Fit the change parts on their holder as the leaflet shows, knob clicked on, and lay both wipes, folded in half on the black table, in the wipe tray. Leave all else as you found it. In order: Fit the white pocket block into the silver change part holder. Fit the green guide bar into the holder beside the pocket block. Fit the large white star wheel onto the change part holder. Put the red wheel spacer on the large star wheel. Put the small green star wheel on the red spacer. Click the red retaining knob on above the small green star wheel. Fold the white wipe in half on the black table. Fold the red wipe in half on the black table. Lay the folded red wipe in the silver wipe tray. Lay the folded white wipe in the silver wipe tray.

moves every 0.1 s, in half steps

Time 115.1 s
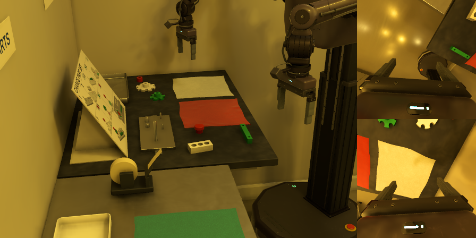C525 R505655740500600500454500589110e559537764 L582643551500600500454500589110e651546545

R503498499 L503498499
R503494499 L502496501
R502484501e497488498 L502486501e496486500
R503472502e497474498 L503474499e496472500
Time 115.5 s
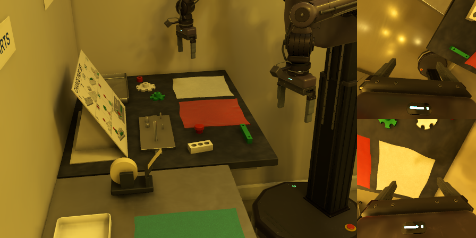C525 R505653740501600500454500589110e559536764 L582641551500600500454500589110e651545545

R503462502e497464498 L503462499e496462500
R504454500e498460499 L504452500e497458501
R503446499e499456497 L502446501e497454501
R503452499e498458496 L502454501e495456501
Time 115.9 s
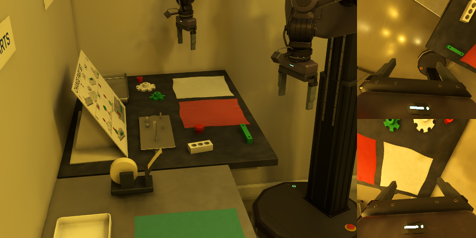C525 R505642740500600500454500589110e560527764 L582630551500600500454500589110e651536546

R502458501e495462497 L503460499e495458501
R502460501e497462498 L503460499e496460500
R503458499e497462498 L503458499e496460500
R503460499e495462497 L504462500e496460500
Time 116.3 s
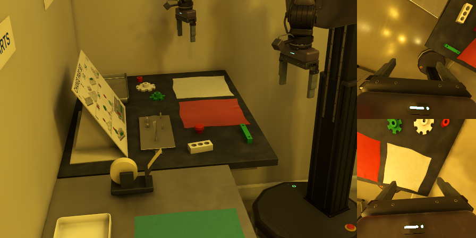C525 R505633740501600500454500589110e560518764 L582622551500600500454500589110e651527546

R503460499e495462497 L504462500e495460501
R502460501e497464498 L503462499e495460501
R503462502e496466500 L502464501e493462500
R504462500e494464499 L502462501e494462499
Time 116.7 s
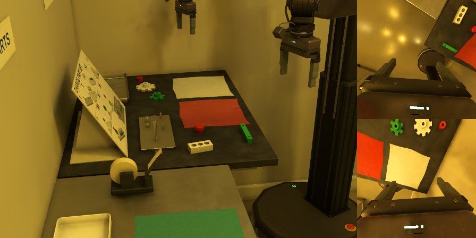C525 R505626740501600500454500589110e560509764 L582615551500600500454500589110e651518546

R503456499e495460497 L503456499e496458500
R503458499e495460497 L503458499e496458500
R502460501e495462497 L504462500e493460500
R504468500e492468498 L504470500e493462500
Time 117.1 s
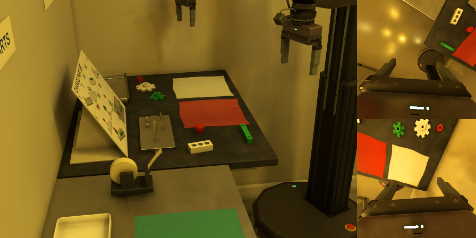C525 R505617740500600500454500589110e560500764 L582606551500600500454500589110e651509546

R504480500e492478498 L503480499e491472499
hold
L502498501
hold
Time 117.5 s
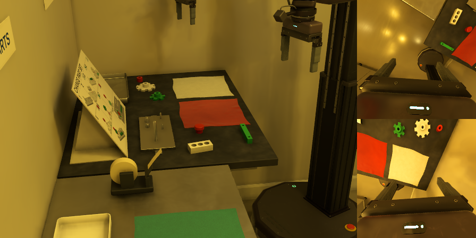C525 R505615740501600500454500589110e559497764 L582604551500600500454500589110e651506545

hold
hold
hold
B505501500
B513503499
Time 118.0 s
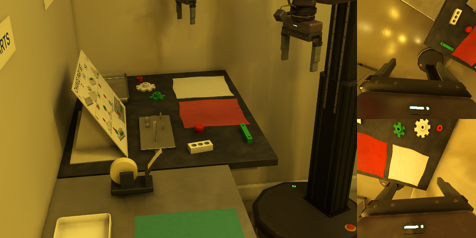C525 R505615740500600500454500589110e559497764 L582603551500600500454500589110e650506545

B521506498
B528508498
B535509498
R500498496 B540511498
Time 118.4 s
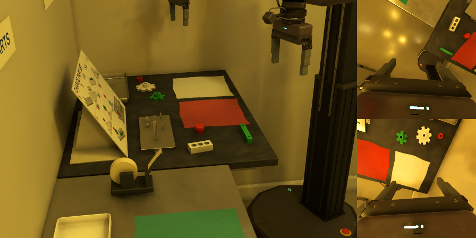C525 R496615732501600500455500589110e550497756 L571603543500600500455500589110e640506537

B544512497
B546512497
B547512496
B547512497
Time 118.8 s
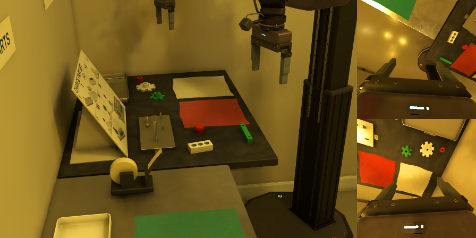C525 R481615719501600500456500590110e535497743 L555603529500600500455500589110e624506523

B546512497
B543511497
B539510497
B534509498
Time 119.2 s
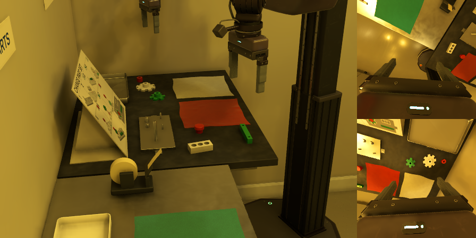C525 R466615707501600500456500590110e521497731 L538604517500600500456500590110e608506510

B528508498
B521506498
B513504499
B505501500
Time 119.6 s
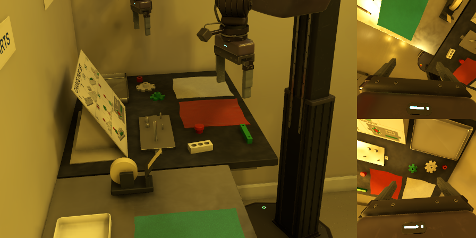C525 R459615701501600500457500590110e515497725 L530604510500600500457500590110e600506503

hold
hold
hold
hold
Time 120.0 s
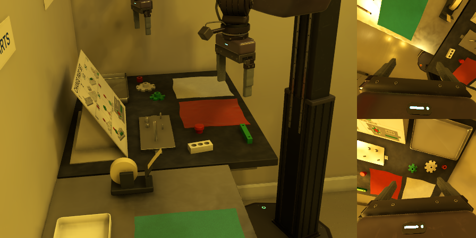C525 R460615702500600500457500590110e514497725 L531603511500600500457500590110e599506503

hold
hold
hold
hold
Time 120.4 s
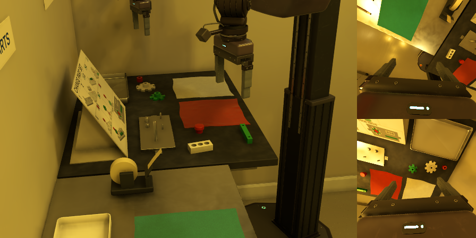C525 R459615701501600500457500590110e514497724 L530604511500600500457500590110e599506503

hold
hold
L502500497
L502502492499504502500
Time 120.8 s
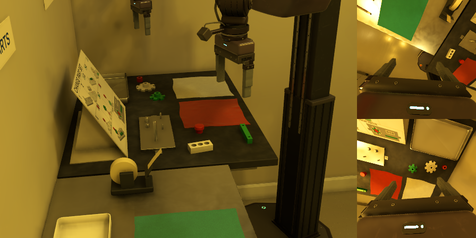C525 R459615702500600500457500590110e514497724 L530603511500600500457500590110e599506503

L506504485498506503500
L511506477496508507500
L514510469495512509500
L517512463492516509500
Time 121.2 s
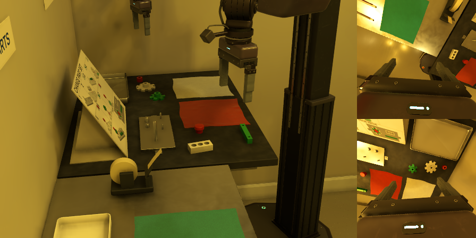C525 R459615702501600500457500590110e514497724 L531605507497600498462501592110e604508502

L519516460491520511500
L521520459490522513500
L521524459487524514500e548528498
L523530460486528513500e547530499
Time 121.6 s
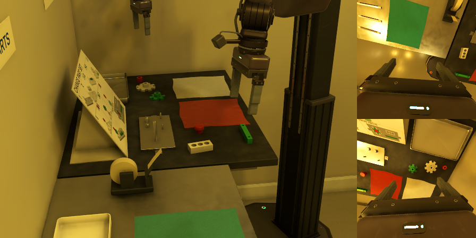C525 R459615701501600500457500590110e514497724 L535610497486599492479505598110e615514501

L522536466484530512500
L519542476481530512500
L511546485482526515500
L499546497483520518500
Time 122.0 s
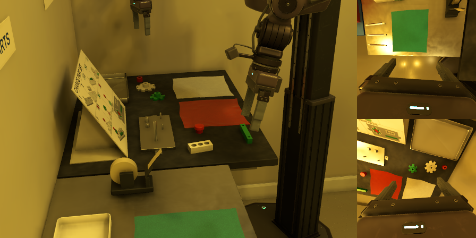C525 R459615701501600500457500590110e514497724 L538619491473595484500517599110e627527501

L489544507485510521500
L481538517489498523500e539586520
L478534522491492523500e536592526
L475530527491488523500e528592532
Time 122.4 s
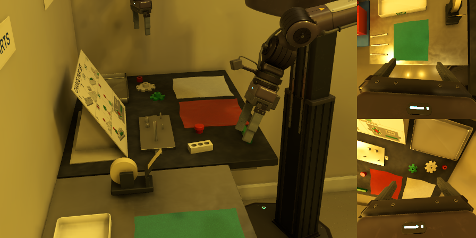C525 R459615701500600500457500590110e514497724 L534627493459588477499525597110e636546505

L479528532493484519500e522594538
L477522535494482518500e518596545
L479520541496482514500e512596551
L481518544498480511500e503592555
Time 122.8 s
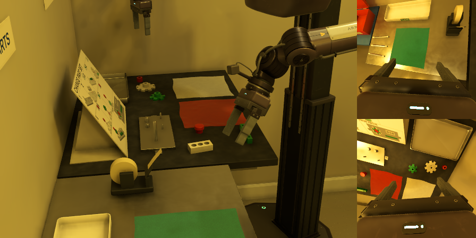C525 R459615701501600500457500590110e514497724 L528634501451580466481528594110e640567515

L483514548502480508500e496586558
L485510554504480505500e491578559
L488508556505480503500e485572561
L489506558509482501500e481566561
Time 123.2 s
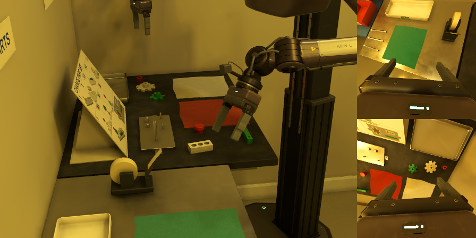C525 R459615701500600500457500590110e514497724 L525637513453579461466524591110e639584528

L491504559511484497500e476560560
L491500559511486497500e474550557
L492498558512488495500e474544552
L494496554514490496500e474538549
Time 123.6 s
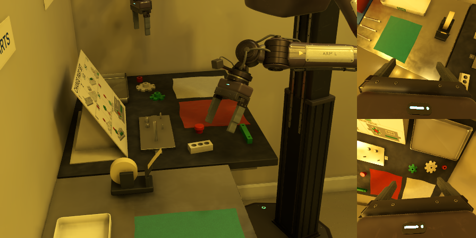C525 R459615702501600500457500590110e514497724 L522637526460584463456518588110e634596541

L496496551514492496500e476532546
L497496545512494495500e479526541
L498494538511496497500e480522535
L498494531508496498500e482516527
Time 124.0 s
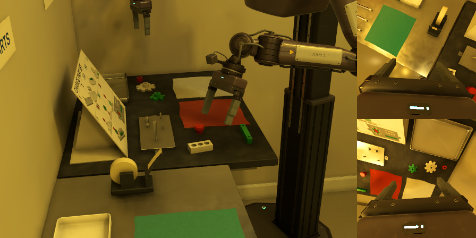C525 R459615702501600500457500590110e514497724 L521636537464588469452511587110e630601550

L500494521505498499500e486512520
L502498513505498499500e492508514
L503498506503500499500e496504507
L503500502e496502502
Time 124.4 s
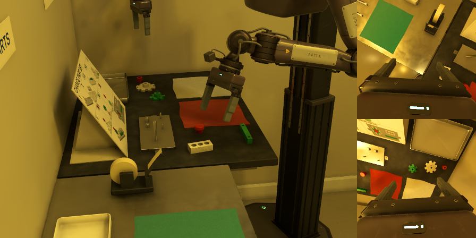C525 R459615702501600500457500590110e514497724 L521635540466590472451508587110e629603553

Le496500500
hold
hold
R503500499
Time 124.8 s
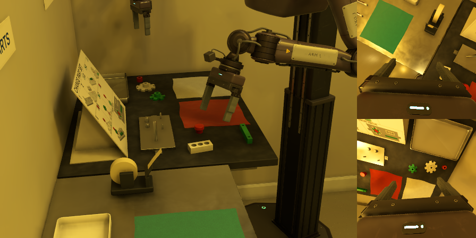C525 R459615702501600500457500590110e514497724 L521636540466590472452509587110e629603553

R504504498499498502500
R503512495496498502500
R502520492495496504500
R501528487493494508500e499530518
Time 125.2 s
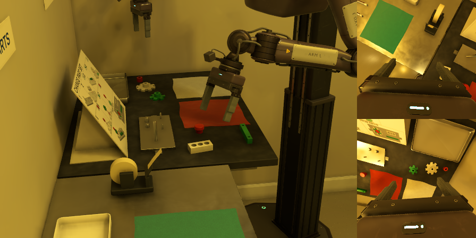C525 R459618701499600498455502589110e513499725 L521635540466590472452509587110e629603553

R501536482489492510500e502540524
R501544478488492512500e501546526
R503550471487490514500e499552525
R502556464486490515500e503560530
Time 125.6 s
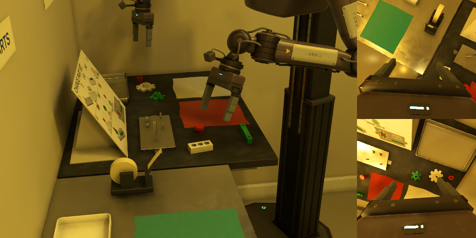C525 R459628696491599489449505586110e514509731 L521635540466590472452509587110e628603553

R504558458487492518500e506570529
R506558450486494520500e511576529
R508560442486494520500e511582525
R512560435487496522500e515588522
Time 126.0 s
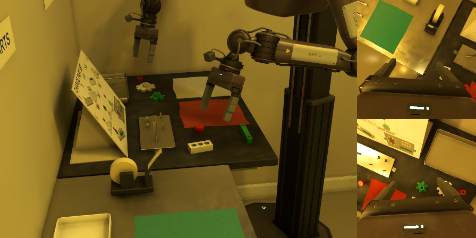C525 R459642685478595478443506582110e516525737 L521635540466590472452509587110e629603553

R515556430487498522500e520594517 Le497502498
R518550425488502521500e522596510
R522546418489504519500
R527542418492506518500
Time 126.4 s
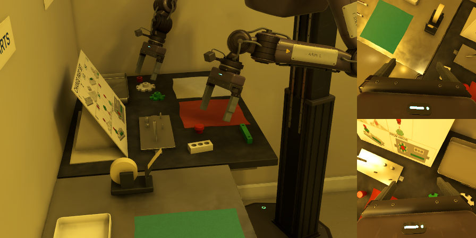C525 R462654669464588470443504582110e521546740 L521635540466590472452509587110e629603553

R531536414494508515500
R537530413496512511500
R541524413497512510500
R548518414499512506500
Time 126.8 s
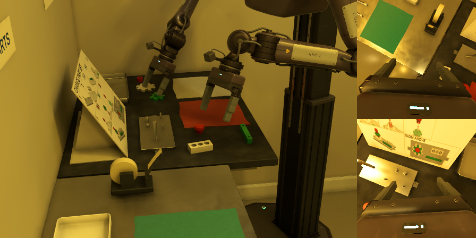C525 R468661652454584470449502586110e528568735 L521635540466590472452509587110e629603553

R553512417501514503500e537590457
R556506417501512498500e540584451
R561500420501510494500e537574448
R560494424501510491500e534566446
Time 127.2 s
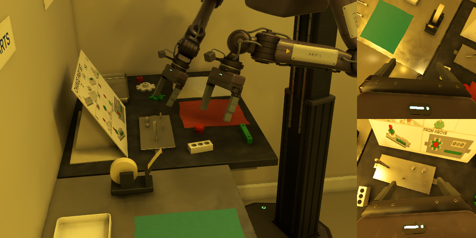C525 R479663633451584475457502590110e536586725 L521635540466590472452509587110e628603553

R563492428501508487500e532560445
R563488432501506487500e530552444
R561484438501506487500e528544444
R558482444501504487500e526536448
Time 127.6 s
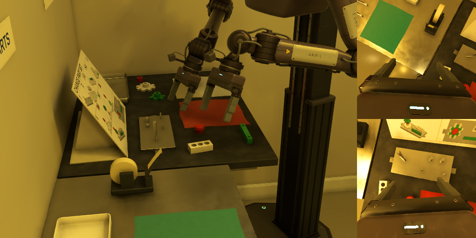C525 R493661617458588478463505593110e542598713 L521636540466590472452509587110e628603553

R553482450501502487500e524530451
R548482456501500487500e521524457
R542482464500500488500e518520464
R532486472499500490500e516516472
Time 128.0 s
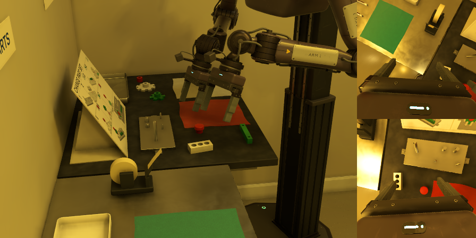C525 R504657605468593479465509593110e546603703 L521636540466590472452509587110e628603553

R524488482500498493500e512510479
R515492490e508506486
R509496496
hold
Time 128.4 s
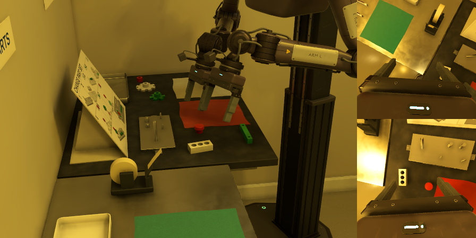C525 R508655602472594479464510593110e548605700 L521636540466590472452508587110e628603553

hold
hold
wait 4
R505510491503502495460
R508524479507504488460
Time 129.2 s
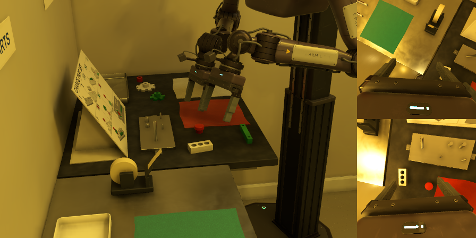C525 R508656602473594480465510593110e548605699 L521636540466590472452509587110e628603553

R510540459513506482460
R513554445516506477460
R516560437518508473500
R516558440518508473500
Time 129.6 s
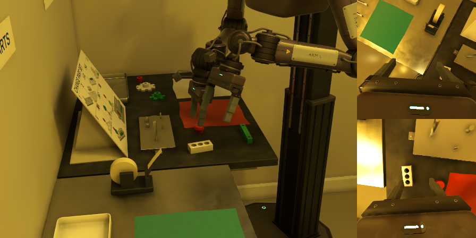C525 R510668590489599492471504596064e552610678 L521636540466590472452509587110e628603553

R515542455514504480500
R511526474508502486500 L502498504
R505512491504502493500
hold
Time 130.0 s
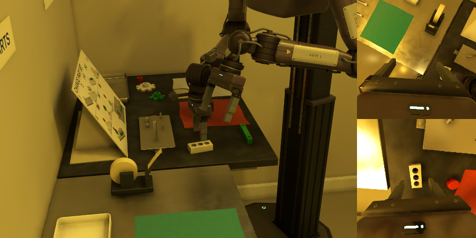C525 R512675583501600500474500596064e552609664 L521636539466590472452508587110e629603553

R501498503
hold
R500502500
R500512500
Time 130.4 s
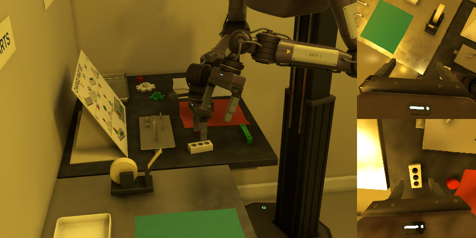C525 R512675583500600500474500597064e552609663 L521636540466590472452508587110e629603553

R503526499
R503540499
R502548501500500500463
R501540503
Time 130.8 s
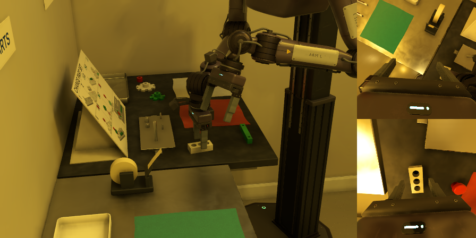C525 R513683582501600501474500596064e552609661 L521636540466590472452508587110e629603553

R502526501
R502512501
hold
hold
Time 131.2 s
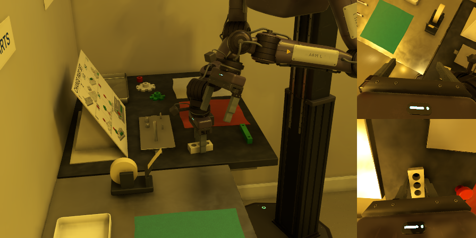C525 R513687582500600500474500596041e552608660 L521636540466590472452508587110e629603553

hold
hold
hold
R500484504
R496468507498496499500
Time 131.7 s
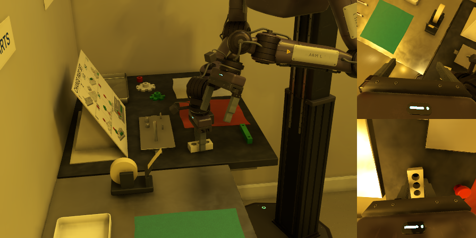C525 R512685582501600500473500596035e552609661 L521636540466590472452508587110e629603553

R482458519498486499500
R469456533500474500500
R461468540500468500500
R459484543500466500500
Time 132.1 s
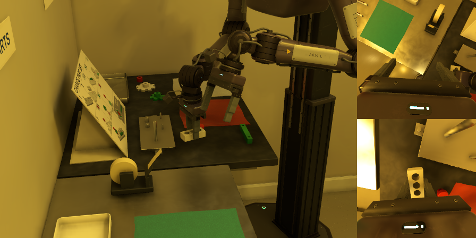C525 R505677589501600500455501589035e552609666 L521636540466590472452508587110e629603553

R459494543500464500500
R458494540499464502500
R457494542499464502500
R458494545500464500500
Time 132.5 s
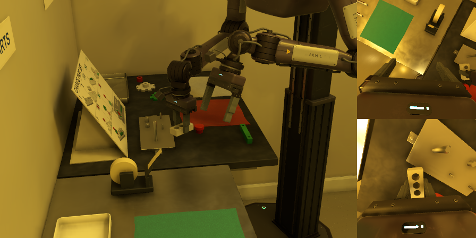C525 R496676598500600500432501573035e551610669 L521636540466590472452508587110e629603553

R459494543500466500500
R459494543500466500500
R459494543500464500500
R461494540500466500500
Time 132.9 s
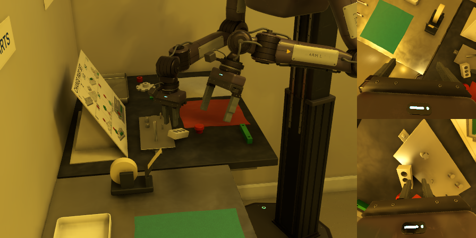C525 R486675608501600500414501552027e550610671 L521636540466590472452508587110e629603553

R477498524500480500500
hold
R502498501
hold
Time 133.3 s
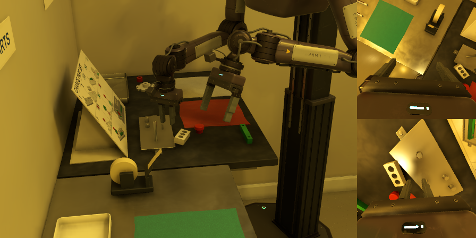C525 R484675610501600500412501547027e549610671 L521636540466590472452509587110e629603553

hold
R509500496500498504537
R519502488499494509500
R533504475501488514500
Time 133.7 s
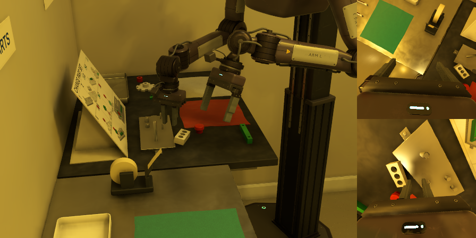C525 R486675608497600500411498545027e549610673 L521636540466590472452509587110e629603553

R545504466500484521500
R552510463499482522500
R548516465498484520500
R526530478499490513500
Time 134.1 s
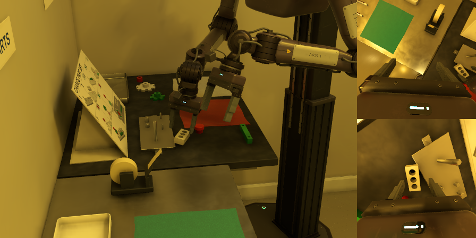C525 R497679599481598498407482533064e542608682 L521635540466590472452508587110e629603553

R507540492499494506463
R499534497
R500520500
R502508501
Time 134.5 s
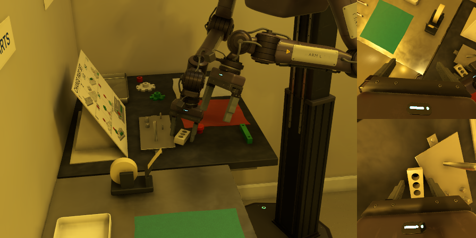C525 R497685599479598497407481531064e539608682 L521636540466590472452508587110e629603553

hold
hold
hold
hold
hold
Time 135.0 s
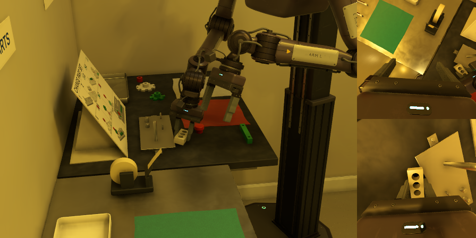C525 R497685599479598497407481531035e539608682 L521636540466590472452509587110e629603553

hold
R499484502
R494466506501498498500
R476456525503490495500
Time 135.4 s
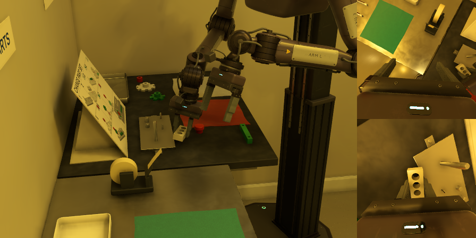C525 R496681599481598497406482530035e540608682 L521636540466590472452508587110e629603553

R453454545502484492500
R435468559504478489500
R427482569505474487500
R423488573505472487500
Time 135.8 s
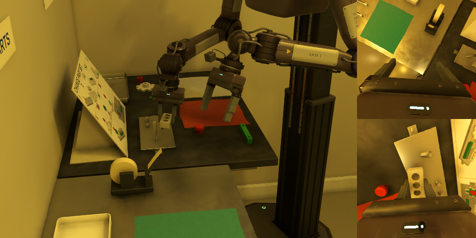C525 R481675613490599498401490512035e545609680 L521635540466590472452509587110e629603553

R423490573505472487500
R426492571504474489500
R435498564504476489500
R456510544502484492500
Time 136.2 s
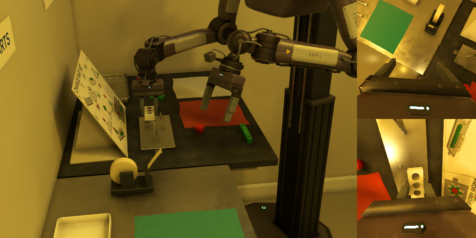C525 R467674626499600499400499494035e540608673 L521636540466590472452509587110e629603553

R481520521502494497500
R495516509
hold
hold
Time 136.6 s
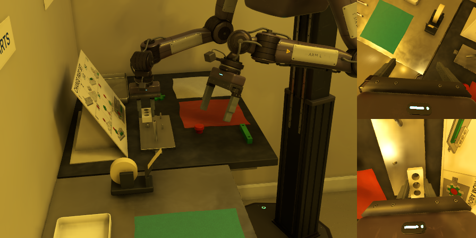C525 R464677629500600500400500491035e536607673 L521635540466590472452509587110e629603553

hold
hold
hold
R500504500500498500500
R501512498500496500500
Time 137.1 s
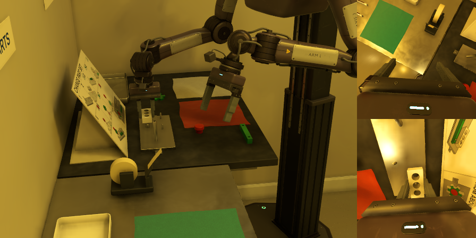C525 R464678629500600500401501490035e536607674 L521636540466590472452509587110e629603553

R501516498
R501518498499500502517
R502522501
R502522501
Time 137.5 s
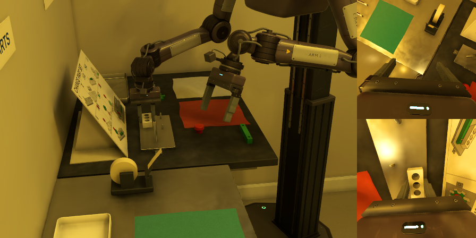C525 R464683628500600500401500489035e534607675 L521636540466590472452509587110e629603553

R502512501
R502502501
hold
hold
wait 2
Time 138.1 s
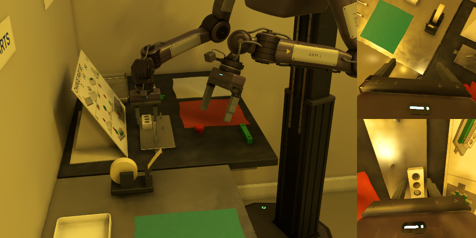C525 R464684628500600500401500489052e534607676 L521636540466590472452509587110e629603553

R502482501
R507464500500500500493
R527448493
R553442489
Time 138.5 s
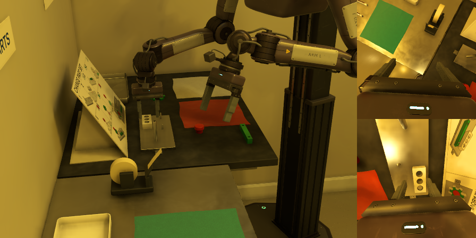C525 R466677628500600500401500489052e538608674 L521636540466590472452509587110e629603553

R579460484
R598486478
R605500475
R605502475
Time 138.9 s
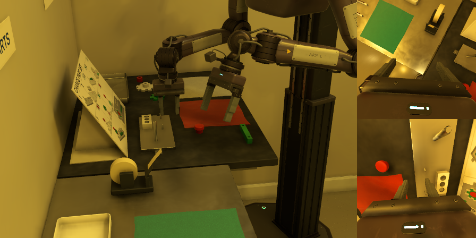C525 R489672622499600500401499490045e553610676 L521635540466590472452508587110e629603553

R604504477
R605504478
R606504476
R605504475
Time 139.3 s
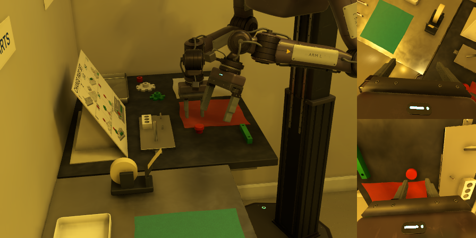C525 R512673616500600500401500490045e562609685 L521636540466590472452509587110e629603553

R605502475
R605502475
R605504475
R604504477
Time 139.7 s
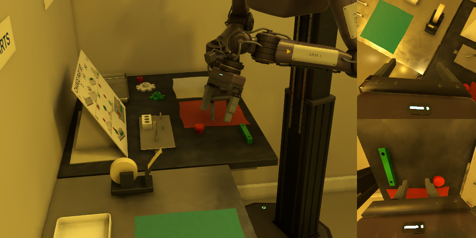C525 R535674610500600500401500490045e560607693 L521636540466590472452509587110e628603553

R601502478
R596502477
R573502482
R547502490
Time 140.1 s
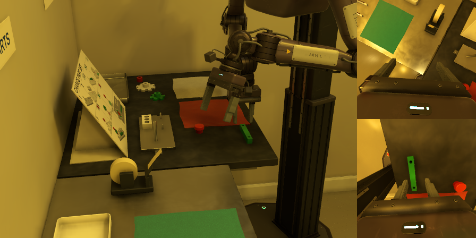C525 R553675606500600500401500490045e554607694 L521636540466590472452508587110e628603553

R523500497
R507500500
hold
R501500503500502500500
hold
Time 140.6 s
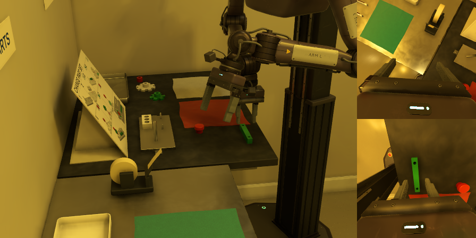C525 R555675605500600500400500490045e553607693 L521636540466590472452509587110e628603553

hold
R502512501
R503528499
R502542501
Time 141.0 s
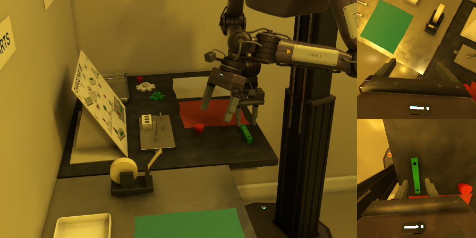C525 R555678605500600500400500491045e552607693 L521636540466590472452508587110e628603553

R502548501498500499464
R500540500
R500526500
R503512502
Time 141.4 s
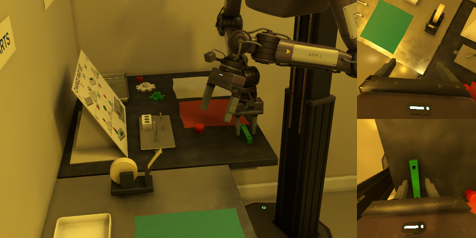C525 R555687605500600500400500491045e548608691 L521636540466590472452508587110e628603553

hold
hold
hold
hold
hold
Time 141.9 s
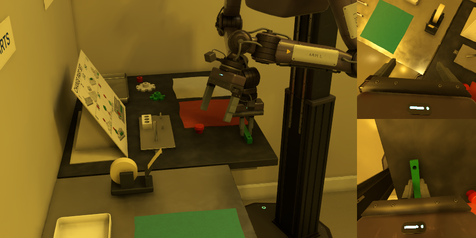C525 R555687605500600500400500491017e548608691 L521636540466590472452509587110e628603553

hold
R499484502
R493466505
R468456511
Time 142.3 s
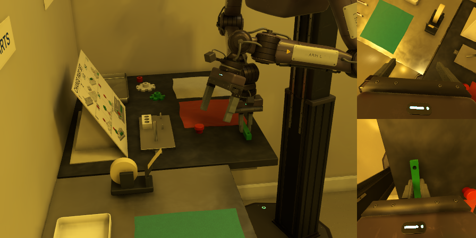C525 R554683605500600500400500491017e550607692 L521636540466590472452508587110e628603553

R438456519
R415468527
R404482530
R399490531
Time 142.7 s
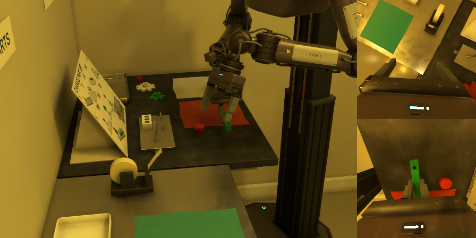C525 R534676611501600499400501490017e558607695 L521636540466590472452508587110e628603553

R397492530
R399492531
R400490532
R400490532
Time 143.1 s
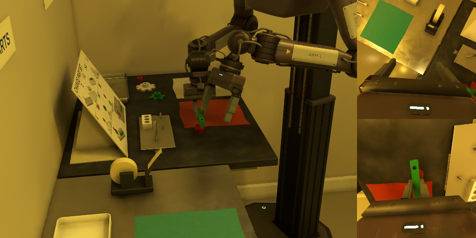C525 R511675618501600500400501490017e562608688 L521636540466590472452508587110e628603553

R399490531
R397488530
R399490531
R402492529
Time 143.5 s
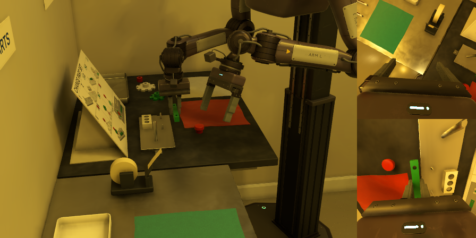C525 R489673625501600500400501490017e557610677 L521636540466590472452509587110e628603553

R412496528
R442510520
R473522510
R493516505
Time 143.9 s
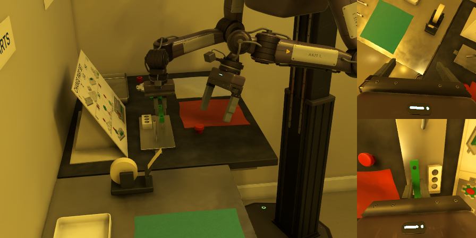C525 R477676629500600500400500490017e548609676 L521636540466590472452509587110e629603553

hold
hold
hold
R502500501
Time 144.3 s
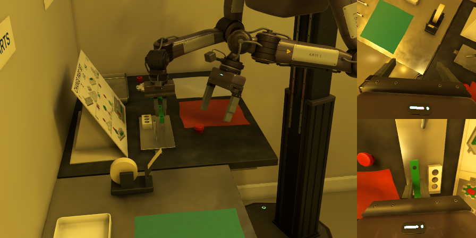C525 R478676628500600500400500490017e547609676 L521636540466590472452509587110e629603553

hold
R502502501500498500500
R503508499
R504514498
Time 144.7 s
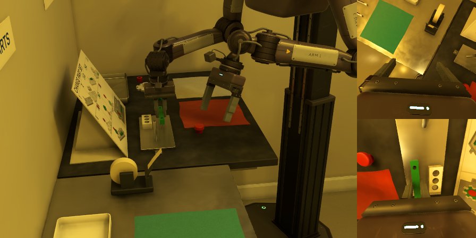C525 R478677628500600500401500490017e547609677 L521636540466590472452509587110e629603553

R504520498
R500526500500500500517
R500526500
R502520501
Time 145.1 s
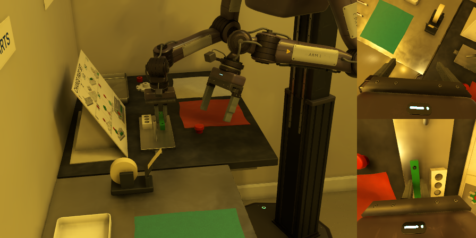C525 R478683628501600500401501490017e544609680 L521636540466590472452509587110e629603553

R502508501499500502500
hold
hold
hold
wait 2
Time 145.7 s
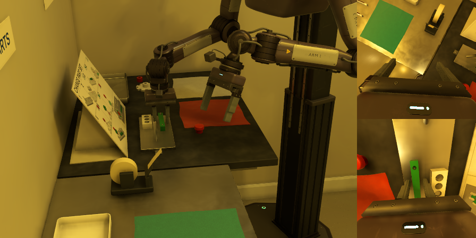C525 R478684628500600500401500490034e543609681 L521635540466590472452509587110e629603553

R502482501
R502462501
R501438503
R498420511500500500522
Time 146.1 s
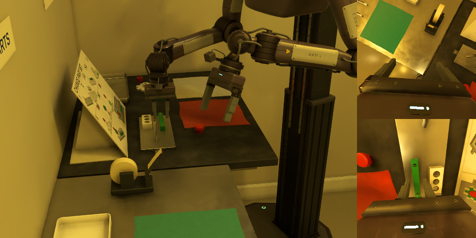C525 R478676628500600500401500490034e547609677 L521636540466590472452509587110e629603553

R493420535
R489436563
R485464586
R480486602
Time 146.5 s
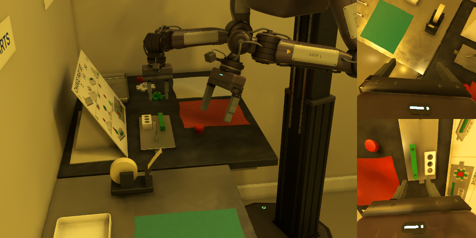C525 R475663640500600499401500490056e555609666 L521636540466590472452508587110e629603553

R478498610
R477502607
R478502605
R478502605
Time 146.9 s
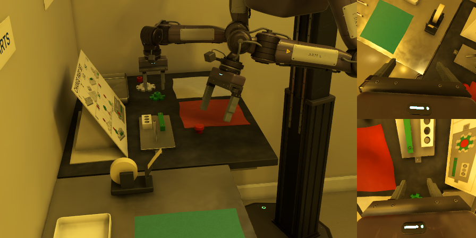C525 R471663661500600499401500490056e552609665 L521635540466590472452509587110e629603553

R478502605
R479502608
R479502608
R478502605
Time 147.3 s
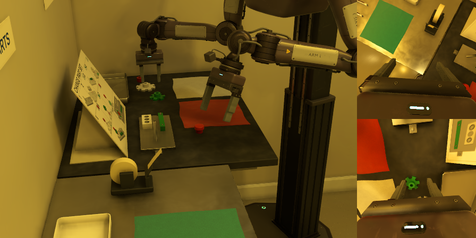C525 R466664685500600500401500490056e545609670 L521636540466590472452509587110e629603553

R478502605
R478500605
R480500606
R479504604500502500500
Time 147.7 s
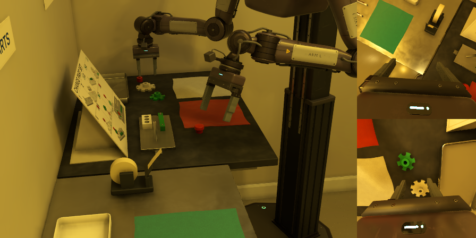C525 R460665711500600500401500490056e536607682 L521635540466590472452509587110e629603553

R482516594
R486526580
R492534549
R499532518
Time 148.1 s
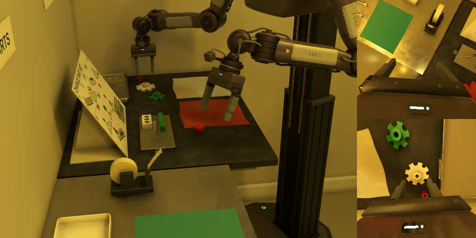C525 R457671729501600499400501491056e532602698 L521635540466590472452509587110e629603553

R502518501
R504504498
hold
hold
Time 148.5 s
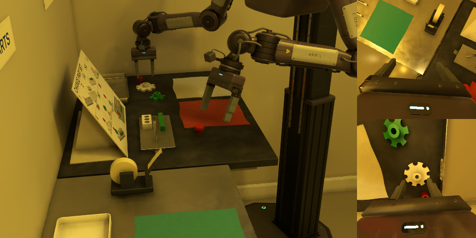C525 R457673729500600500400500491056e533602700 L521636540466590472452509587110e629603553

hold
hold
R502496497
hold
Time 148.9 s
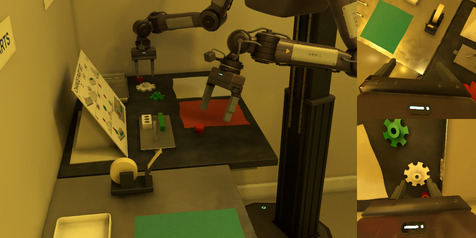C525 R457673729500600500400500491056e533602700 L521635540466590472452509587110e629603553

R504496498
hold
hold
hold
R501512498
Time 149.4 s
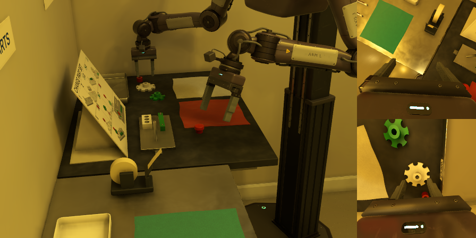C525 R457673729500600500400500491056e533602699 L521635540466590472452509587110e629603553

R499528497
R500542500
R500548500502500501463
R503538499
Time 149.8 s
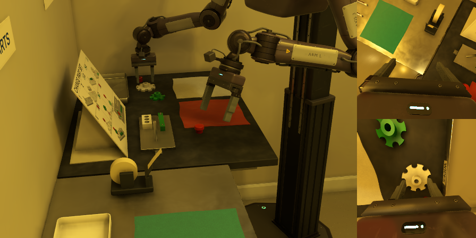C525 R456682728501600500400501491056e533600703 L521635540466590472452509587110e629603553

R504524498
R501510498
hold
hold
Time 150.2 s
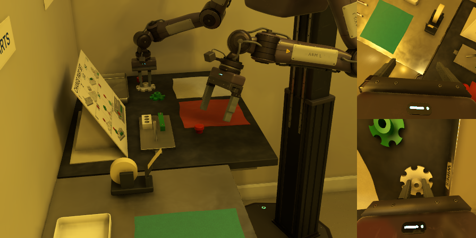C525 R456686728500600500400500491027e533600704 L521635540466590472452509587110e629603553

hold
R502482497
R503466488
R502464457500502500500
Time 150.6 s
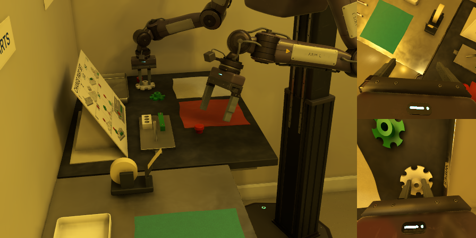C525 R456683727500600500400500491027e534601702 L521635540466590472452509587110e629603553

R500468424
R497472406500502500500
R497476399500504500500
R499480398
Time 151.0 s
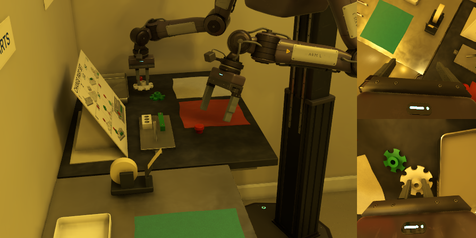C525 R455677708500600500400500493027e537605692 L521636540466590472452509587110e629603553

R499482398498504499500
R498482400
R498482400500504500500
R502482397500504500500
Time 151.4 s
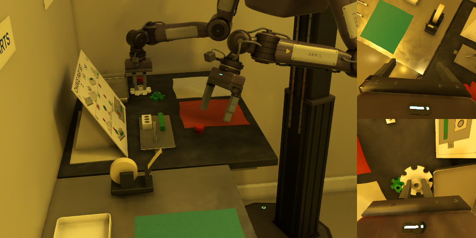C525 R454673686500600500400500496027e538607682 L521635540466590472452509587110e629603553

R505480396500504500500
R507480397499504502500
R510480399499504502500
R516482401500504500500
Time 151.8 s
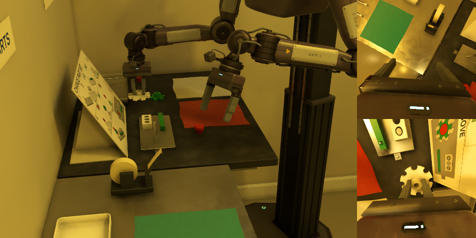C525 R455669663500600500400500499027e540608675 L521636540466590472452509587110e629603553

R519482400
R522482399500504500500
R525480401
R530480404498504499500
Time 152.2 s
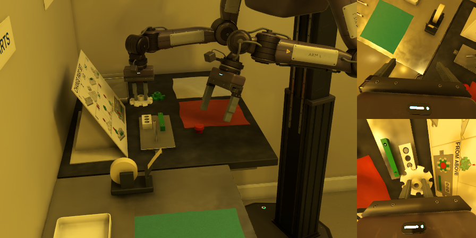C525 R459665640500600501400500502027e541608669 L521636540466590472452509587110e629603553

R532482405
R533482404500504500500
R535482405
R535482405499504502500
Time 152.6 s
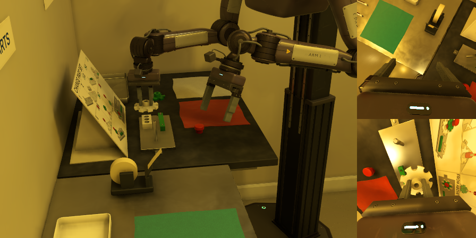C525 R465662621500600501400500505027e541608664 L521636540466590472452509587110e629603553

R534482406
R533484408498504499500
R529490415
R520506447
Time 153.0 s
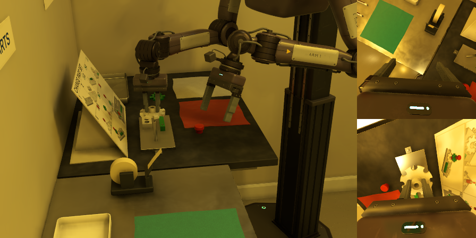C525 R473659598500600500400500507027e538606657 L521636540466590472452509587110e629603553

R510520478
R504516498
hold
R500498504500502500500
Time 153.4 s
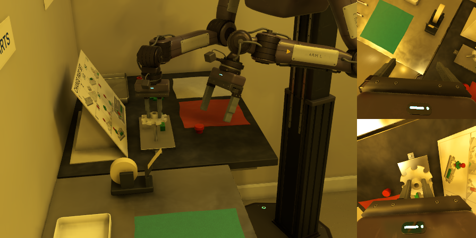C525 R474662595500600500400500507027e537606657 L521636540466590472452509587110e629603553

R501498503
hold
hold
hold
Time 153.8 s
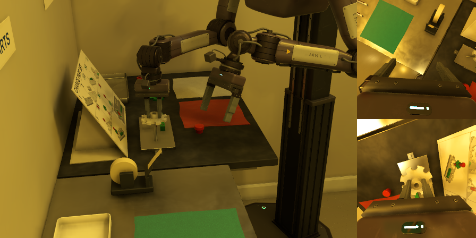C525 R474662595500600500400500508027e537606657 L521636540466590472452508587110e629603553

R500498504
hold
hold
hold
R503506502
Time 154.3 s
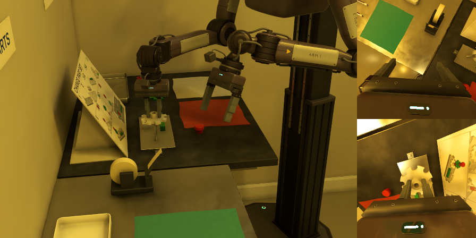C525 R473662595500600500400500508027e537606657 L521636540466590472452508587110e629603553

R503512502
R502514501
R502514501
R501524503
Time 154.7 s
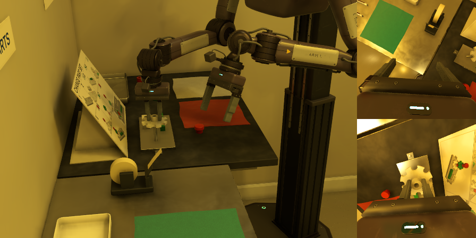C525 R474665595500600500400500508027e536606658 L521636540466590472452508587110e629603553

R501534503
R502542501
R502548501
R501550503
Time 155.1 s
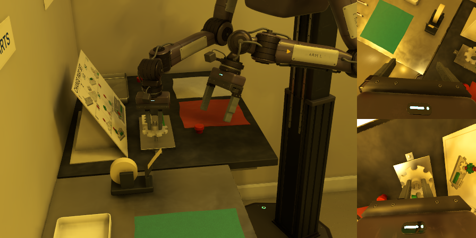C525 R474673595501600500400500508027e534605659 L521636540466590472452508587110e629603553

R501546503499500502517
R502534501
R501520503
R501508503
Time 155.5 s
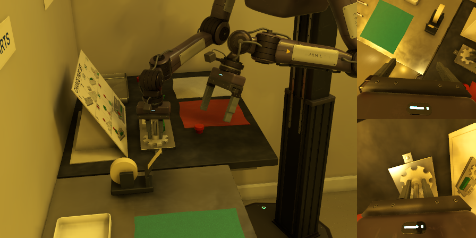C525 R473683595500600500400500508034e531605660 L521636540466590472452508587110e629603553

hold
hold
hold
hold
R501484505
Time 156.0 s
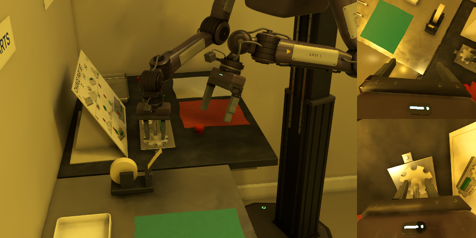C525 R474683595500600500400500508044e531605660 L521636540466590472452509587110e629603553

R501468514500500500512
R495464544
R490468577
R485474598
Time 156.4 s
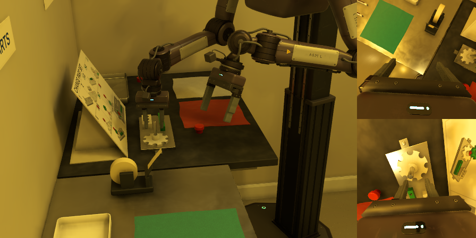C525 R472675607500600500400500508048e536607665 L521636540466590472452508587110e629603553

R484478604
R484480604
R484480604
R485482602
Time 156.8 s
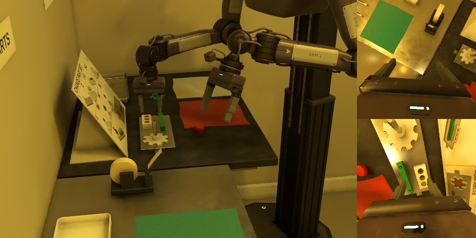C525 R468671630500600500400500508056e544609671 L521636540466590472452509587110e629603553

R485482602
R485482602
R484482604500498500500
R484484604503496499500
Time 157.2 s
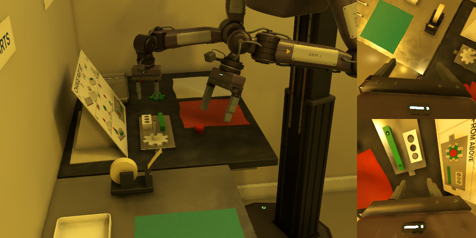C525 R465667653500600500400500507056e549609671 L521635540466590472452509587110e629603553

R484488604503496499500
R484492604502494501500
R485494605504492500500
R484496607506492501500
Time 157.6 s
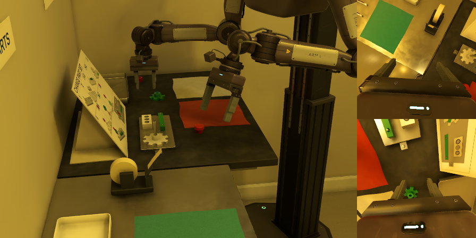C525 R461666676500600502400500502056e546609673 L521636540466590472452509587110e629603553

R482502606506490501500
R482504606506488501500
R482506606506486501500
R485510605506484501500
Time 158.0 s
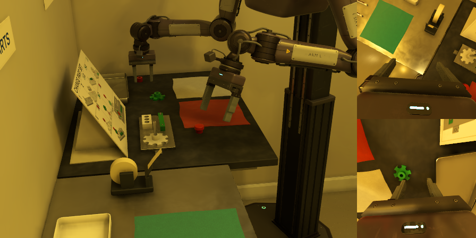C525 R457668700499600506400499492056e541608683 L521635540466590472452509587110e629603553

R485512605506484501500
R485512605508484502500
R484512604508482502500
R484512604506482501500
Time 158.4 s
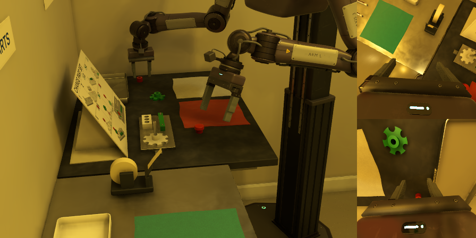C525 R453671723497599511402500479056e537603700 L521635540466590472452509587110e629603553

R485512602506484501500
R486510600508484502500
R487510594508484502500
R491506571505488503500
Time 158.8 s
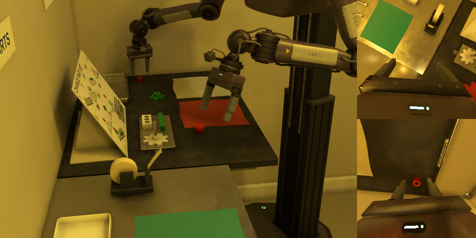C525 R450674745495599516406500467056e531594714 L521635540466590472452509587110e629603553

R495502544503494502500
R499498518
R501498503
hold
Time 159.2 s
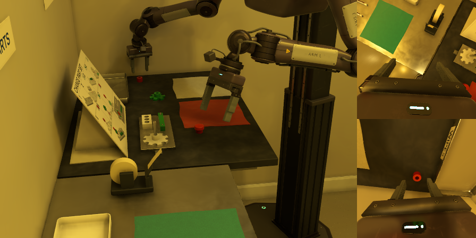C525 R449675749494598516406500466056e529591716 L521635540466590472452509587110e629603553

hold
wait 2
R504496498
R505496496
Re503506495
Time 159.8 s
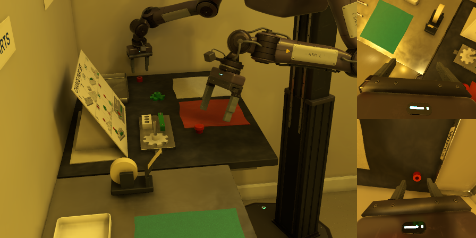C525 R449675749494598517406500466056e530591716 L521635540466590472452509587110e629603553

R504498498
hold
hold
R499510502
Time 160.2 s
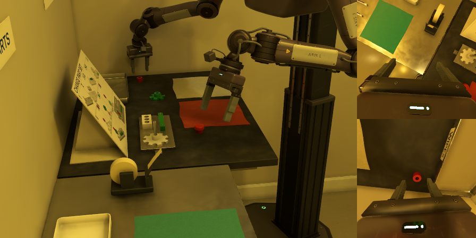C525 R449675748494598517406500465056e530592715 L521635540466590472452509587110e629603553

R498526503
R497540505
R496546507500498500463
R499538506
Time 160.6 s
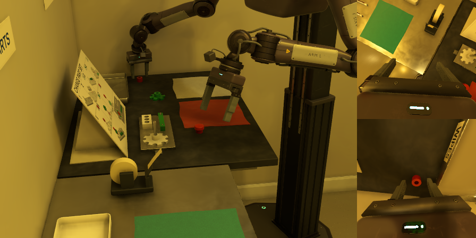C525 R448682749494598516406500465056e525590715 L521635540466590472452509587110e629603553

R501524505
hold
R503498499
hold
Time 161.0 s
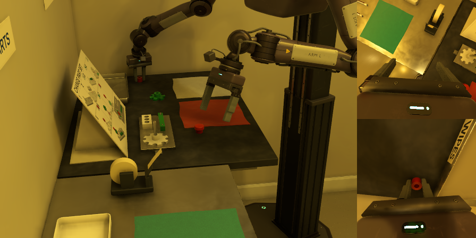C525 R448687751494598516406500465027e522589714 L521635540466590472452509587110e629603553

hold
hold
R504482493502500501490
R506466482
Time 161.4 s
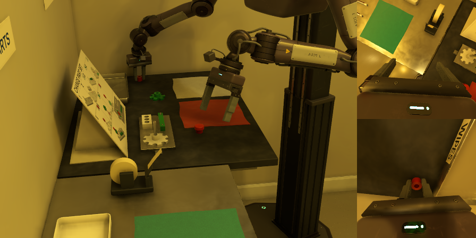C525 R448684749494598517406500465027e524590714 L520636540466590472452509587110e629603553

R512468451
R519480416
R521490396e545538466
R521494389e539536458
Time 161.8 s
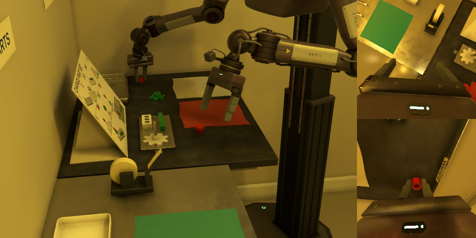C525 R451681731494598517406500465027e534596711 L521635540466590472452509587110e629603553

R521496389e532530461
R521498392e528526463
R520498394
R521498392
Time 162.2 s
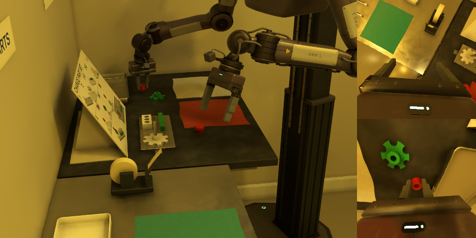C525 R455680707494598517406500465027e541602703 L521635540466590472452509587110e629603553

R521496392
R520494391500502500500
R520490391500504500500
R520488391498506499500
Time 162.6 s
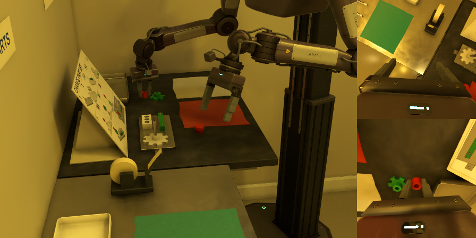C525 R459679683494598517406500467027e544606696 L521635540466590472452509587110e629603553

R521486392498508499500
R521484392500508500500
R520480394499510502500
R519478395499512502500
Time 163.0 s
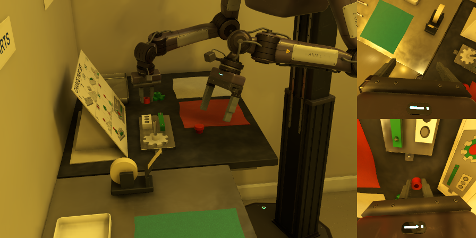C525 R463675659495598517403500474027e544608688 L521635540466590472452509587110e629603553

R521476396500512500500
R521474396500514500500
R521472396500516500500
R521470396498516499500
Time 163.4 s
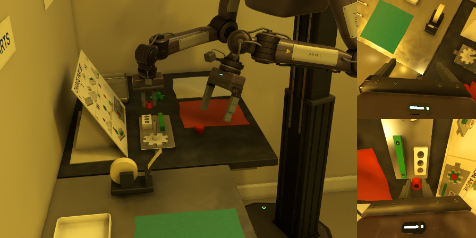C525 R467669635497598518401500485027e541608679 L521636540466590472452509587110e629603553

R519470395498516499500
R519470395500516500500
R521470396500518500500
R520470398500518500500
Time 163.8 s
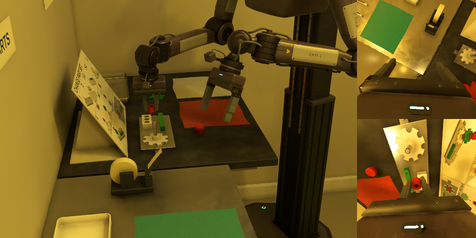C525 R471663612500598518400500498027e536607667 L521636540466590472452509587110e629603553

R519472400500516500500
R519478407497514501500
R513498438497510501500
R507518472
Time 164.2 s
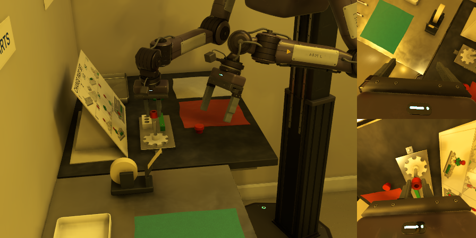C525 R473660595501598518400500507027e531603655 L521636539466590472452508587110e629603553

R503516495500502500500
R502506501
hold
hold
hold
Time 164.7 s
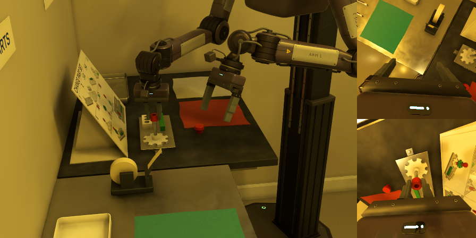C525 R473663594501598518400500508027e530603654 L521635540466590472452509587110e629603553

hold
R500498504
R499498506
hold
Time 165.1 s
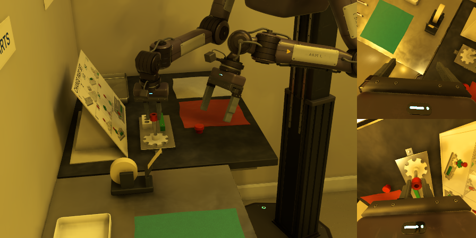C525 R473663595501598518400500508027e530603654 L521636540466590472452508587110e629603553

hold
hold
R503504502
R505510503
R504514505
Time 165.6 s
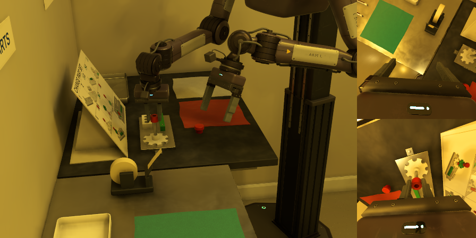C525 R474664595501598518400500508027e530603654 L521636540466590472452508587110e629603553

R501516503
R501524503
R502534501
R502542501
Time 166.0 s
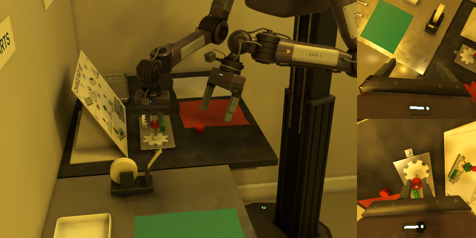C525 R474671595502598518400500508027e530603654 L521636540466590472452508587110e629603553

R501544503500500500517
R501534503
R502520501
R502508501
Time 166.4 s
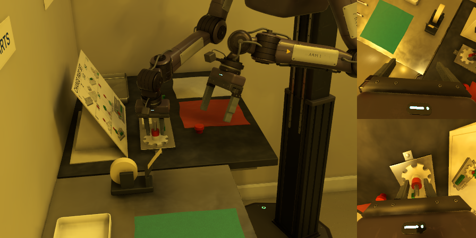C525 R474678595502598518400500508043e528602653 L521636540466590472452508587110e629603553

hold
hold
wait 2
R501484503
R501466505
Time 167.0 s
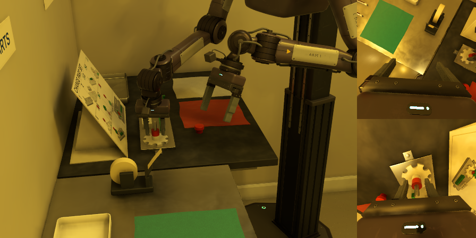C525 R474677595502598518400500508044e528602653 L521636540466590472452508587110e629603553

R501446514
R500434528497500501512
R498442555
R499462581497502501500
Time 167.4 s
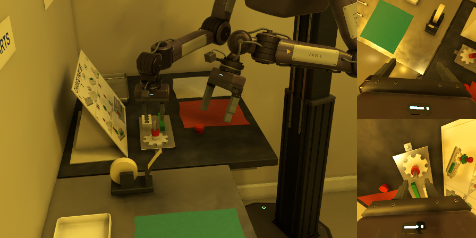C525 R473664601501599517400500508044e533605659 L521636540466590472452508587110e629603553

R497486596496502500500
R498504603496504500500
R499512601496504500500
R497512600496502500500
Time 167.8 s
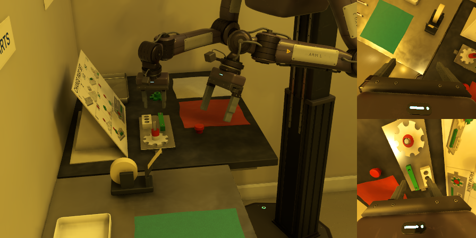C525 R473664622501599513401500511056e543609671 L521635540466590472452509587110e629603553

R497512600496502500500
R497512600496502502500
R500512599496502502500
R499512601496502500500
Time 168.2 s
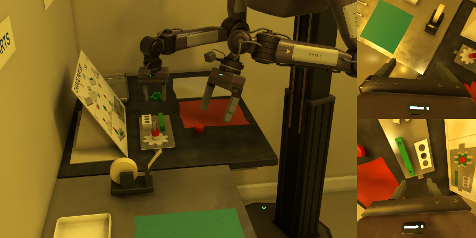C525 R472667644501600509401500512056e553610677 L521636540466590472452509587110e629603553

R497512600496502500500
R498510598495502501500
R498510598495504501500
R498512598
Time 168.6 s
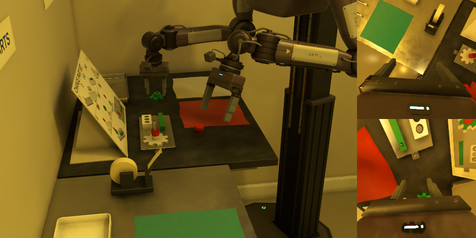C525 R472669667501600505401500514056e560609677 L521636540466590472452509587110e629603553

R498512598497502501500
R498510598495502501500e500502488
R498510594496502500500
R500508588497502501500
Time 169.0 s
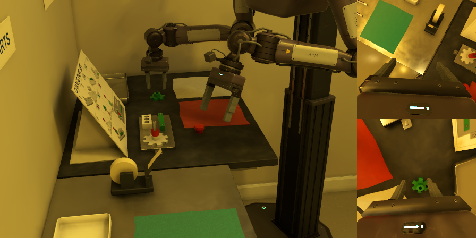C525 R472672688501600501401501515056e559610674 L521636540466590472452509587110e629603553

R498506566499502502500
R501504542499502502500
R501500522
R501498505500500500500
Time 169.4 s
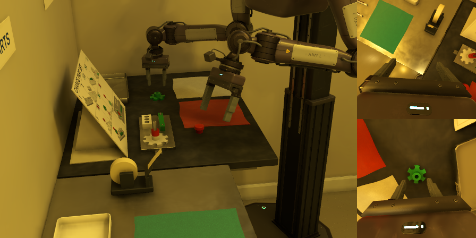C525 R471673699500600500401500517056e556610674 L521635540466590472452509587110e629603553

hold
hold
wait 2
R503498499
hold
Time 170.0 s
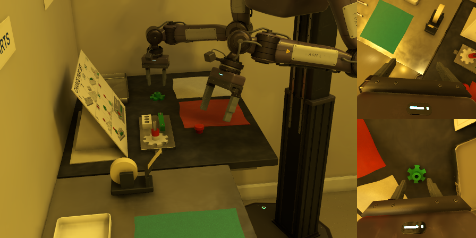C525 R471673699500600500401500516056e556610675 L521635540466590472452509587110e629603553

hold
hold
R501512498
R502528497
R501542498
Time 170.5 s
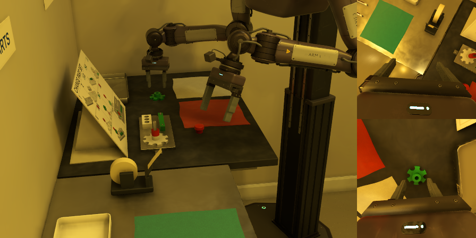C525 R471676698500600500401500516056e556610676 L521636540466590472452509587110e629603553

R501550498500500500463
R502542501
R503526499
R503510499
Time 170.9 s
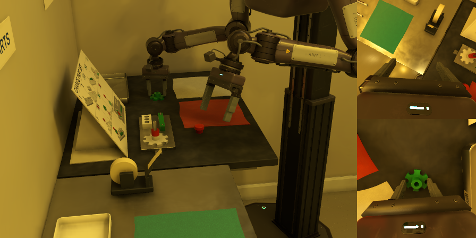C525 R471685698500600500401500516050e556610680 L521635540466590472452509587110e629603553

R503502499
hold
hold
hold
hold
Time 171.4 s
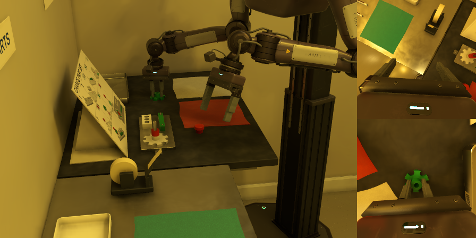C525 R471686698500600500401500516026e556610680 L521635540466590472452509587110e629603553

R500484496500500500490
R501468487
R502462457
R504462426500498500500
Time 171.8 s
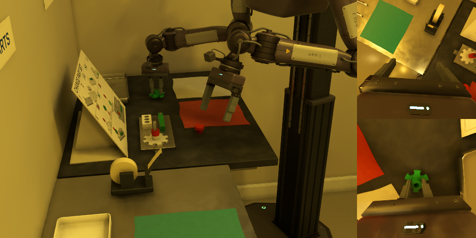C525 R471681694500600500401500516026e557610678 L521635540466590472452509587110e628603553

R507468405
R506472399500498500500
R507476397500496500500
R506476399
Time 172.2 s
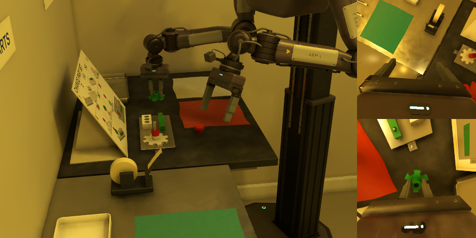C525 R472674669500600501401500514026e561610675 L521636540466590472452509587110e628603553

R504476398
R504476398498498499500
R504476398498496499500
R506476399
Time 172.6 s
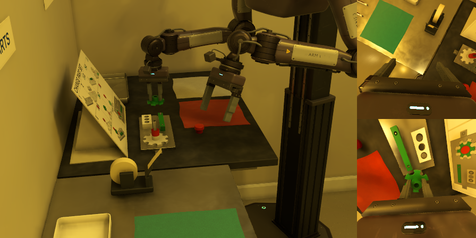C525 R472669646500600500401500512026e558610674 L521636540466590472452509587110e629603553

R506476399499498502500
R506476399499498502500
R504476398500496500500
R504476398
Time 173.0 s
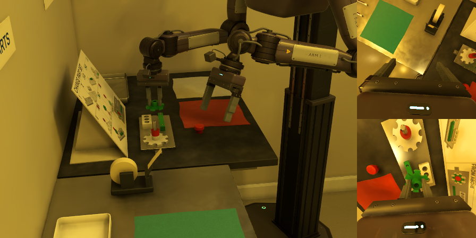C525 R473664623500600501401500510026e551610671 L521635540466590472452509587110e629603553

R504476398
R506476399497498501500
R506478402497496501500
R506484411
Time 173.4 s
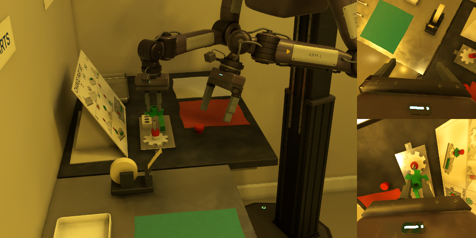C525 R473659601500600500400500509026e542608662 L521636540466590472452509587110e629603553

R504502442500498500500
R503518474
R501516494
hold
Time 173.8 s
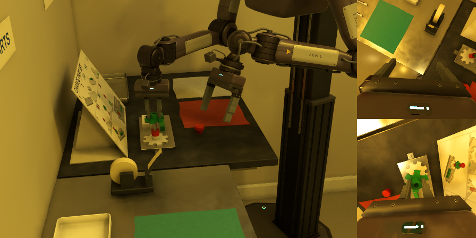C525 R473662595500600500400500508026e538606658 L521636540466590472452508587110e629603553

hold
hold
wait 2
R500498504
hold
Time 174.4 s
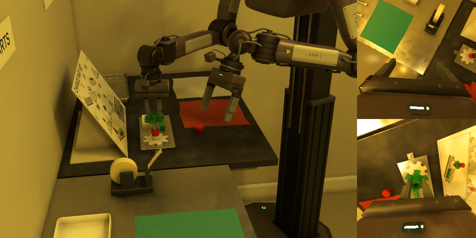C525 R473662595500600500400500508026e538606658 L521636540466590472452508587110e629603553

hold
hold
R503506502
R504512500
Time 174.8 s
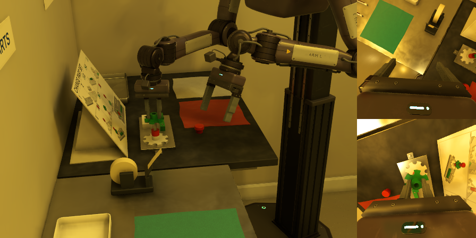C525 R473663595500600500400500508026e538606658 L521636540466590472452508587110e629603553

R503514502
R501516503
R502526501
R502534501500500500518
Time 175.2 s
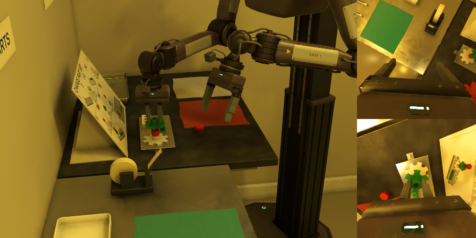C525 R474668595500600500400500508026e538606658 L521636540466590472452508587110e629603553

R501530503
R502520501
R502510501
hold
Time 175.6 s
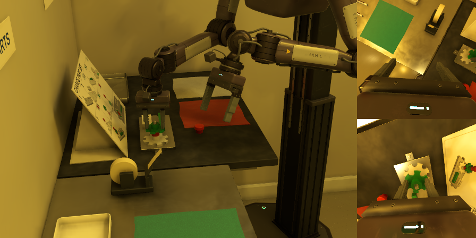C525 R474672595500600500400500508044e537606658 L521636540466590472452508587110e629603553

hold
hold
hold
R501484503 L513508501502502497460
R501468505500504500496 L531520499505504491460
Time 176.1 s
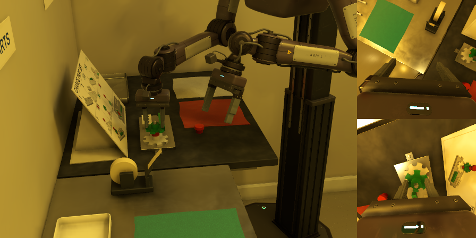C525 R473670595500600500400500508044e537606658 L523637539467591474453508588110e629603555

R498454515500514500500 L553534496508508486460
R495450529500522500500 L573548494514512480500
R491464539500530500500 L585556494516512477460
R489484542500534500500 L587560493514512476471
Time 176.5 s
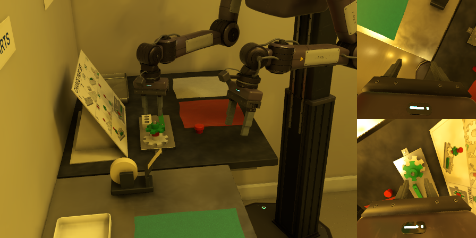C525 R472661601500600500404500527040e540607660 L539648537480597486462506592071e632604580

R490496541500536500500 L584558491514512476500
R490502538500536500500 L578554490513512478500
R491506539500534500500 L560538493510510483500
R493506540500534500500 L540524495507506488500
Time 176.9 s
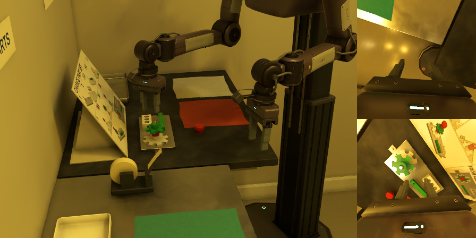C525 R470662610500600500414501552040e542608664 L554659535494600496470502595064e627603594

R496504539500536500500 L520510498
R500506539502536501500
R503506539502534501500
R506506538500534500500
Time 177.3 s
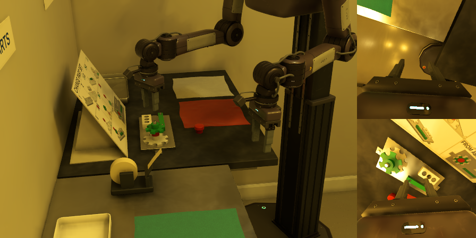C525 R470664618500600500432500573040e545609667 L555660535495600497470502596064e626603595

R509506536500536500500
R513506533500536500500
R518506533500534500500
R519504534500534500500
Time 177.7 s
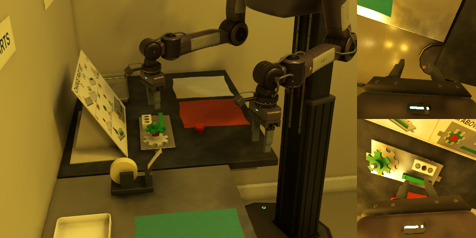C525 R472665625500600500451500587040e550610671 L555659535495600497470502595064e626603595

R522504534500536500500
R525506533500536500500
R528506532502534501500
R529506531502534501500
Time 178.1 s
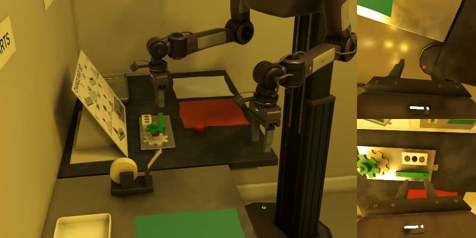C525 R477666632500600500476500597040e556610675 L555659535495600497470502595064e626603595

R529506531500534500500
R529506531500534500500
R524504526500530500500
R520504521500524500500
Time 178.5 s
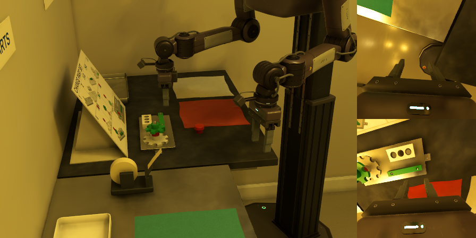C525 R483668638500600500502500600040e563609679 L555659535495600497470502595064e626603595

R512502512500514500500
R504500505
hold
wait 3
R503498499 L503498502
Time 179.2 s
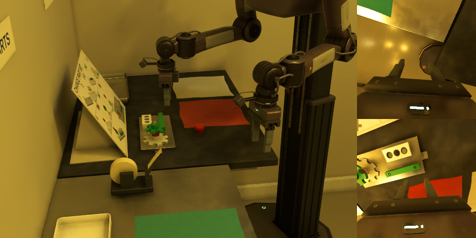C525 R484668640500600500508500600040e564609680 L555659535495600497470502595064e626603594

hold
hold
hold
hold
Le505498499
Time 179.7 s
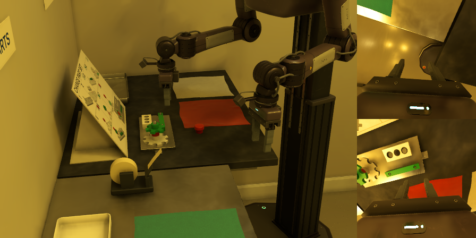C525 R484668639500600500508500600040e564609680 L555659535495600497470502595064e626603595

hold
Le511498493
Le513500489
hold
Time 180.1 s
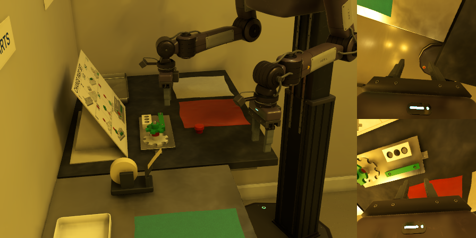C525 R484668639500600500508500600040e564609680 L555659535495600497470502595064e628602593

hold
hold
B499499498
B497493489
L503498502 B494484475
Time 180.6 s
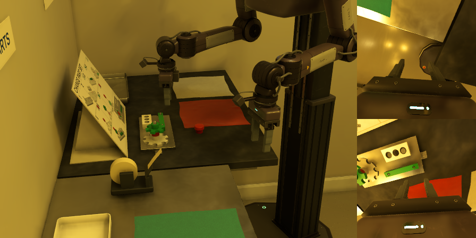C525 R485668641500600500509500600040e565609681 L554660536495600497472502596064e628602594

B490475461
B487467450
B484460440
B481456433
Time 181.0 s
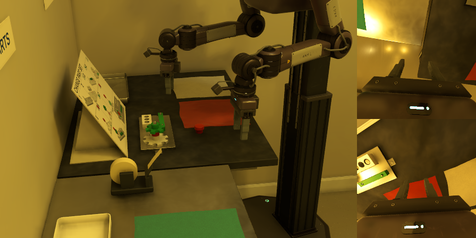C525 R487668673500600500524500597040e572609700 L540659559495600498486502599064e622602604

B480455429
B480455428
R504498498 B481457430
B482460436
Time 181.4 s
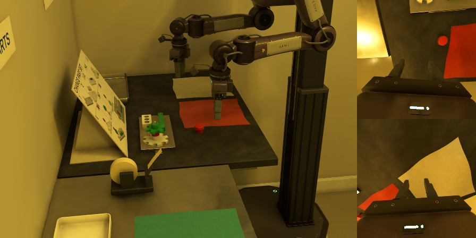C525 R499668718500600500544500590040e588609725 L526659595494600498508502600064e616602621

B485464444
B488471455
B491479467
B495488481
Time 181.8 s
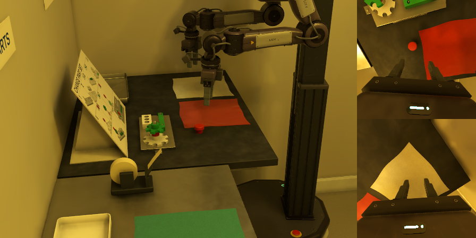C525 R512668746500600499557501582040e601609740 L521659620494600499522502597064e614602633

hold
hold
hold
hold
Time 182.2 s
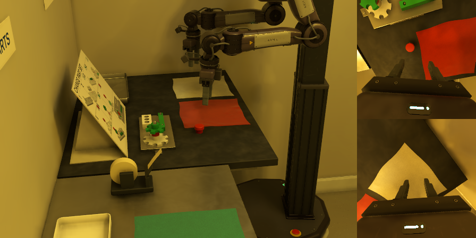C525 R513668746500600500557500582040e602609741 L521660620494600500523502597064e613602634

hold
L498508499
L489524491499502497500
L477546484501504494500
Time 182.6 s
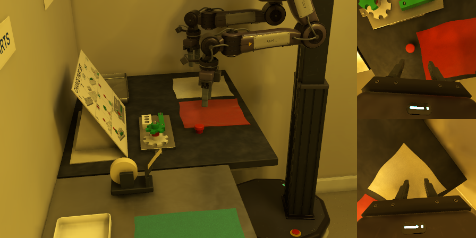C525 R513668747500600500558500582040e602609741 L520661620494600499523502597064e612603633

L469558477501504494500
L474548480500502496500
L486530485499502497500
L497514494
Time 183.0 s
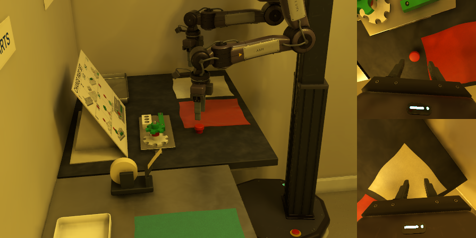C525 R513668747500600500558500582040e602609741 L514672616499600500526500596064e603607632

L502502501500500500500
hold
hold
hold
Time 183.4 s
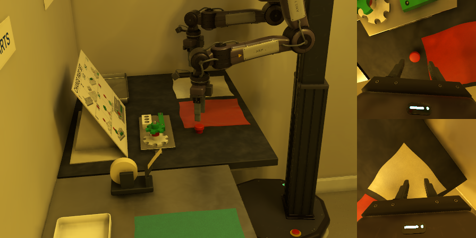C525 R513668747500600500558500582040e602609741 L514673616499600500526500596064e603607632

L501500498
L501508498
L502520497
L501536494
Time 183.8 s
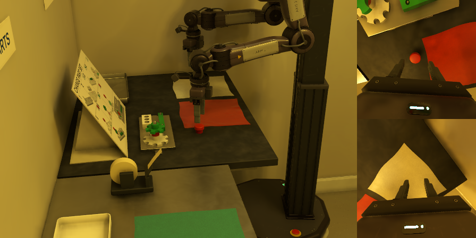C525 R513668747500600500558500582040e602609741 L514675616500600500526500596064e602607631

L500550493
L500548496500500500463
L501534498
L502520501
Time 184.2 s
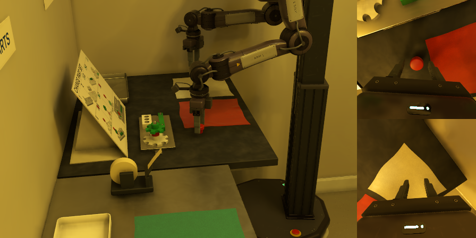C525 R513668747500600500558500582040e602609741 L513685615500600500526500596064e600608630

hold
hold
hold
hold
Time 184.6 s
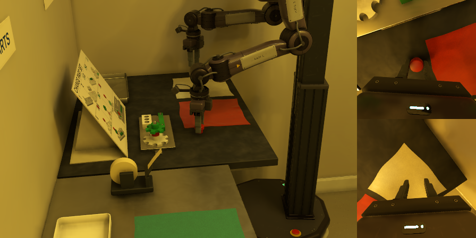C525 R513668747500600500558500582040e602609741 L513686615500600500526500596035e600608629

hold
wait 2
L498482499500500500490
L490464494
L467450481
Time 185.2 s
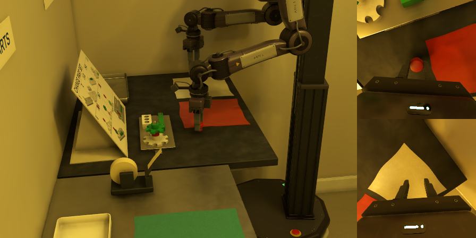C525 R513668747500600500558500582040e602609741 L512682614500600500526500596034e599608630

L440442467
L422442459500498500500
L417446456
L417446456
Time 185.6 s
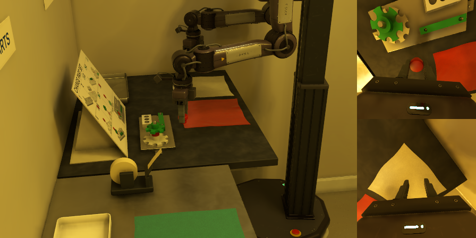C525 R513668747500600500558500582040e602609741 L496670606500600500525500597034e584610629

L417446456
L418448457497498501500
L425454461
L449482473
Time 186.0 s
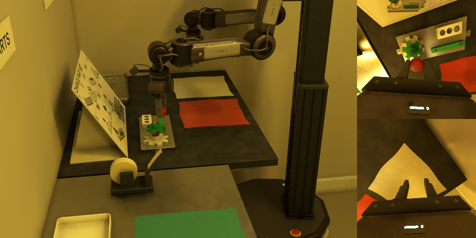C525 R513668747500600500558500582040e603609741 L478659597500600499525501597034e565608623

L476510486
L493512496
hold
L503498502
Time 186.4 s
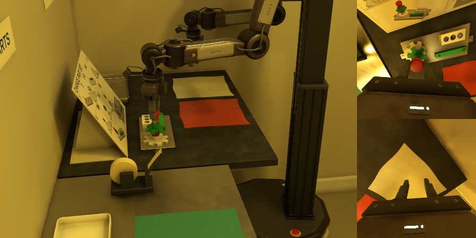C525 R513668747500600500558500582040e603609741 L474661595500600499525501597034e561607622

hold
L502500501502500501500
L501506503
L501510503503500502500
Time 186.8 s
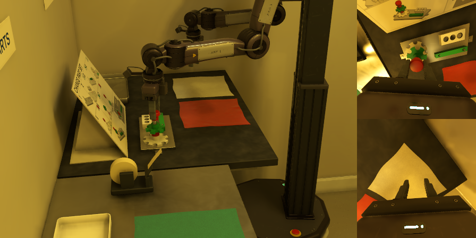C525 R513668747500600500558500582040e603609741 L474662595499600500525500597034e561607622

L502512501
L503514502
L503516502
L502518501
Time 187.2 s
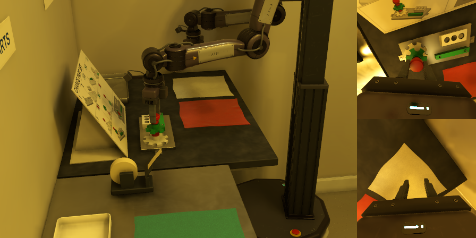C525 R513668747500600500558500582040e603609741 L474665595498600501525499597034e561607622

L502520501
L503528502
L503536502
L503540502
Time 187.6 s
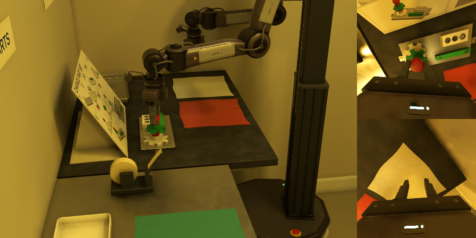C525 R514668747500600500558500582040e602609741 L474666595497600500525500597034e561606621

L504542500
L504538500
hold
hold
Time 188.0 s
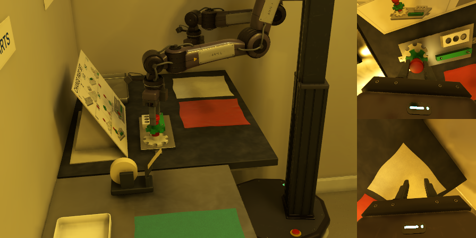C525 R514668747500600500558500582040e602609741 L474667595497600500525500597034e561606621

L504524500
L504514500
L504506500
L504498500
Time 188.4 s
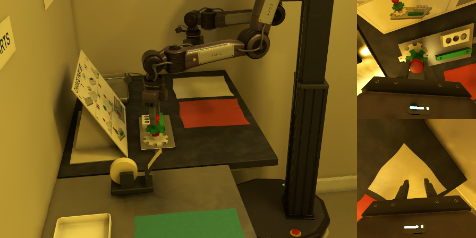C525 R513668747500600500558500582040e602609741 L474667595498600500525500597034e561607622

L503496502
hold
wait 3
R502500501
hold
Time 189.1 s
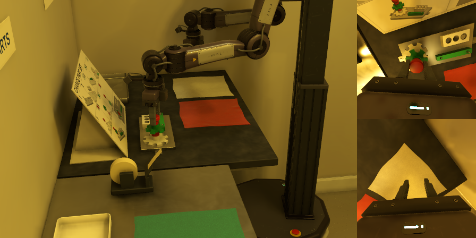C525 R513668747500600500558500582040e603609741 L474667595498600501525500597034e561607622

Re501500494
hold
R510504503500506500496 L504496500502500501518
R521514508500514500500
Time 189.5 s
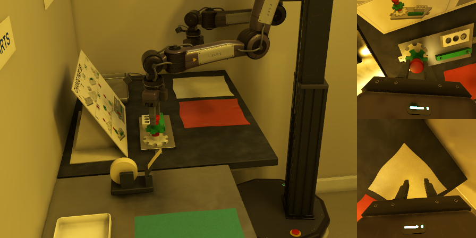C525 R514668747500600500559500581040e604609740 L474667595498600501525500597034e562607622

R533522510500524500500
R546528513500532500500
R549530515499536502500
R550528513500536500500e539488481
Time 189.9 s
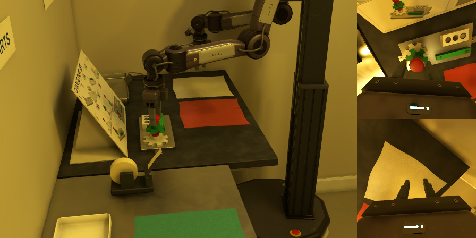C525 R521674749500600500573500568036e611607736 L474667595498600501525499597052e562607622

R550520513500536500500e539488485 L501492503
R553514517500538500500e535488479 L501474503
R554510518500538500500e532486472 L507454508500502500500
R554504515500536500500e532482470 L515434518500506500500
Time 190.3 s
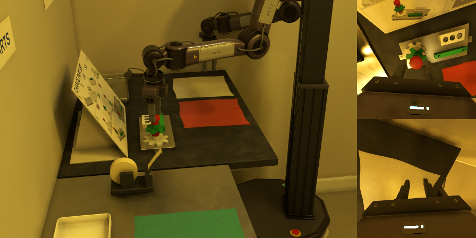C525 R533678752500600500591500541036e619604731 L474661596498600501525499597052e562607623

R544502512500528500500e524486479 L517442519
R522500506500514500500e514494499 L508470509
Re508498514
L499500502
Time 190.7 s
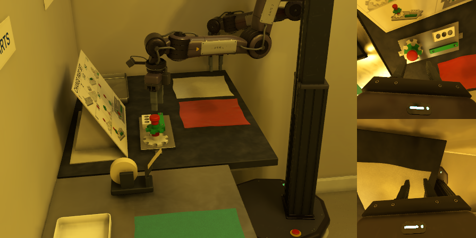C525 R539678753500600500596500529036e624602729 L477654598498600501527499596052e563607625

Re504500516
hold
R505498503e503500515 L507496504500502500484
R524494507500514500500e514492499 L525492533498512499500
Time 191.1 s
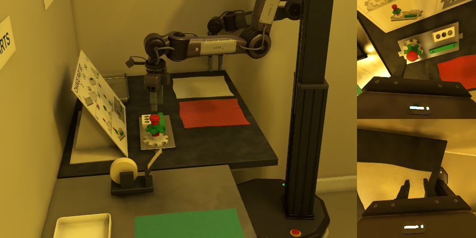C525 R539678753500600500596500529036e625602732 L477654599498600502528499596052e563607625

R546492513500528500500e528484479 L547488567498522499500
R549490512499530502500e529482470 L561498582500526500500e568512526
R540488511500526500500 L565512584500528500500
R524492507500514500500 L562520585500528500500
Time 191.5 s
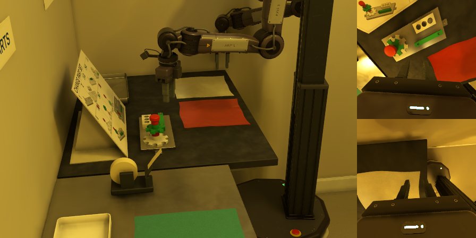C525 R548676756500600500600500509036e631598727 L488654615499600501545500589036e577610630

R508498502500504500500 L557522584500528500500
L557520584500528500500
L560520584501528498500
L560520584501528498500
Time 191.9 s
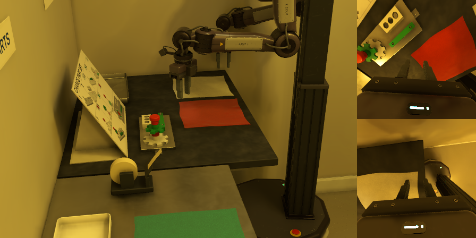C525 R549676756500600500600500507036e631597727 L501659634499600501564500577036e592609630

L562520585500528500500
L563520583500528500500
L561520582500528500500
L558520583500528500500
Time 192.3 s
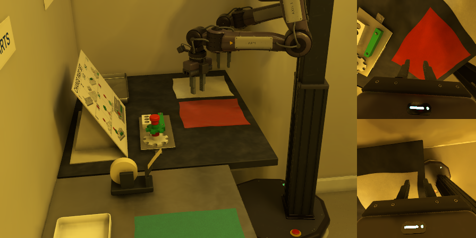C525 R549676756500600500600500507036e631597727 L515663652499600500579501562036e601607623

L557520584500528500500
L560520584501528498500
L562520585501528498500
L562520585502528501500
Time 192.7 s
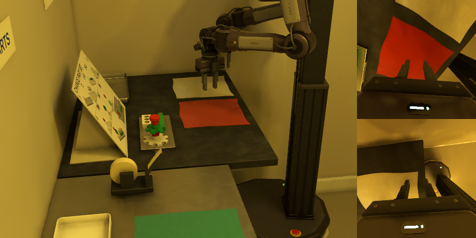C525 R549676756500600500600500507036e631597727 L528668671500600500590500543036e599607615

L560520584500528500500
L560520584501528498500
L558518583501526498500
L559518581500526500500
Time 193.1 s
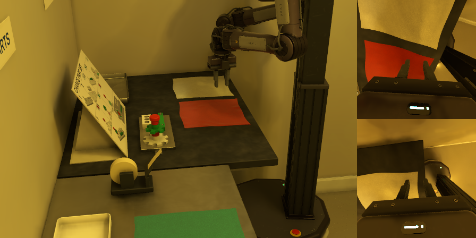C525 R549676756500600500600500507036e631597727 L542672689500600499597500523036e590608614

L557518577500526500500
L544514560500520500500
L528508539502512501500
L515502518503506499500
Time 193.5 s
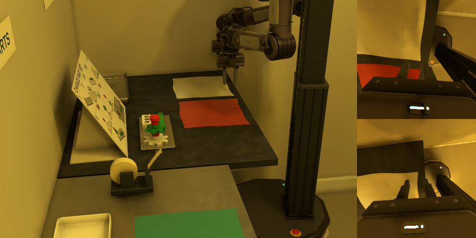C525 R549676757500600500600500507036e631597727 L551676703499600499600501508036e583609619

hold
hold
hold
hold
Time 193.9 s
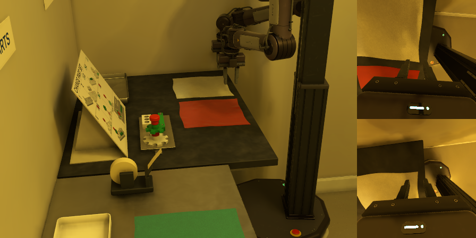C525 R549676756500600500600500507036e631597727 L552676703500600500600500507036e583609620

hold
R501500498
R500500496 L499500497
hold
R501498498
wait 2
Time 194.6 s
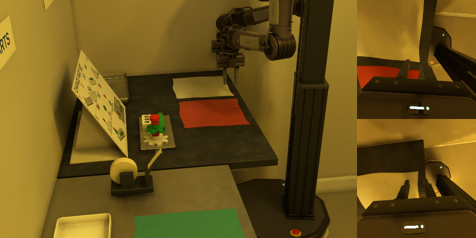C525 R549676756500600500600500507036e631597727 L552676703500600500600500507036e583609620

R498510496 L502512497
R494526494500498500500 L500526496500498500500
R493542496 L500542493
R493550496500498500500 L499550495500498500500
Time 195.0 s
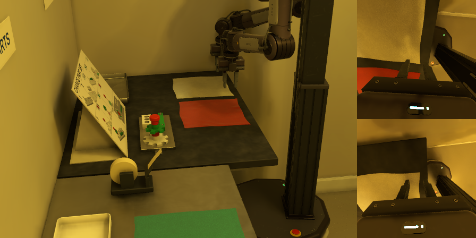C525 R547682756500600500600500508036e629599729 L551681702500600500600500508036e582609620

R496540495 L500542496
R499524497 L501526498
R503510499 L503512499
hold
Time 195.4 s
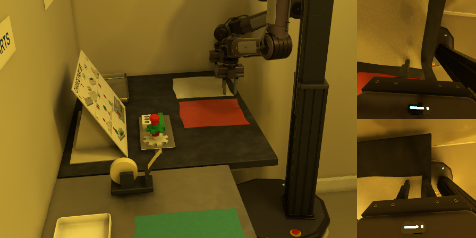C525 R546688755500600500600500509036e627600731 L551688702500600499600500509036e580609621

R503502499
R503502499500500500463 L504502498500500500464
hold
hold
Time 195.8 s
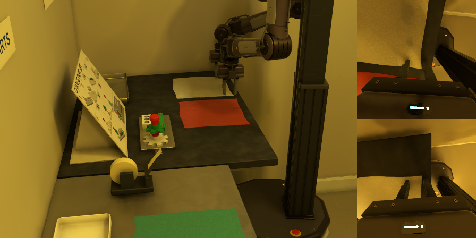C525 R546688755499600500600501509036e627600731 L551688702499600500600501509035e580609620

hold
hold
hold
hold
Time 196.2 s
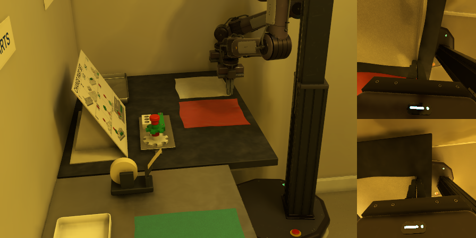C525 R546688755499600500600501509002e627600731 L551688702499600500600501509003e580609620

hold
hold
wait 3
R497490498 L495492497
R483478497 L484478495
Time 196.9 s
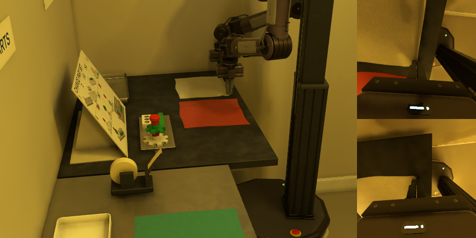C525 R546687755499600500600501509002e627600731 L550687702499600500600501509003e580609620

R465462496 L466460494
R450450494 L450450494
R438450492 L438452492499500502500
R429458491501500503500 L429460491
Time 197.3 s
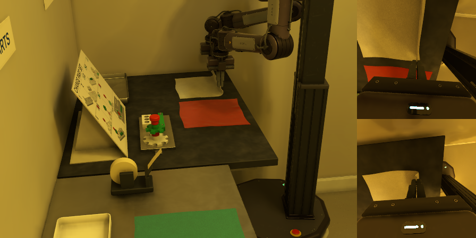C525 R533677754499600500600501509002e621603733 L538677701499600499600501509003e582610623

R417472491500500504500 L417472491500500504500
R409486489499500506500 L409484489499500509500
R405496489499500509500 L408496488499500509500
R408506488499500509500 L408508488499500509500
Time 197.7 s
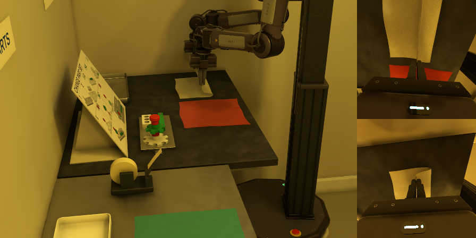C525 R515674752495600499599505509002e606608736 L520674699495600499599505509003e575610627

R418522489498500511500 L418524489498500511500
R432536490500500512500 L432536490498500511500
R447542492501500510500e455502513 L447542492499500509500
R459538495499500509514e461502512 L457538494500498507514
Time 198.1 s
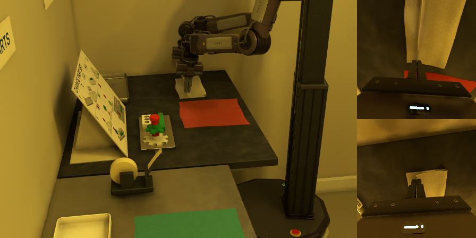C525 R498683751488599499599512509002e594610739 L503683698488599498599512509002e564608629

R473528496 L471528495501500505500
R483518497 L484518495
R490508497 L492508498
R495502497 L494500499
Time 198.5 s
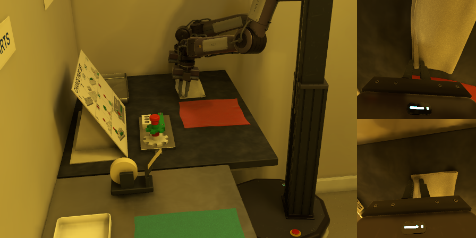C525 R494686750486599499599514509016e589610740 L499686697486599499599514509017e560607630

R488498497 L488498497
R477496496 L477496496
R470486496 L470488496
R468474495 L470476496
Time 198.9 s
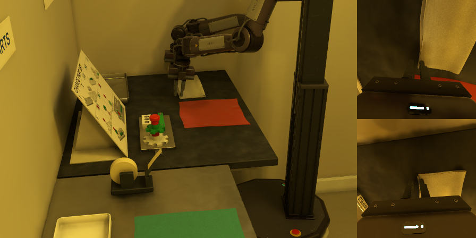C525 R489685750486599499599514509016e585610740 L494685697486599499599514509016e558606632

R480468495 L480468495
R495466497 L493466496
R503476499 L504478498
hold
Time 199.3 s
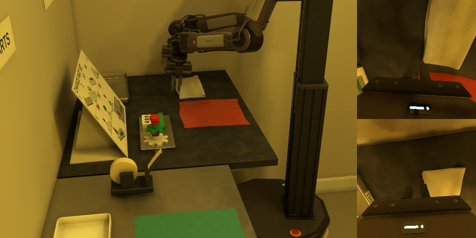C525 R486679750486599499599514509016e583609740 L491679696486599499599514509016e558606632

hold
hold
hold
R501498498 L500498500
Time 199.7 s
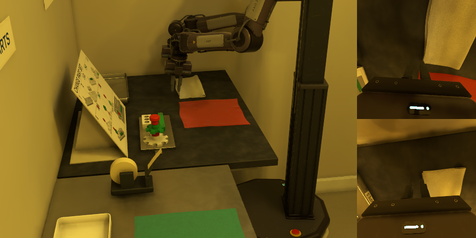C525 R486679750486599498599514509016e583609740 L491680696486599499599514509016e558606632

R508498493500500500520 L508496493500500500520
R518498485 L520496482
R535496467 L541498461
R555496449501500498500 L562496441499500497500
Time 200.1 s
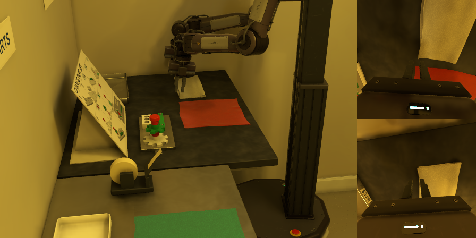C525 R491679745487599498599514509026e587610739 L497679691487599498599513509022e562607627

R568494438500502496500 L576496429500500496500
R575494435500502496500 L581496425501502494500
R576496433500500496500 L579496424
R574496432500500496500 L578496425500502496500
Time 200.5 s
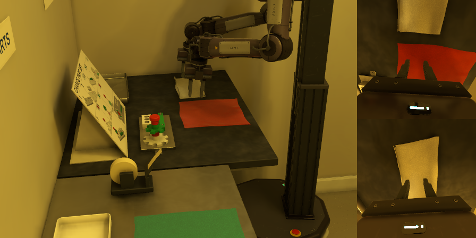C525 R507678730490599499599510508036e601609739 L514678674490599499599510507036e579609614

R574496432500502496500 L578496425500500496500
R576496433500502496500 L580496426499500495500
R576496433500500496500 L580496426500502493500
R576496433500500496500 L580496426
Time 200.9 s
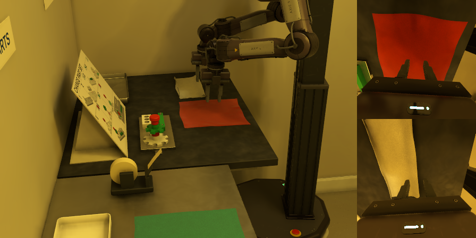C525 R524677715493600499599507507036e610607746 L532677657494600500600506507036e597604602

R575496435500502496500 L580496426500502496500
R573496434500502496500 L578496425499502495500
R573496434499500495500 L578496425499500495500
R573496434499500495500 L576496429500500496500
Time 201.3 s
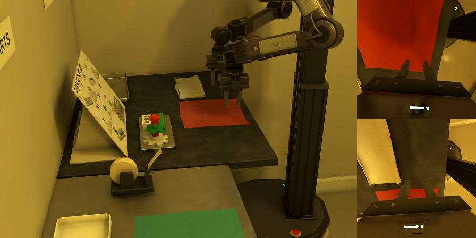C525 R540676700496600499600504506036e612606753 L549676640498600499600502506036e612592590

R575496435500502496500 L566496442500502496500
R571496437500502496500 L547498458e528456472
R560498449500500496500 L526500476e517474487
R541498466 Le505492496
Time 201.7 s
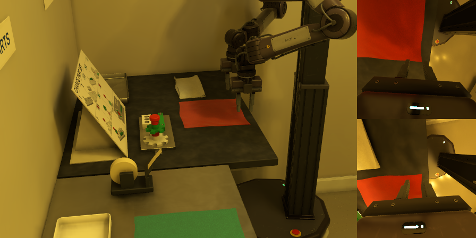C525 R554676687499600500600501505036e607607756 L557676632499600500600501505036e619582583

R522498483 L502498501
hold
hold
hold
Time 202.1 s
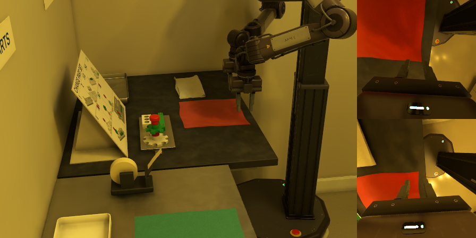C525 R556676685499600500600501505036e605607757 L557676632499600500600501505036e619582582

hold
hold
hold
L501500503
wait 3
R499512502 L504512500500498500500
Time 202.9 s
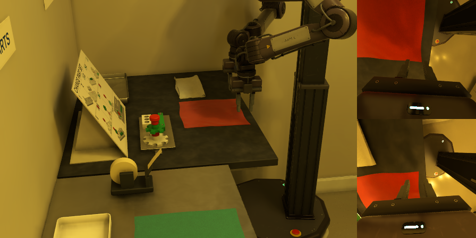C525 R555676685499600500600501505036e605607756 L557676632499600500600501505036e618582582

R497528501500498500500e512500488 L505528499500496500500
R497544498500496500500e514500480 L505542499500496500500
R497550498498496499500e513500473 L505550499500496500500
R498542499 L503542499
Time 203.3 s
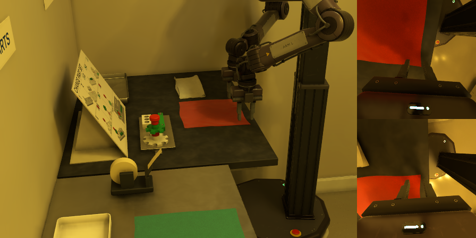C525 R554686685500600500600500508036e608607752 L558686631500600500600500508036e615583581

R502526501 L502526501
R503512502 L503512502
hold
hold
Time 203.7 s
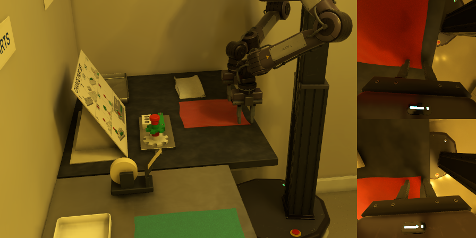C525 R554688685500600499600501508036e609607751 L558688631499600499600501508037e613584581

R502502501500500500464 L503502502501500498463
hold
hold
hold
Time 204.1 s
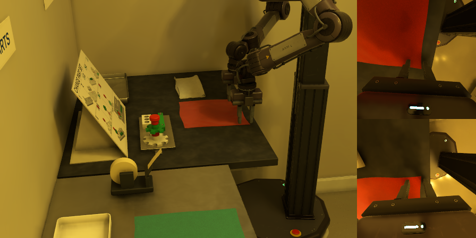C525 R554688685499600499600501508032e609607751 L558688631499600500600501509025e614584581

hold
hold
hold
hold
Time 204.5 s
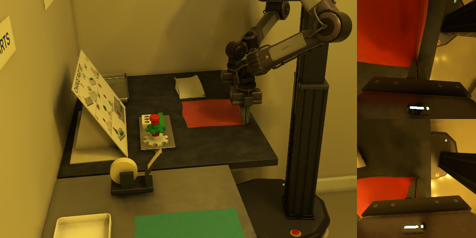C525 R554688684499600499600501508002e609607751 L558688631499600500600501508003e614584581

hold
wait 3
R495492501 L497492501
R483480502 L486480501
R466462499 L466460499
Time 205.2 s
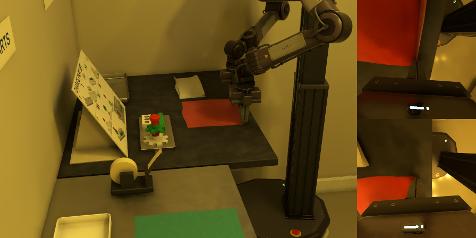C525 R552686684500600499600501508002e608607750 L556686631500600500600500508003e614585583

R451450497 L450448499
R438450496502500501500 L438452496499500502500
R429458495501500503500 L428460493
R416472493500500504500 L419472492500500504500
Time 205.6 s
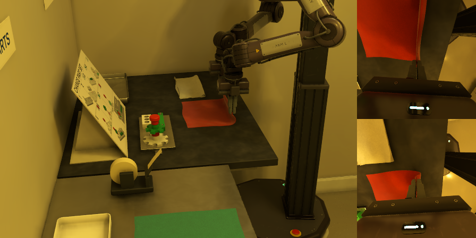C525 R539676683498600500600502508002e600609748 L543676630499600500600501508003e615593595

R408486491499500506500 L413486491499500506500
R404498490499500509500 L408498491498500508500
R408508491499500509500 L408506491498500508500
R419522492499500509500 L421522493499500509500
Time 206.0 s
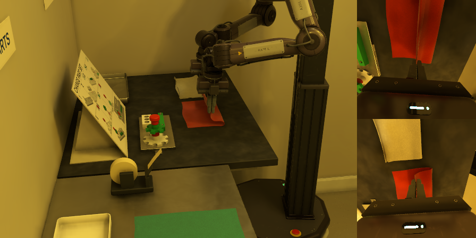C525 R520675682494600500600506508002e590610738 L525675628494600499599506508003e602602602

R433536496498500511500 L434536494498500511500
R446542497498500511500 L447542495498500511500
R460540497499500509514 L458538496499500509514
R472530500499500506500 L471528497500500507500
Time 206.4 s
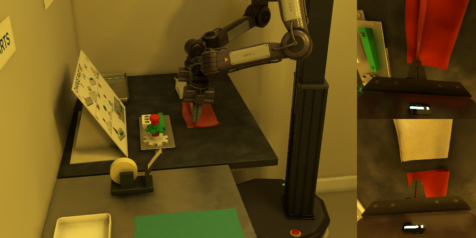C525 R505683680488599499599512508002e583609732 L510683627488599498599512508003e591602595

R481518501 L482518499
R493508500 L493508500
R496500500 L496502502
R487498502 L488498500
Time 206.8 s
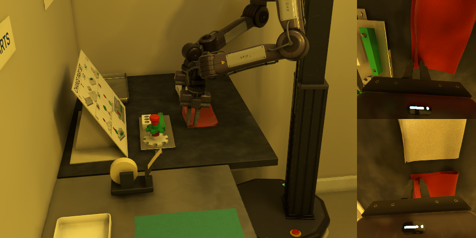C525 R501686680486599499599514508016e581608730 L506687627486599499599514508017e588601594

R477496500 L478496499
R469488498e471494495 L469486498
R467476497e469494501 L466476499
R478468501e480498507 L481468501
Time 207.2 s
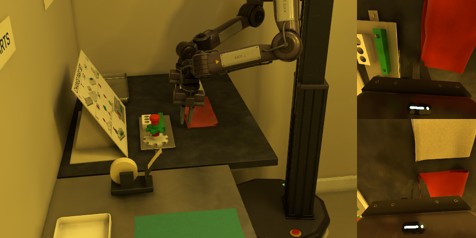C525 R495684679486599499599514508016e576607729 L499684626486599499599514508017e584603597

R496466502e493500508 L496466500
R503476502 L503478502
L503492502
hold
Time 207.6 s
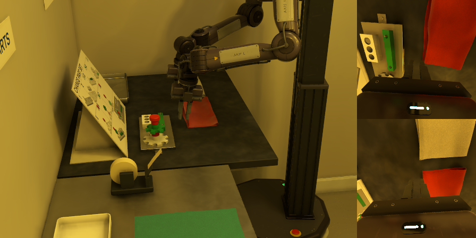C525 R494679679486599499599514508016e575607730 L499679626486599499599514508017e584604599

hold
hold
L503498502
hold
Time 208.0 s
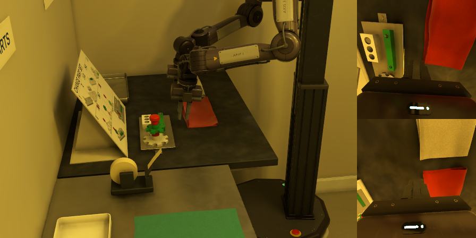C525 R494679679486599499599514508016e575607730 L498679626486599499599514508017e584604599

R505498503
hold
hold
hold
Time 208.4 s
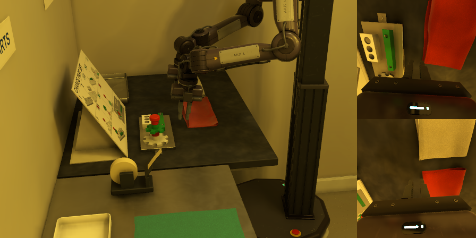C525 R494679680486599499599514508016e575607730 L499679626486599499599514508017e584604599

R514500504501500498520 L514498504499500497520
R531500506500500496500 L531500506e519504511
R552498510500498493500 L555500509501500494500e535502511
R571498513501498491500 L575498511501500491500e544498512
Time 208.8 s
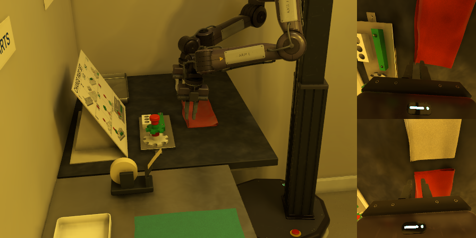C525 R502679681490600499599510509030e580609732 L507680627490599499599510509017e589604600

R580500517501500491500 L584498512502500489500
R582502518502500489500 L585502513502500489500
R576506517502500489500 L581508512500498488500
R566514513501500491500 L568514510499498490500
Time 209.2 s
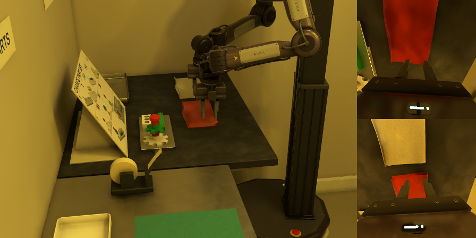C525 R519680684498600500600502509036e590610737 L525681629498600499600502509037e601602602

R542528508500500493500 L543528506501500494500
R519540504 L519540504
R504534500 L504534500
R499520502500500500464 L498520499500500500464
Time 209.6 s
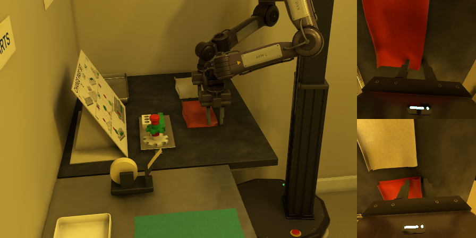C525 R523687684500600500600500508036e593610737 L529688629500600500600500509036e601600597

R492506502 L493508500
R486506501 L487504502
R479506500 L481504501
R484506500 L482506499
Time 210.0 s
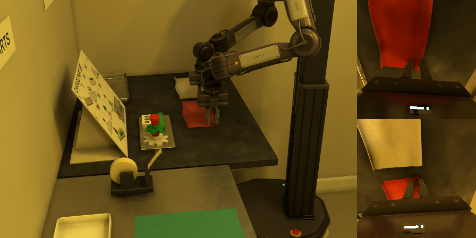C525 R520688684500600499600500509007e591610735 L526688629499600500600501509014e599601598

L494504499
hold
hold
hold
hold
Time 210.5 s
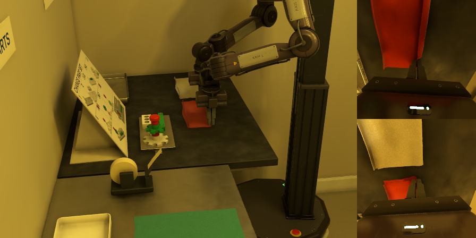C525 R520688684500600499600500509003e591610734 L525688629499600500600501509003e598602599

R491492504501500503500 L497494501499500502500
R485478503501500505500 L491478499498500503500
R477460500499500509500 L479460497498500508500
R472448500498500511500 L471446497498500511500
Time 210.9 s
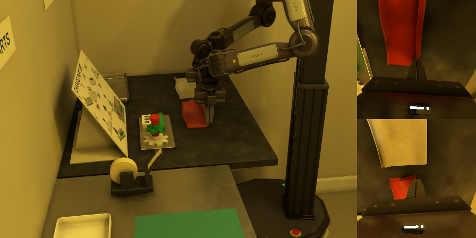C525 R516683684497600500600503509002e590610736 L522683629496600500599504509003e599602599

R463440499497500512500 L464438498498500511500
R455438497499500513500 L457438498497500512500
R444436497500500516500 L445436496498500515500
R436436495500500516500 L434434494497500517500
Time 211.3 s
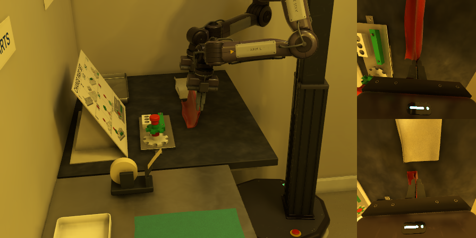C525 R506670683486599499599514509002e585609739 L512670628486599499599514509003e597604603

R431436495498500515500 L430438494497500517500
R428440493498500515500 L430440494498500515500
R425446493498500515500 L427444494498500515500
R424452495498500515500 L422450494498500515500
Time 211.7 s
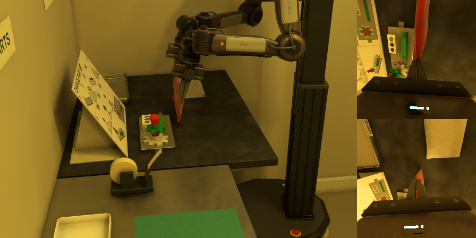C525 R490657681475597498596525509002e575608737 L496657627475597498596525509003e588607610

R422454494499500513500 L423454492497500512500
R427458494497500512500 L428458493498500511500
R446468497498500511500 L446468497499500509500
R469480498e476492498 L469478498499500506500
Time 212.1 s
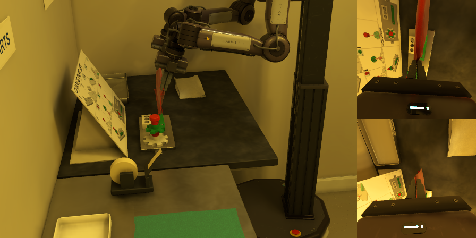C525 R474648680467594497594533508002e566605733 L480649625468595497594533509003e577608612

R488490500 L488488500
R500496504499500502500 L499494502
R503498502 L503496502499500502500
hold
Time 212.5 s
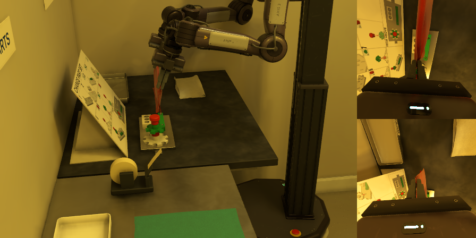C525 R472647680466594497594534508002e565605734 L478647625466594496594534509003e575608612

hold
hold
L502498501
L502498501 B503500500
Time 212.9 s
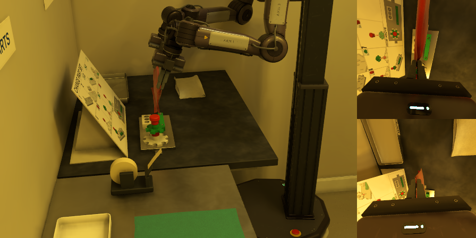C525 R472647680466594497594534508002e565605734 L478647625466594496594534509003e575608611

B511500501
B521499501
B531497501
B539496501
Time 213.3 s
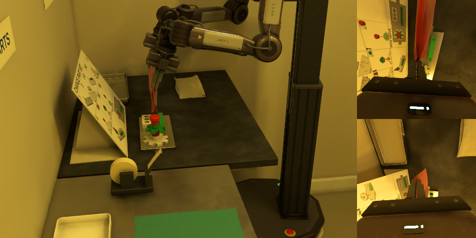C525 R465647680466594497593535509002e556605735 L471647626466594497593535509003e567608612

B544496502
B544496502
B541496501
B535497501
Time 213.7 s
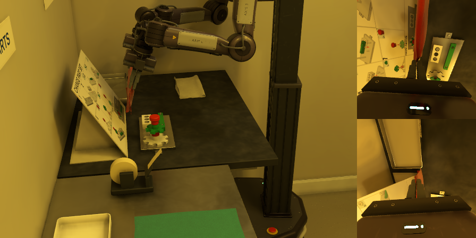C525 R444647684466594496594534509002e537605738 L450648629466594496594534509003e548608616

B527498501
B516499501
hold
hold
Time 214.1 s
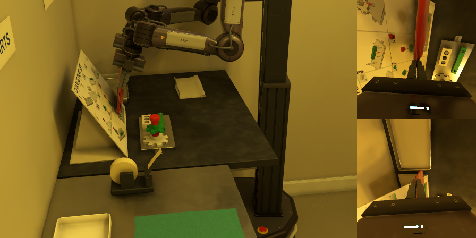C525 R436647685466594496594534509002e529605740 L443648630466594496594534510003e541608617

hold
hold
hold
hold
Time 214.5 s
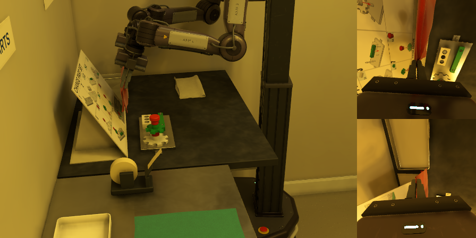C525 R438647684466594496594534509002e529605739 L444647630466594496593534510003e541608617

hold
hold
hold
hold
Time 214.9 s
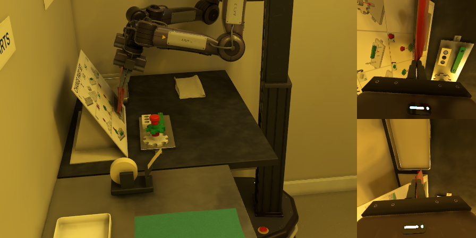C525 R437647684466594496594534509002e529605739 L443647630466594496593534509003e541608617

hold
hold
hold
hold
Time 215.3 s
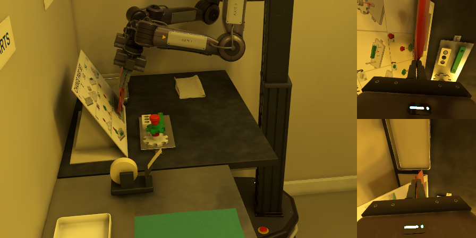C525 R437647684466594496594534509002e529605739 L443647630466594496593534510003e541608617

hold
hold
hold
hold
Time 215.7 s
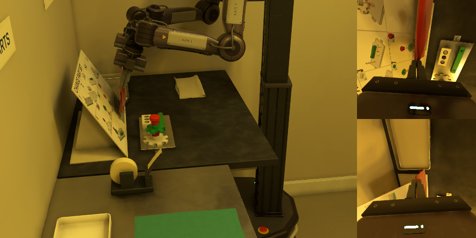C525 R437647684466594496594534509002e529605739 L444647630466594496593534510003e541608617

hold
hold
hold
hold
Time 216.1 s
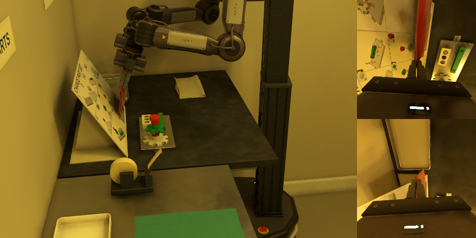C525 R437647684466594496594534509002e529605739 L443647630466594496593534510003e541608617

hold
hold
R492498514501500503500 L492498514499500502500
R480500530499500506500 L482498531499500506500
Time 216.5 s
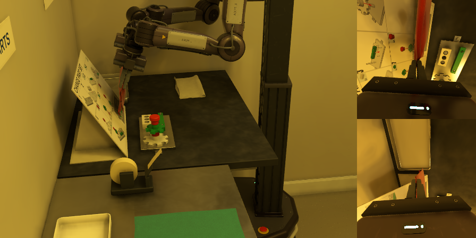C525 R437647685466594496593534509002e529605740 L443647630466594496593534510003e540608616

R465502552497498510500 L467500553498500511500
R455502569497498512500 L454500571499498513500
R447500578498498515500 L447500578498498515500
R446502580498498515500 L446500580498500515500
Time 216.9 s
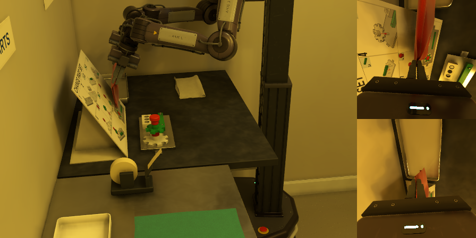C525 R427647699458590494590543510002e531606743 L433648645458591494590543510003e532603606

R447502578498500515500 L447500578498500515500
R446500577498500515500 L447500578500498516500
R446498577498498515500 L447500578500498516500
R447500578498498515500e481494517 L447498578498500515500
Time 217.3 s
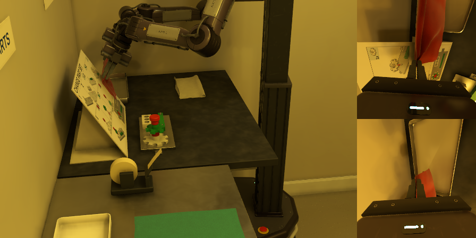C525 R414648716448585493585552510002e531606744 L421649661448585493585552511003e516598606

R447500578500500516500 L447498583498500515500
R446500580498500515500 L445500582498498515500
R445500579498498515500 L445500579498498515500
R447502575499498513500 L447500578500500516500
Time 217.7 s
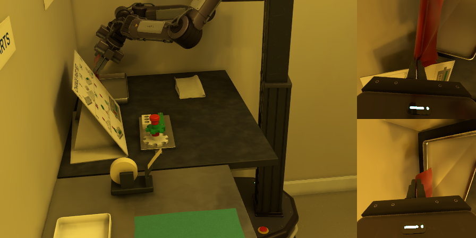C525 R404649731440580491579560510002e526604748 L411649677441580491579560511003e502592617

R454508568499500513500 L455508566499500513500
R464518551498500511500 L464518553498500511500
R482534527 L482534531
R501548510 L503550511502500501500
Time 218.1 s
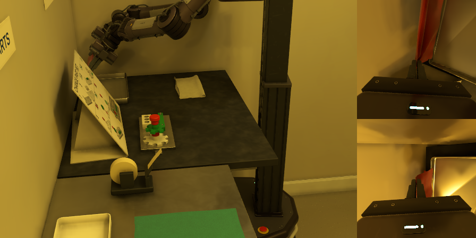C525 R393654745434575490574567510002e520601751 L401654691434575490574567510003e495589630

R529556503503500495500 L529558503503500495500
R549556503503500488500 L550558506503500488500
R560560507503500483500 L560560507503500483500
R564564509502500480500e510504511 L562564508504500481500
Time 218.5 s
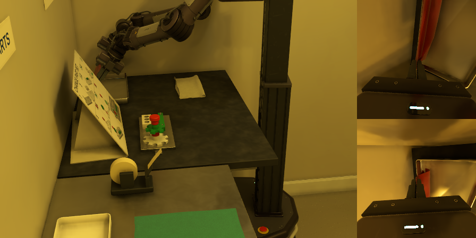C525 R402667746440580491579560511002e524602752 L409667692440580491579560512003e499592633

R562566508503500479500 L562566508503500479500
R559562509503500479500 L559562509503500479500
R552550507503500483500 L553552508503500483500
R542538504503500488513 L542538504503500488513
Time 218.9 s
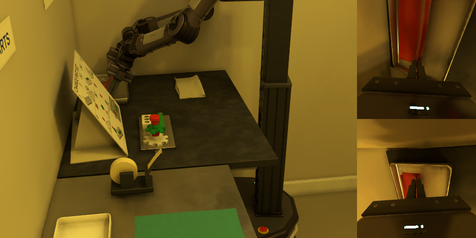C525 R414681748453588493587548512002e527604753 L422681694453588493587548513003e503596636

R534526501502500492500 L534526501502500492500
R527518502 L527518502500500496500
R515508502501500498500 L516508500
R506500501
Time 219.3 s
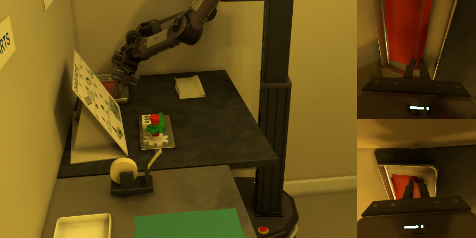C525 R419685749456589494589545512015e529604753 L427685695456590493589544513016e505597637

L504502500
hold
hold
hold
R504484500 L504486500
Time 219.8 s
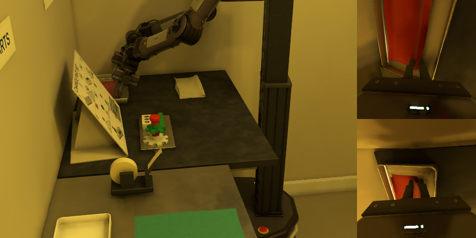C525 R420685749456590494589544513015e529605753 L427685695456590493589544513016e505597637

R509466501501500498521 L509468501501502498521
R525446501499500497500 L523448500502500497500
R551440500500500493500 L549442499501500494500
R581458501502500489500 L578458501502502489500
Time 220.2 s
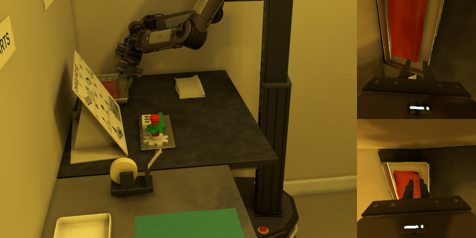C525 R427674749460591494591541513018e537607753 L435675696460591495591541513036e509599630

R601484501503502488500e573514501 L597482504501502487500
R609500503502502485500e575510502 L606496504502502485500
R610502506502502485500 L606502504502502485500
R610504506502502485500 L607504507502500485500
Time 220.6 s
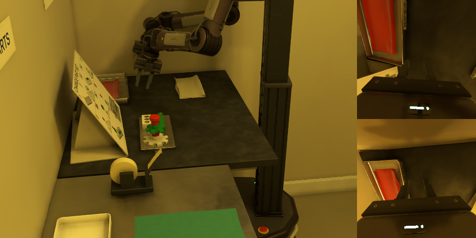C525 R448674750468595496594532512036e555610752 L455674696469595496594531512036e521605624

R609506503502502485500 L605504506502500485500
R609504503503500483500 L608504505502502485500
R611502504503500483500 L608502505502502485500
R611504504502502485500 L608502505502502485500
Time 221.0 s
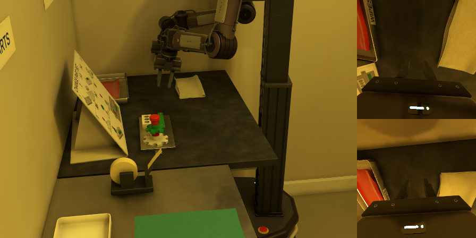C525 R476675751481598498598519511036e572608749 L482675698481598498598519511036e534608621

R609504503502502485500 L608502505502502485500
R609504503502502485500 L608502505500502484500
R609502503502502485500e567472497 L606502504500502484500
R606502504502502485500 L604502505502502485500
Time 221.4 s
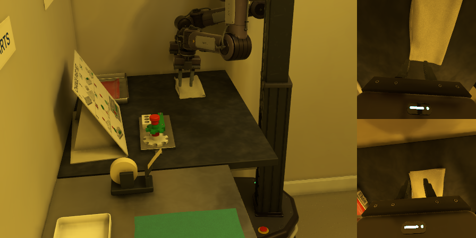C525 R500675752492600499599508510036e589602747 L505675698493600499599507510036e545608619

R599502505502500485500 L596502505503500488500
R575502502502500489500 L572502503502500489500
R548502500501502494500 L546502501
R523500500 L521500500500500496500
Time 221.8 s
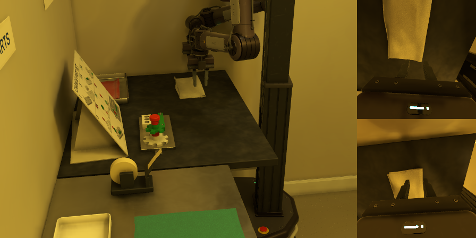C525 R514676752499600500600501509036e599596747 L519675699499600500600501509036e552608617

R506500501501500498500 L507500500
R500500500
hold
hold
hold
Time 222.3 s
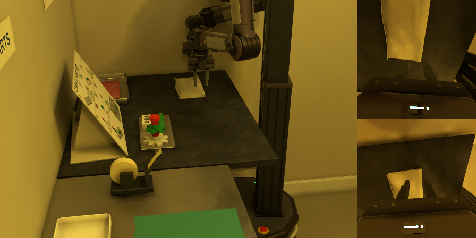C525 R514676752500600500600500509036e600596747 L519676699500600500600500509036e553608617

R502498497
hold
L501500498
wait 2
R505512503 L505512499
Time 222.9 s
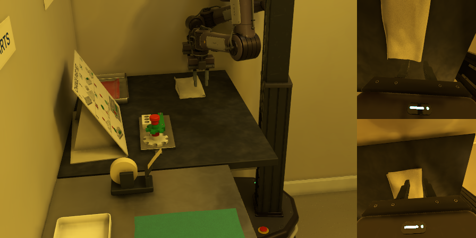C525 R514676752500600500600500509036e600596747 L519676699500600500600500509036e553608617

R507528508 L510528499
R507542511 L510544499
R507550511 L511552502
R505542507 L506542501
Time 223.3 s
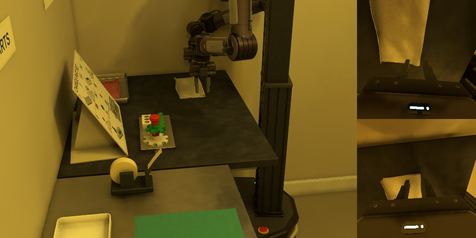C525 R516683754500600500600500509036e599597751 L521683699500600499600500510036e550608617

R501526503500500500464 L502526501502500501464
R494512499 L494512499
R486504496 L486504496
R481504496 L481504496
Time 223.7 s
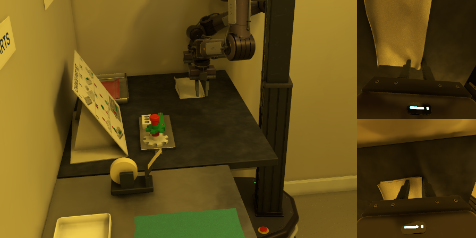C525 R515688755500600500600500509036e596598752 L520688699499600500600501510022e548608618

R483506497 L486504496
R494504499
hold
hold
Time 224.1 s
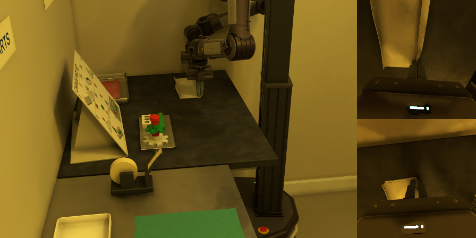C525 R512688754499600500600501509008e595599751 L518688699500600501600500509003e548608618

hold
hold
R496490500499500502500 L491490495498500503500
R487474499499500506500 L482474494498500508500
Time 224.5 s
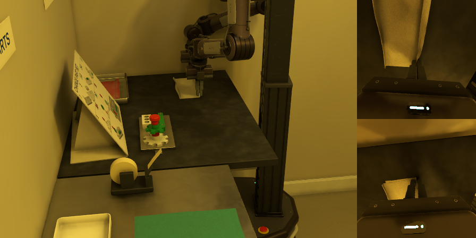C525 R512687754499600500600501509007e595599751 L517687699499600500600501510003e548608618

R474456497500500512500e507496492 L475456495498502511500
R466442494498500515500e506496490 L467442493499500513500
R457432494499500518500e500498479 L456434493499500518500
R446430494498500520500e495504474 L444430493497500521500
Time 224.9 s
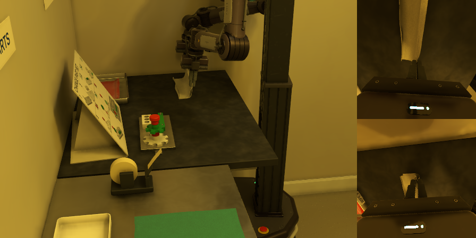C525 R502673754486599498599514509007e596598747 L508673698486599499599514509003e543607614

R433430491499500522500e482510476 L433430491496500523500
R423434492499500522500e472516477 L426434492497500521500
R414444492498500520500e453524482 L416444493498498520500
R407454492497498517500e437530489 L409456493497498517500
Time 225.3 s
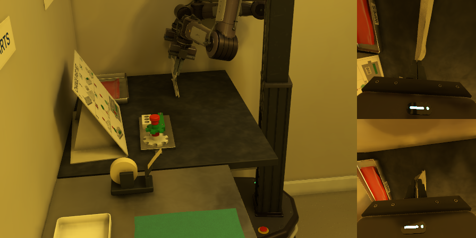C525 R484660752471596497595529509006e590602742 L490660697471596497595529509003e533605612

R402466494499498513500e425530498 L404466495499498513500
R399476494498498511500e418528506 L402476494498498511500
R399480494499498509500e414524512 L402480494498498511500
R399480494499498509500e413520514 L402480494498498511500
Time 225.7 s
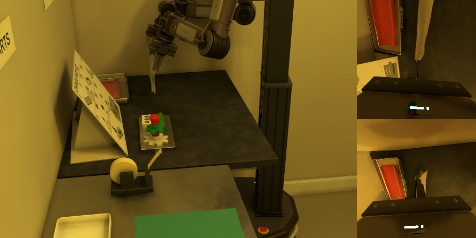C525 R461655751464593496593536511002e572608743 L468655696464593496593536510003e527605616

R400480493498498511500e413514514 L402480494498498511500
R399478494498498511500e414506517 L402480494499498509500
R399478494499498509500 L402478494499498509500
R400478493499498509500 L402480494498498511500
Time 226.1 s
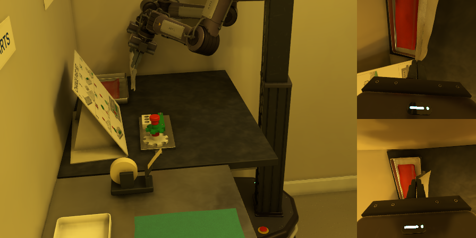C525 R438650750458591494590542512002e552610746 L445651695458591494590542511003e518603622

R400480493499498509500 L402482494499498509500
R403484492499498509500 L404484490500498507500
R405492489 L408492488500498507500
R409498486 L410498487
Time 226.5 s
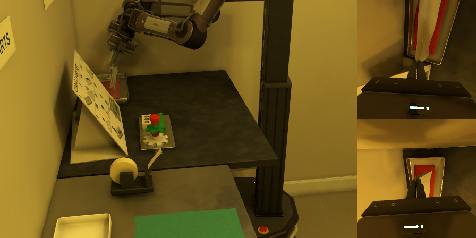C525 R416648749454589493588546512002e533606749 L423649693454588493587547513003e508599627

R411500485501500503500 L411502485
R412504484 L411504485
R421512484 L420510486
R434520487 L434518487
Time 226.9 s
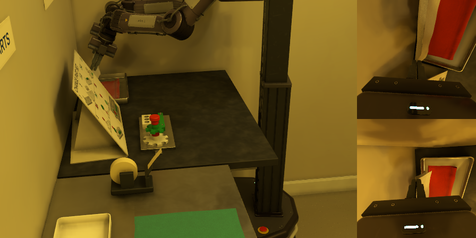C525 R396651746454588494588547512002e515597751 L404651691454588493588547513003e498592635

R466536492 L464536491500500500500
R498548496500500500500 L495550497
R530556501501500494500e493496508 L529554503500500496500
R552556507502500489500e506506510 L553556505502500489500
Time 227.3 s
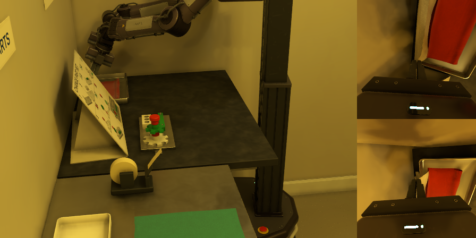C525 R396662746457590494589544513002e509594751 L404662691457590493589544513003e496589639

R566558510502500485500 L565558508505500484500
R569560508502500480500 L568560510505500480500
R569558508504500477500 L569560508503500479500
R568556510504500477500 L567556509503500479500
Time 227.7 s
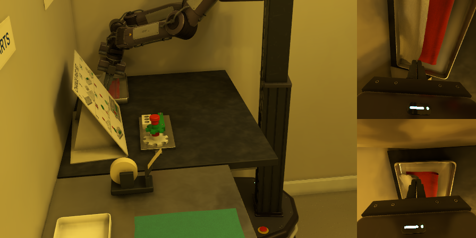C525 R409674748469595496594532513002e514597752 L417674693468595496594532514003e501594641

R558546508503500483500 L559546506503500483500
R545534506502500489513 L545532506503500488513
R537526503501500491500 L536526502501500491500
R529518503 L527518502
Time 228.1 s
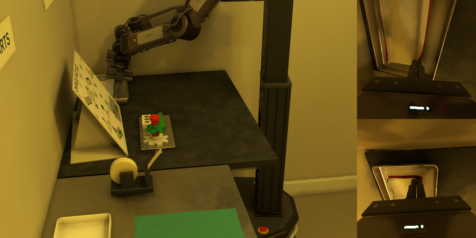C525 R420683749479598497597522513006e517599752 L428683694479598497597521514006e504596643

R516508500 L516508500501500498500
R507500500
hold
L503498499
L503498499
hold
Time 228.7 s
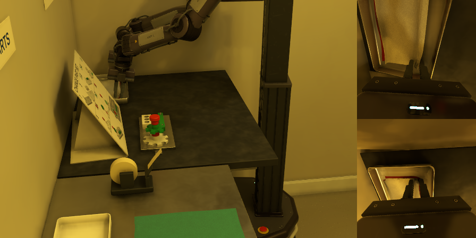C525 R421684750479598497597521513015e519600752 L429684694479598497597521514016e505596643

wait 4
R501496498 L503496499
hold
hold
hold
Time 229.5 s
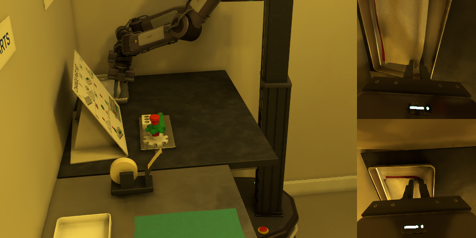C525 R421684749479598497597521513015e519600752 L429684694479598497597521514016e505596643

R505486499 L504486498
R510470499500500500525 L508470498500500500524
R524452502 L525454501
R542440504 L544442505
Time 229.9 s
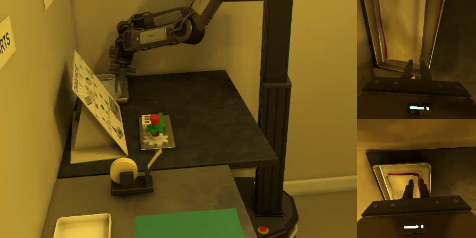C525 R424676750479598497597521513015e523602752 L432677695479598497597521514027e508598640

R560436507 L559436506
R568438510 L568438507
R568442510 L567442509
R560448507 L560448507
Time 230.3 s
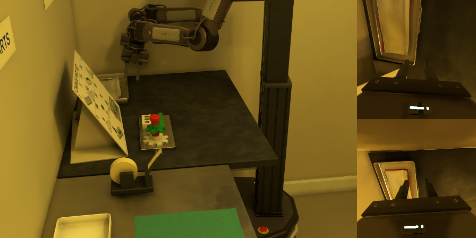C525 R439663752478598497597522513040e539608749 L446663697479598497597521514040e519604635

R543464506501500498500 L544464505
R527478504 L527478502
R513488501 L512488503
hold
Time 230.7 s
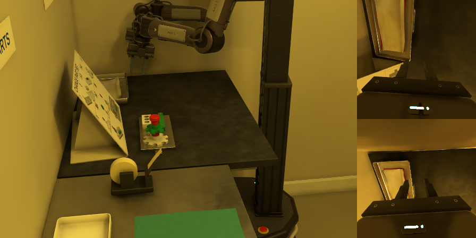C525 R444659753479598497597521514040e545609746 L451659697479598497597521514040e524606635

L503500499
hold
hold
hold
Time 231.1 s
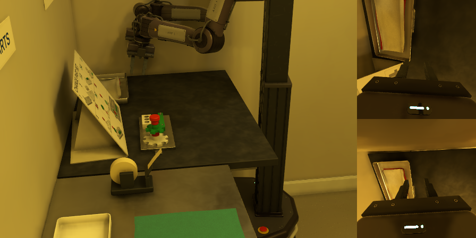C525 R444659753479598497597521514040e544609746 L451659697479598497597521514040e524606635

hold
hold
hold
hold
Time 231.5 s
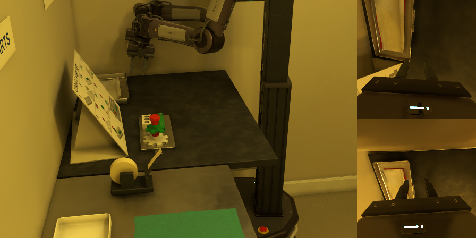C525 R444659753479598497597521514040e544609746 L451659697479598497597521514040e524606635

done
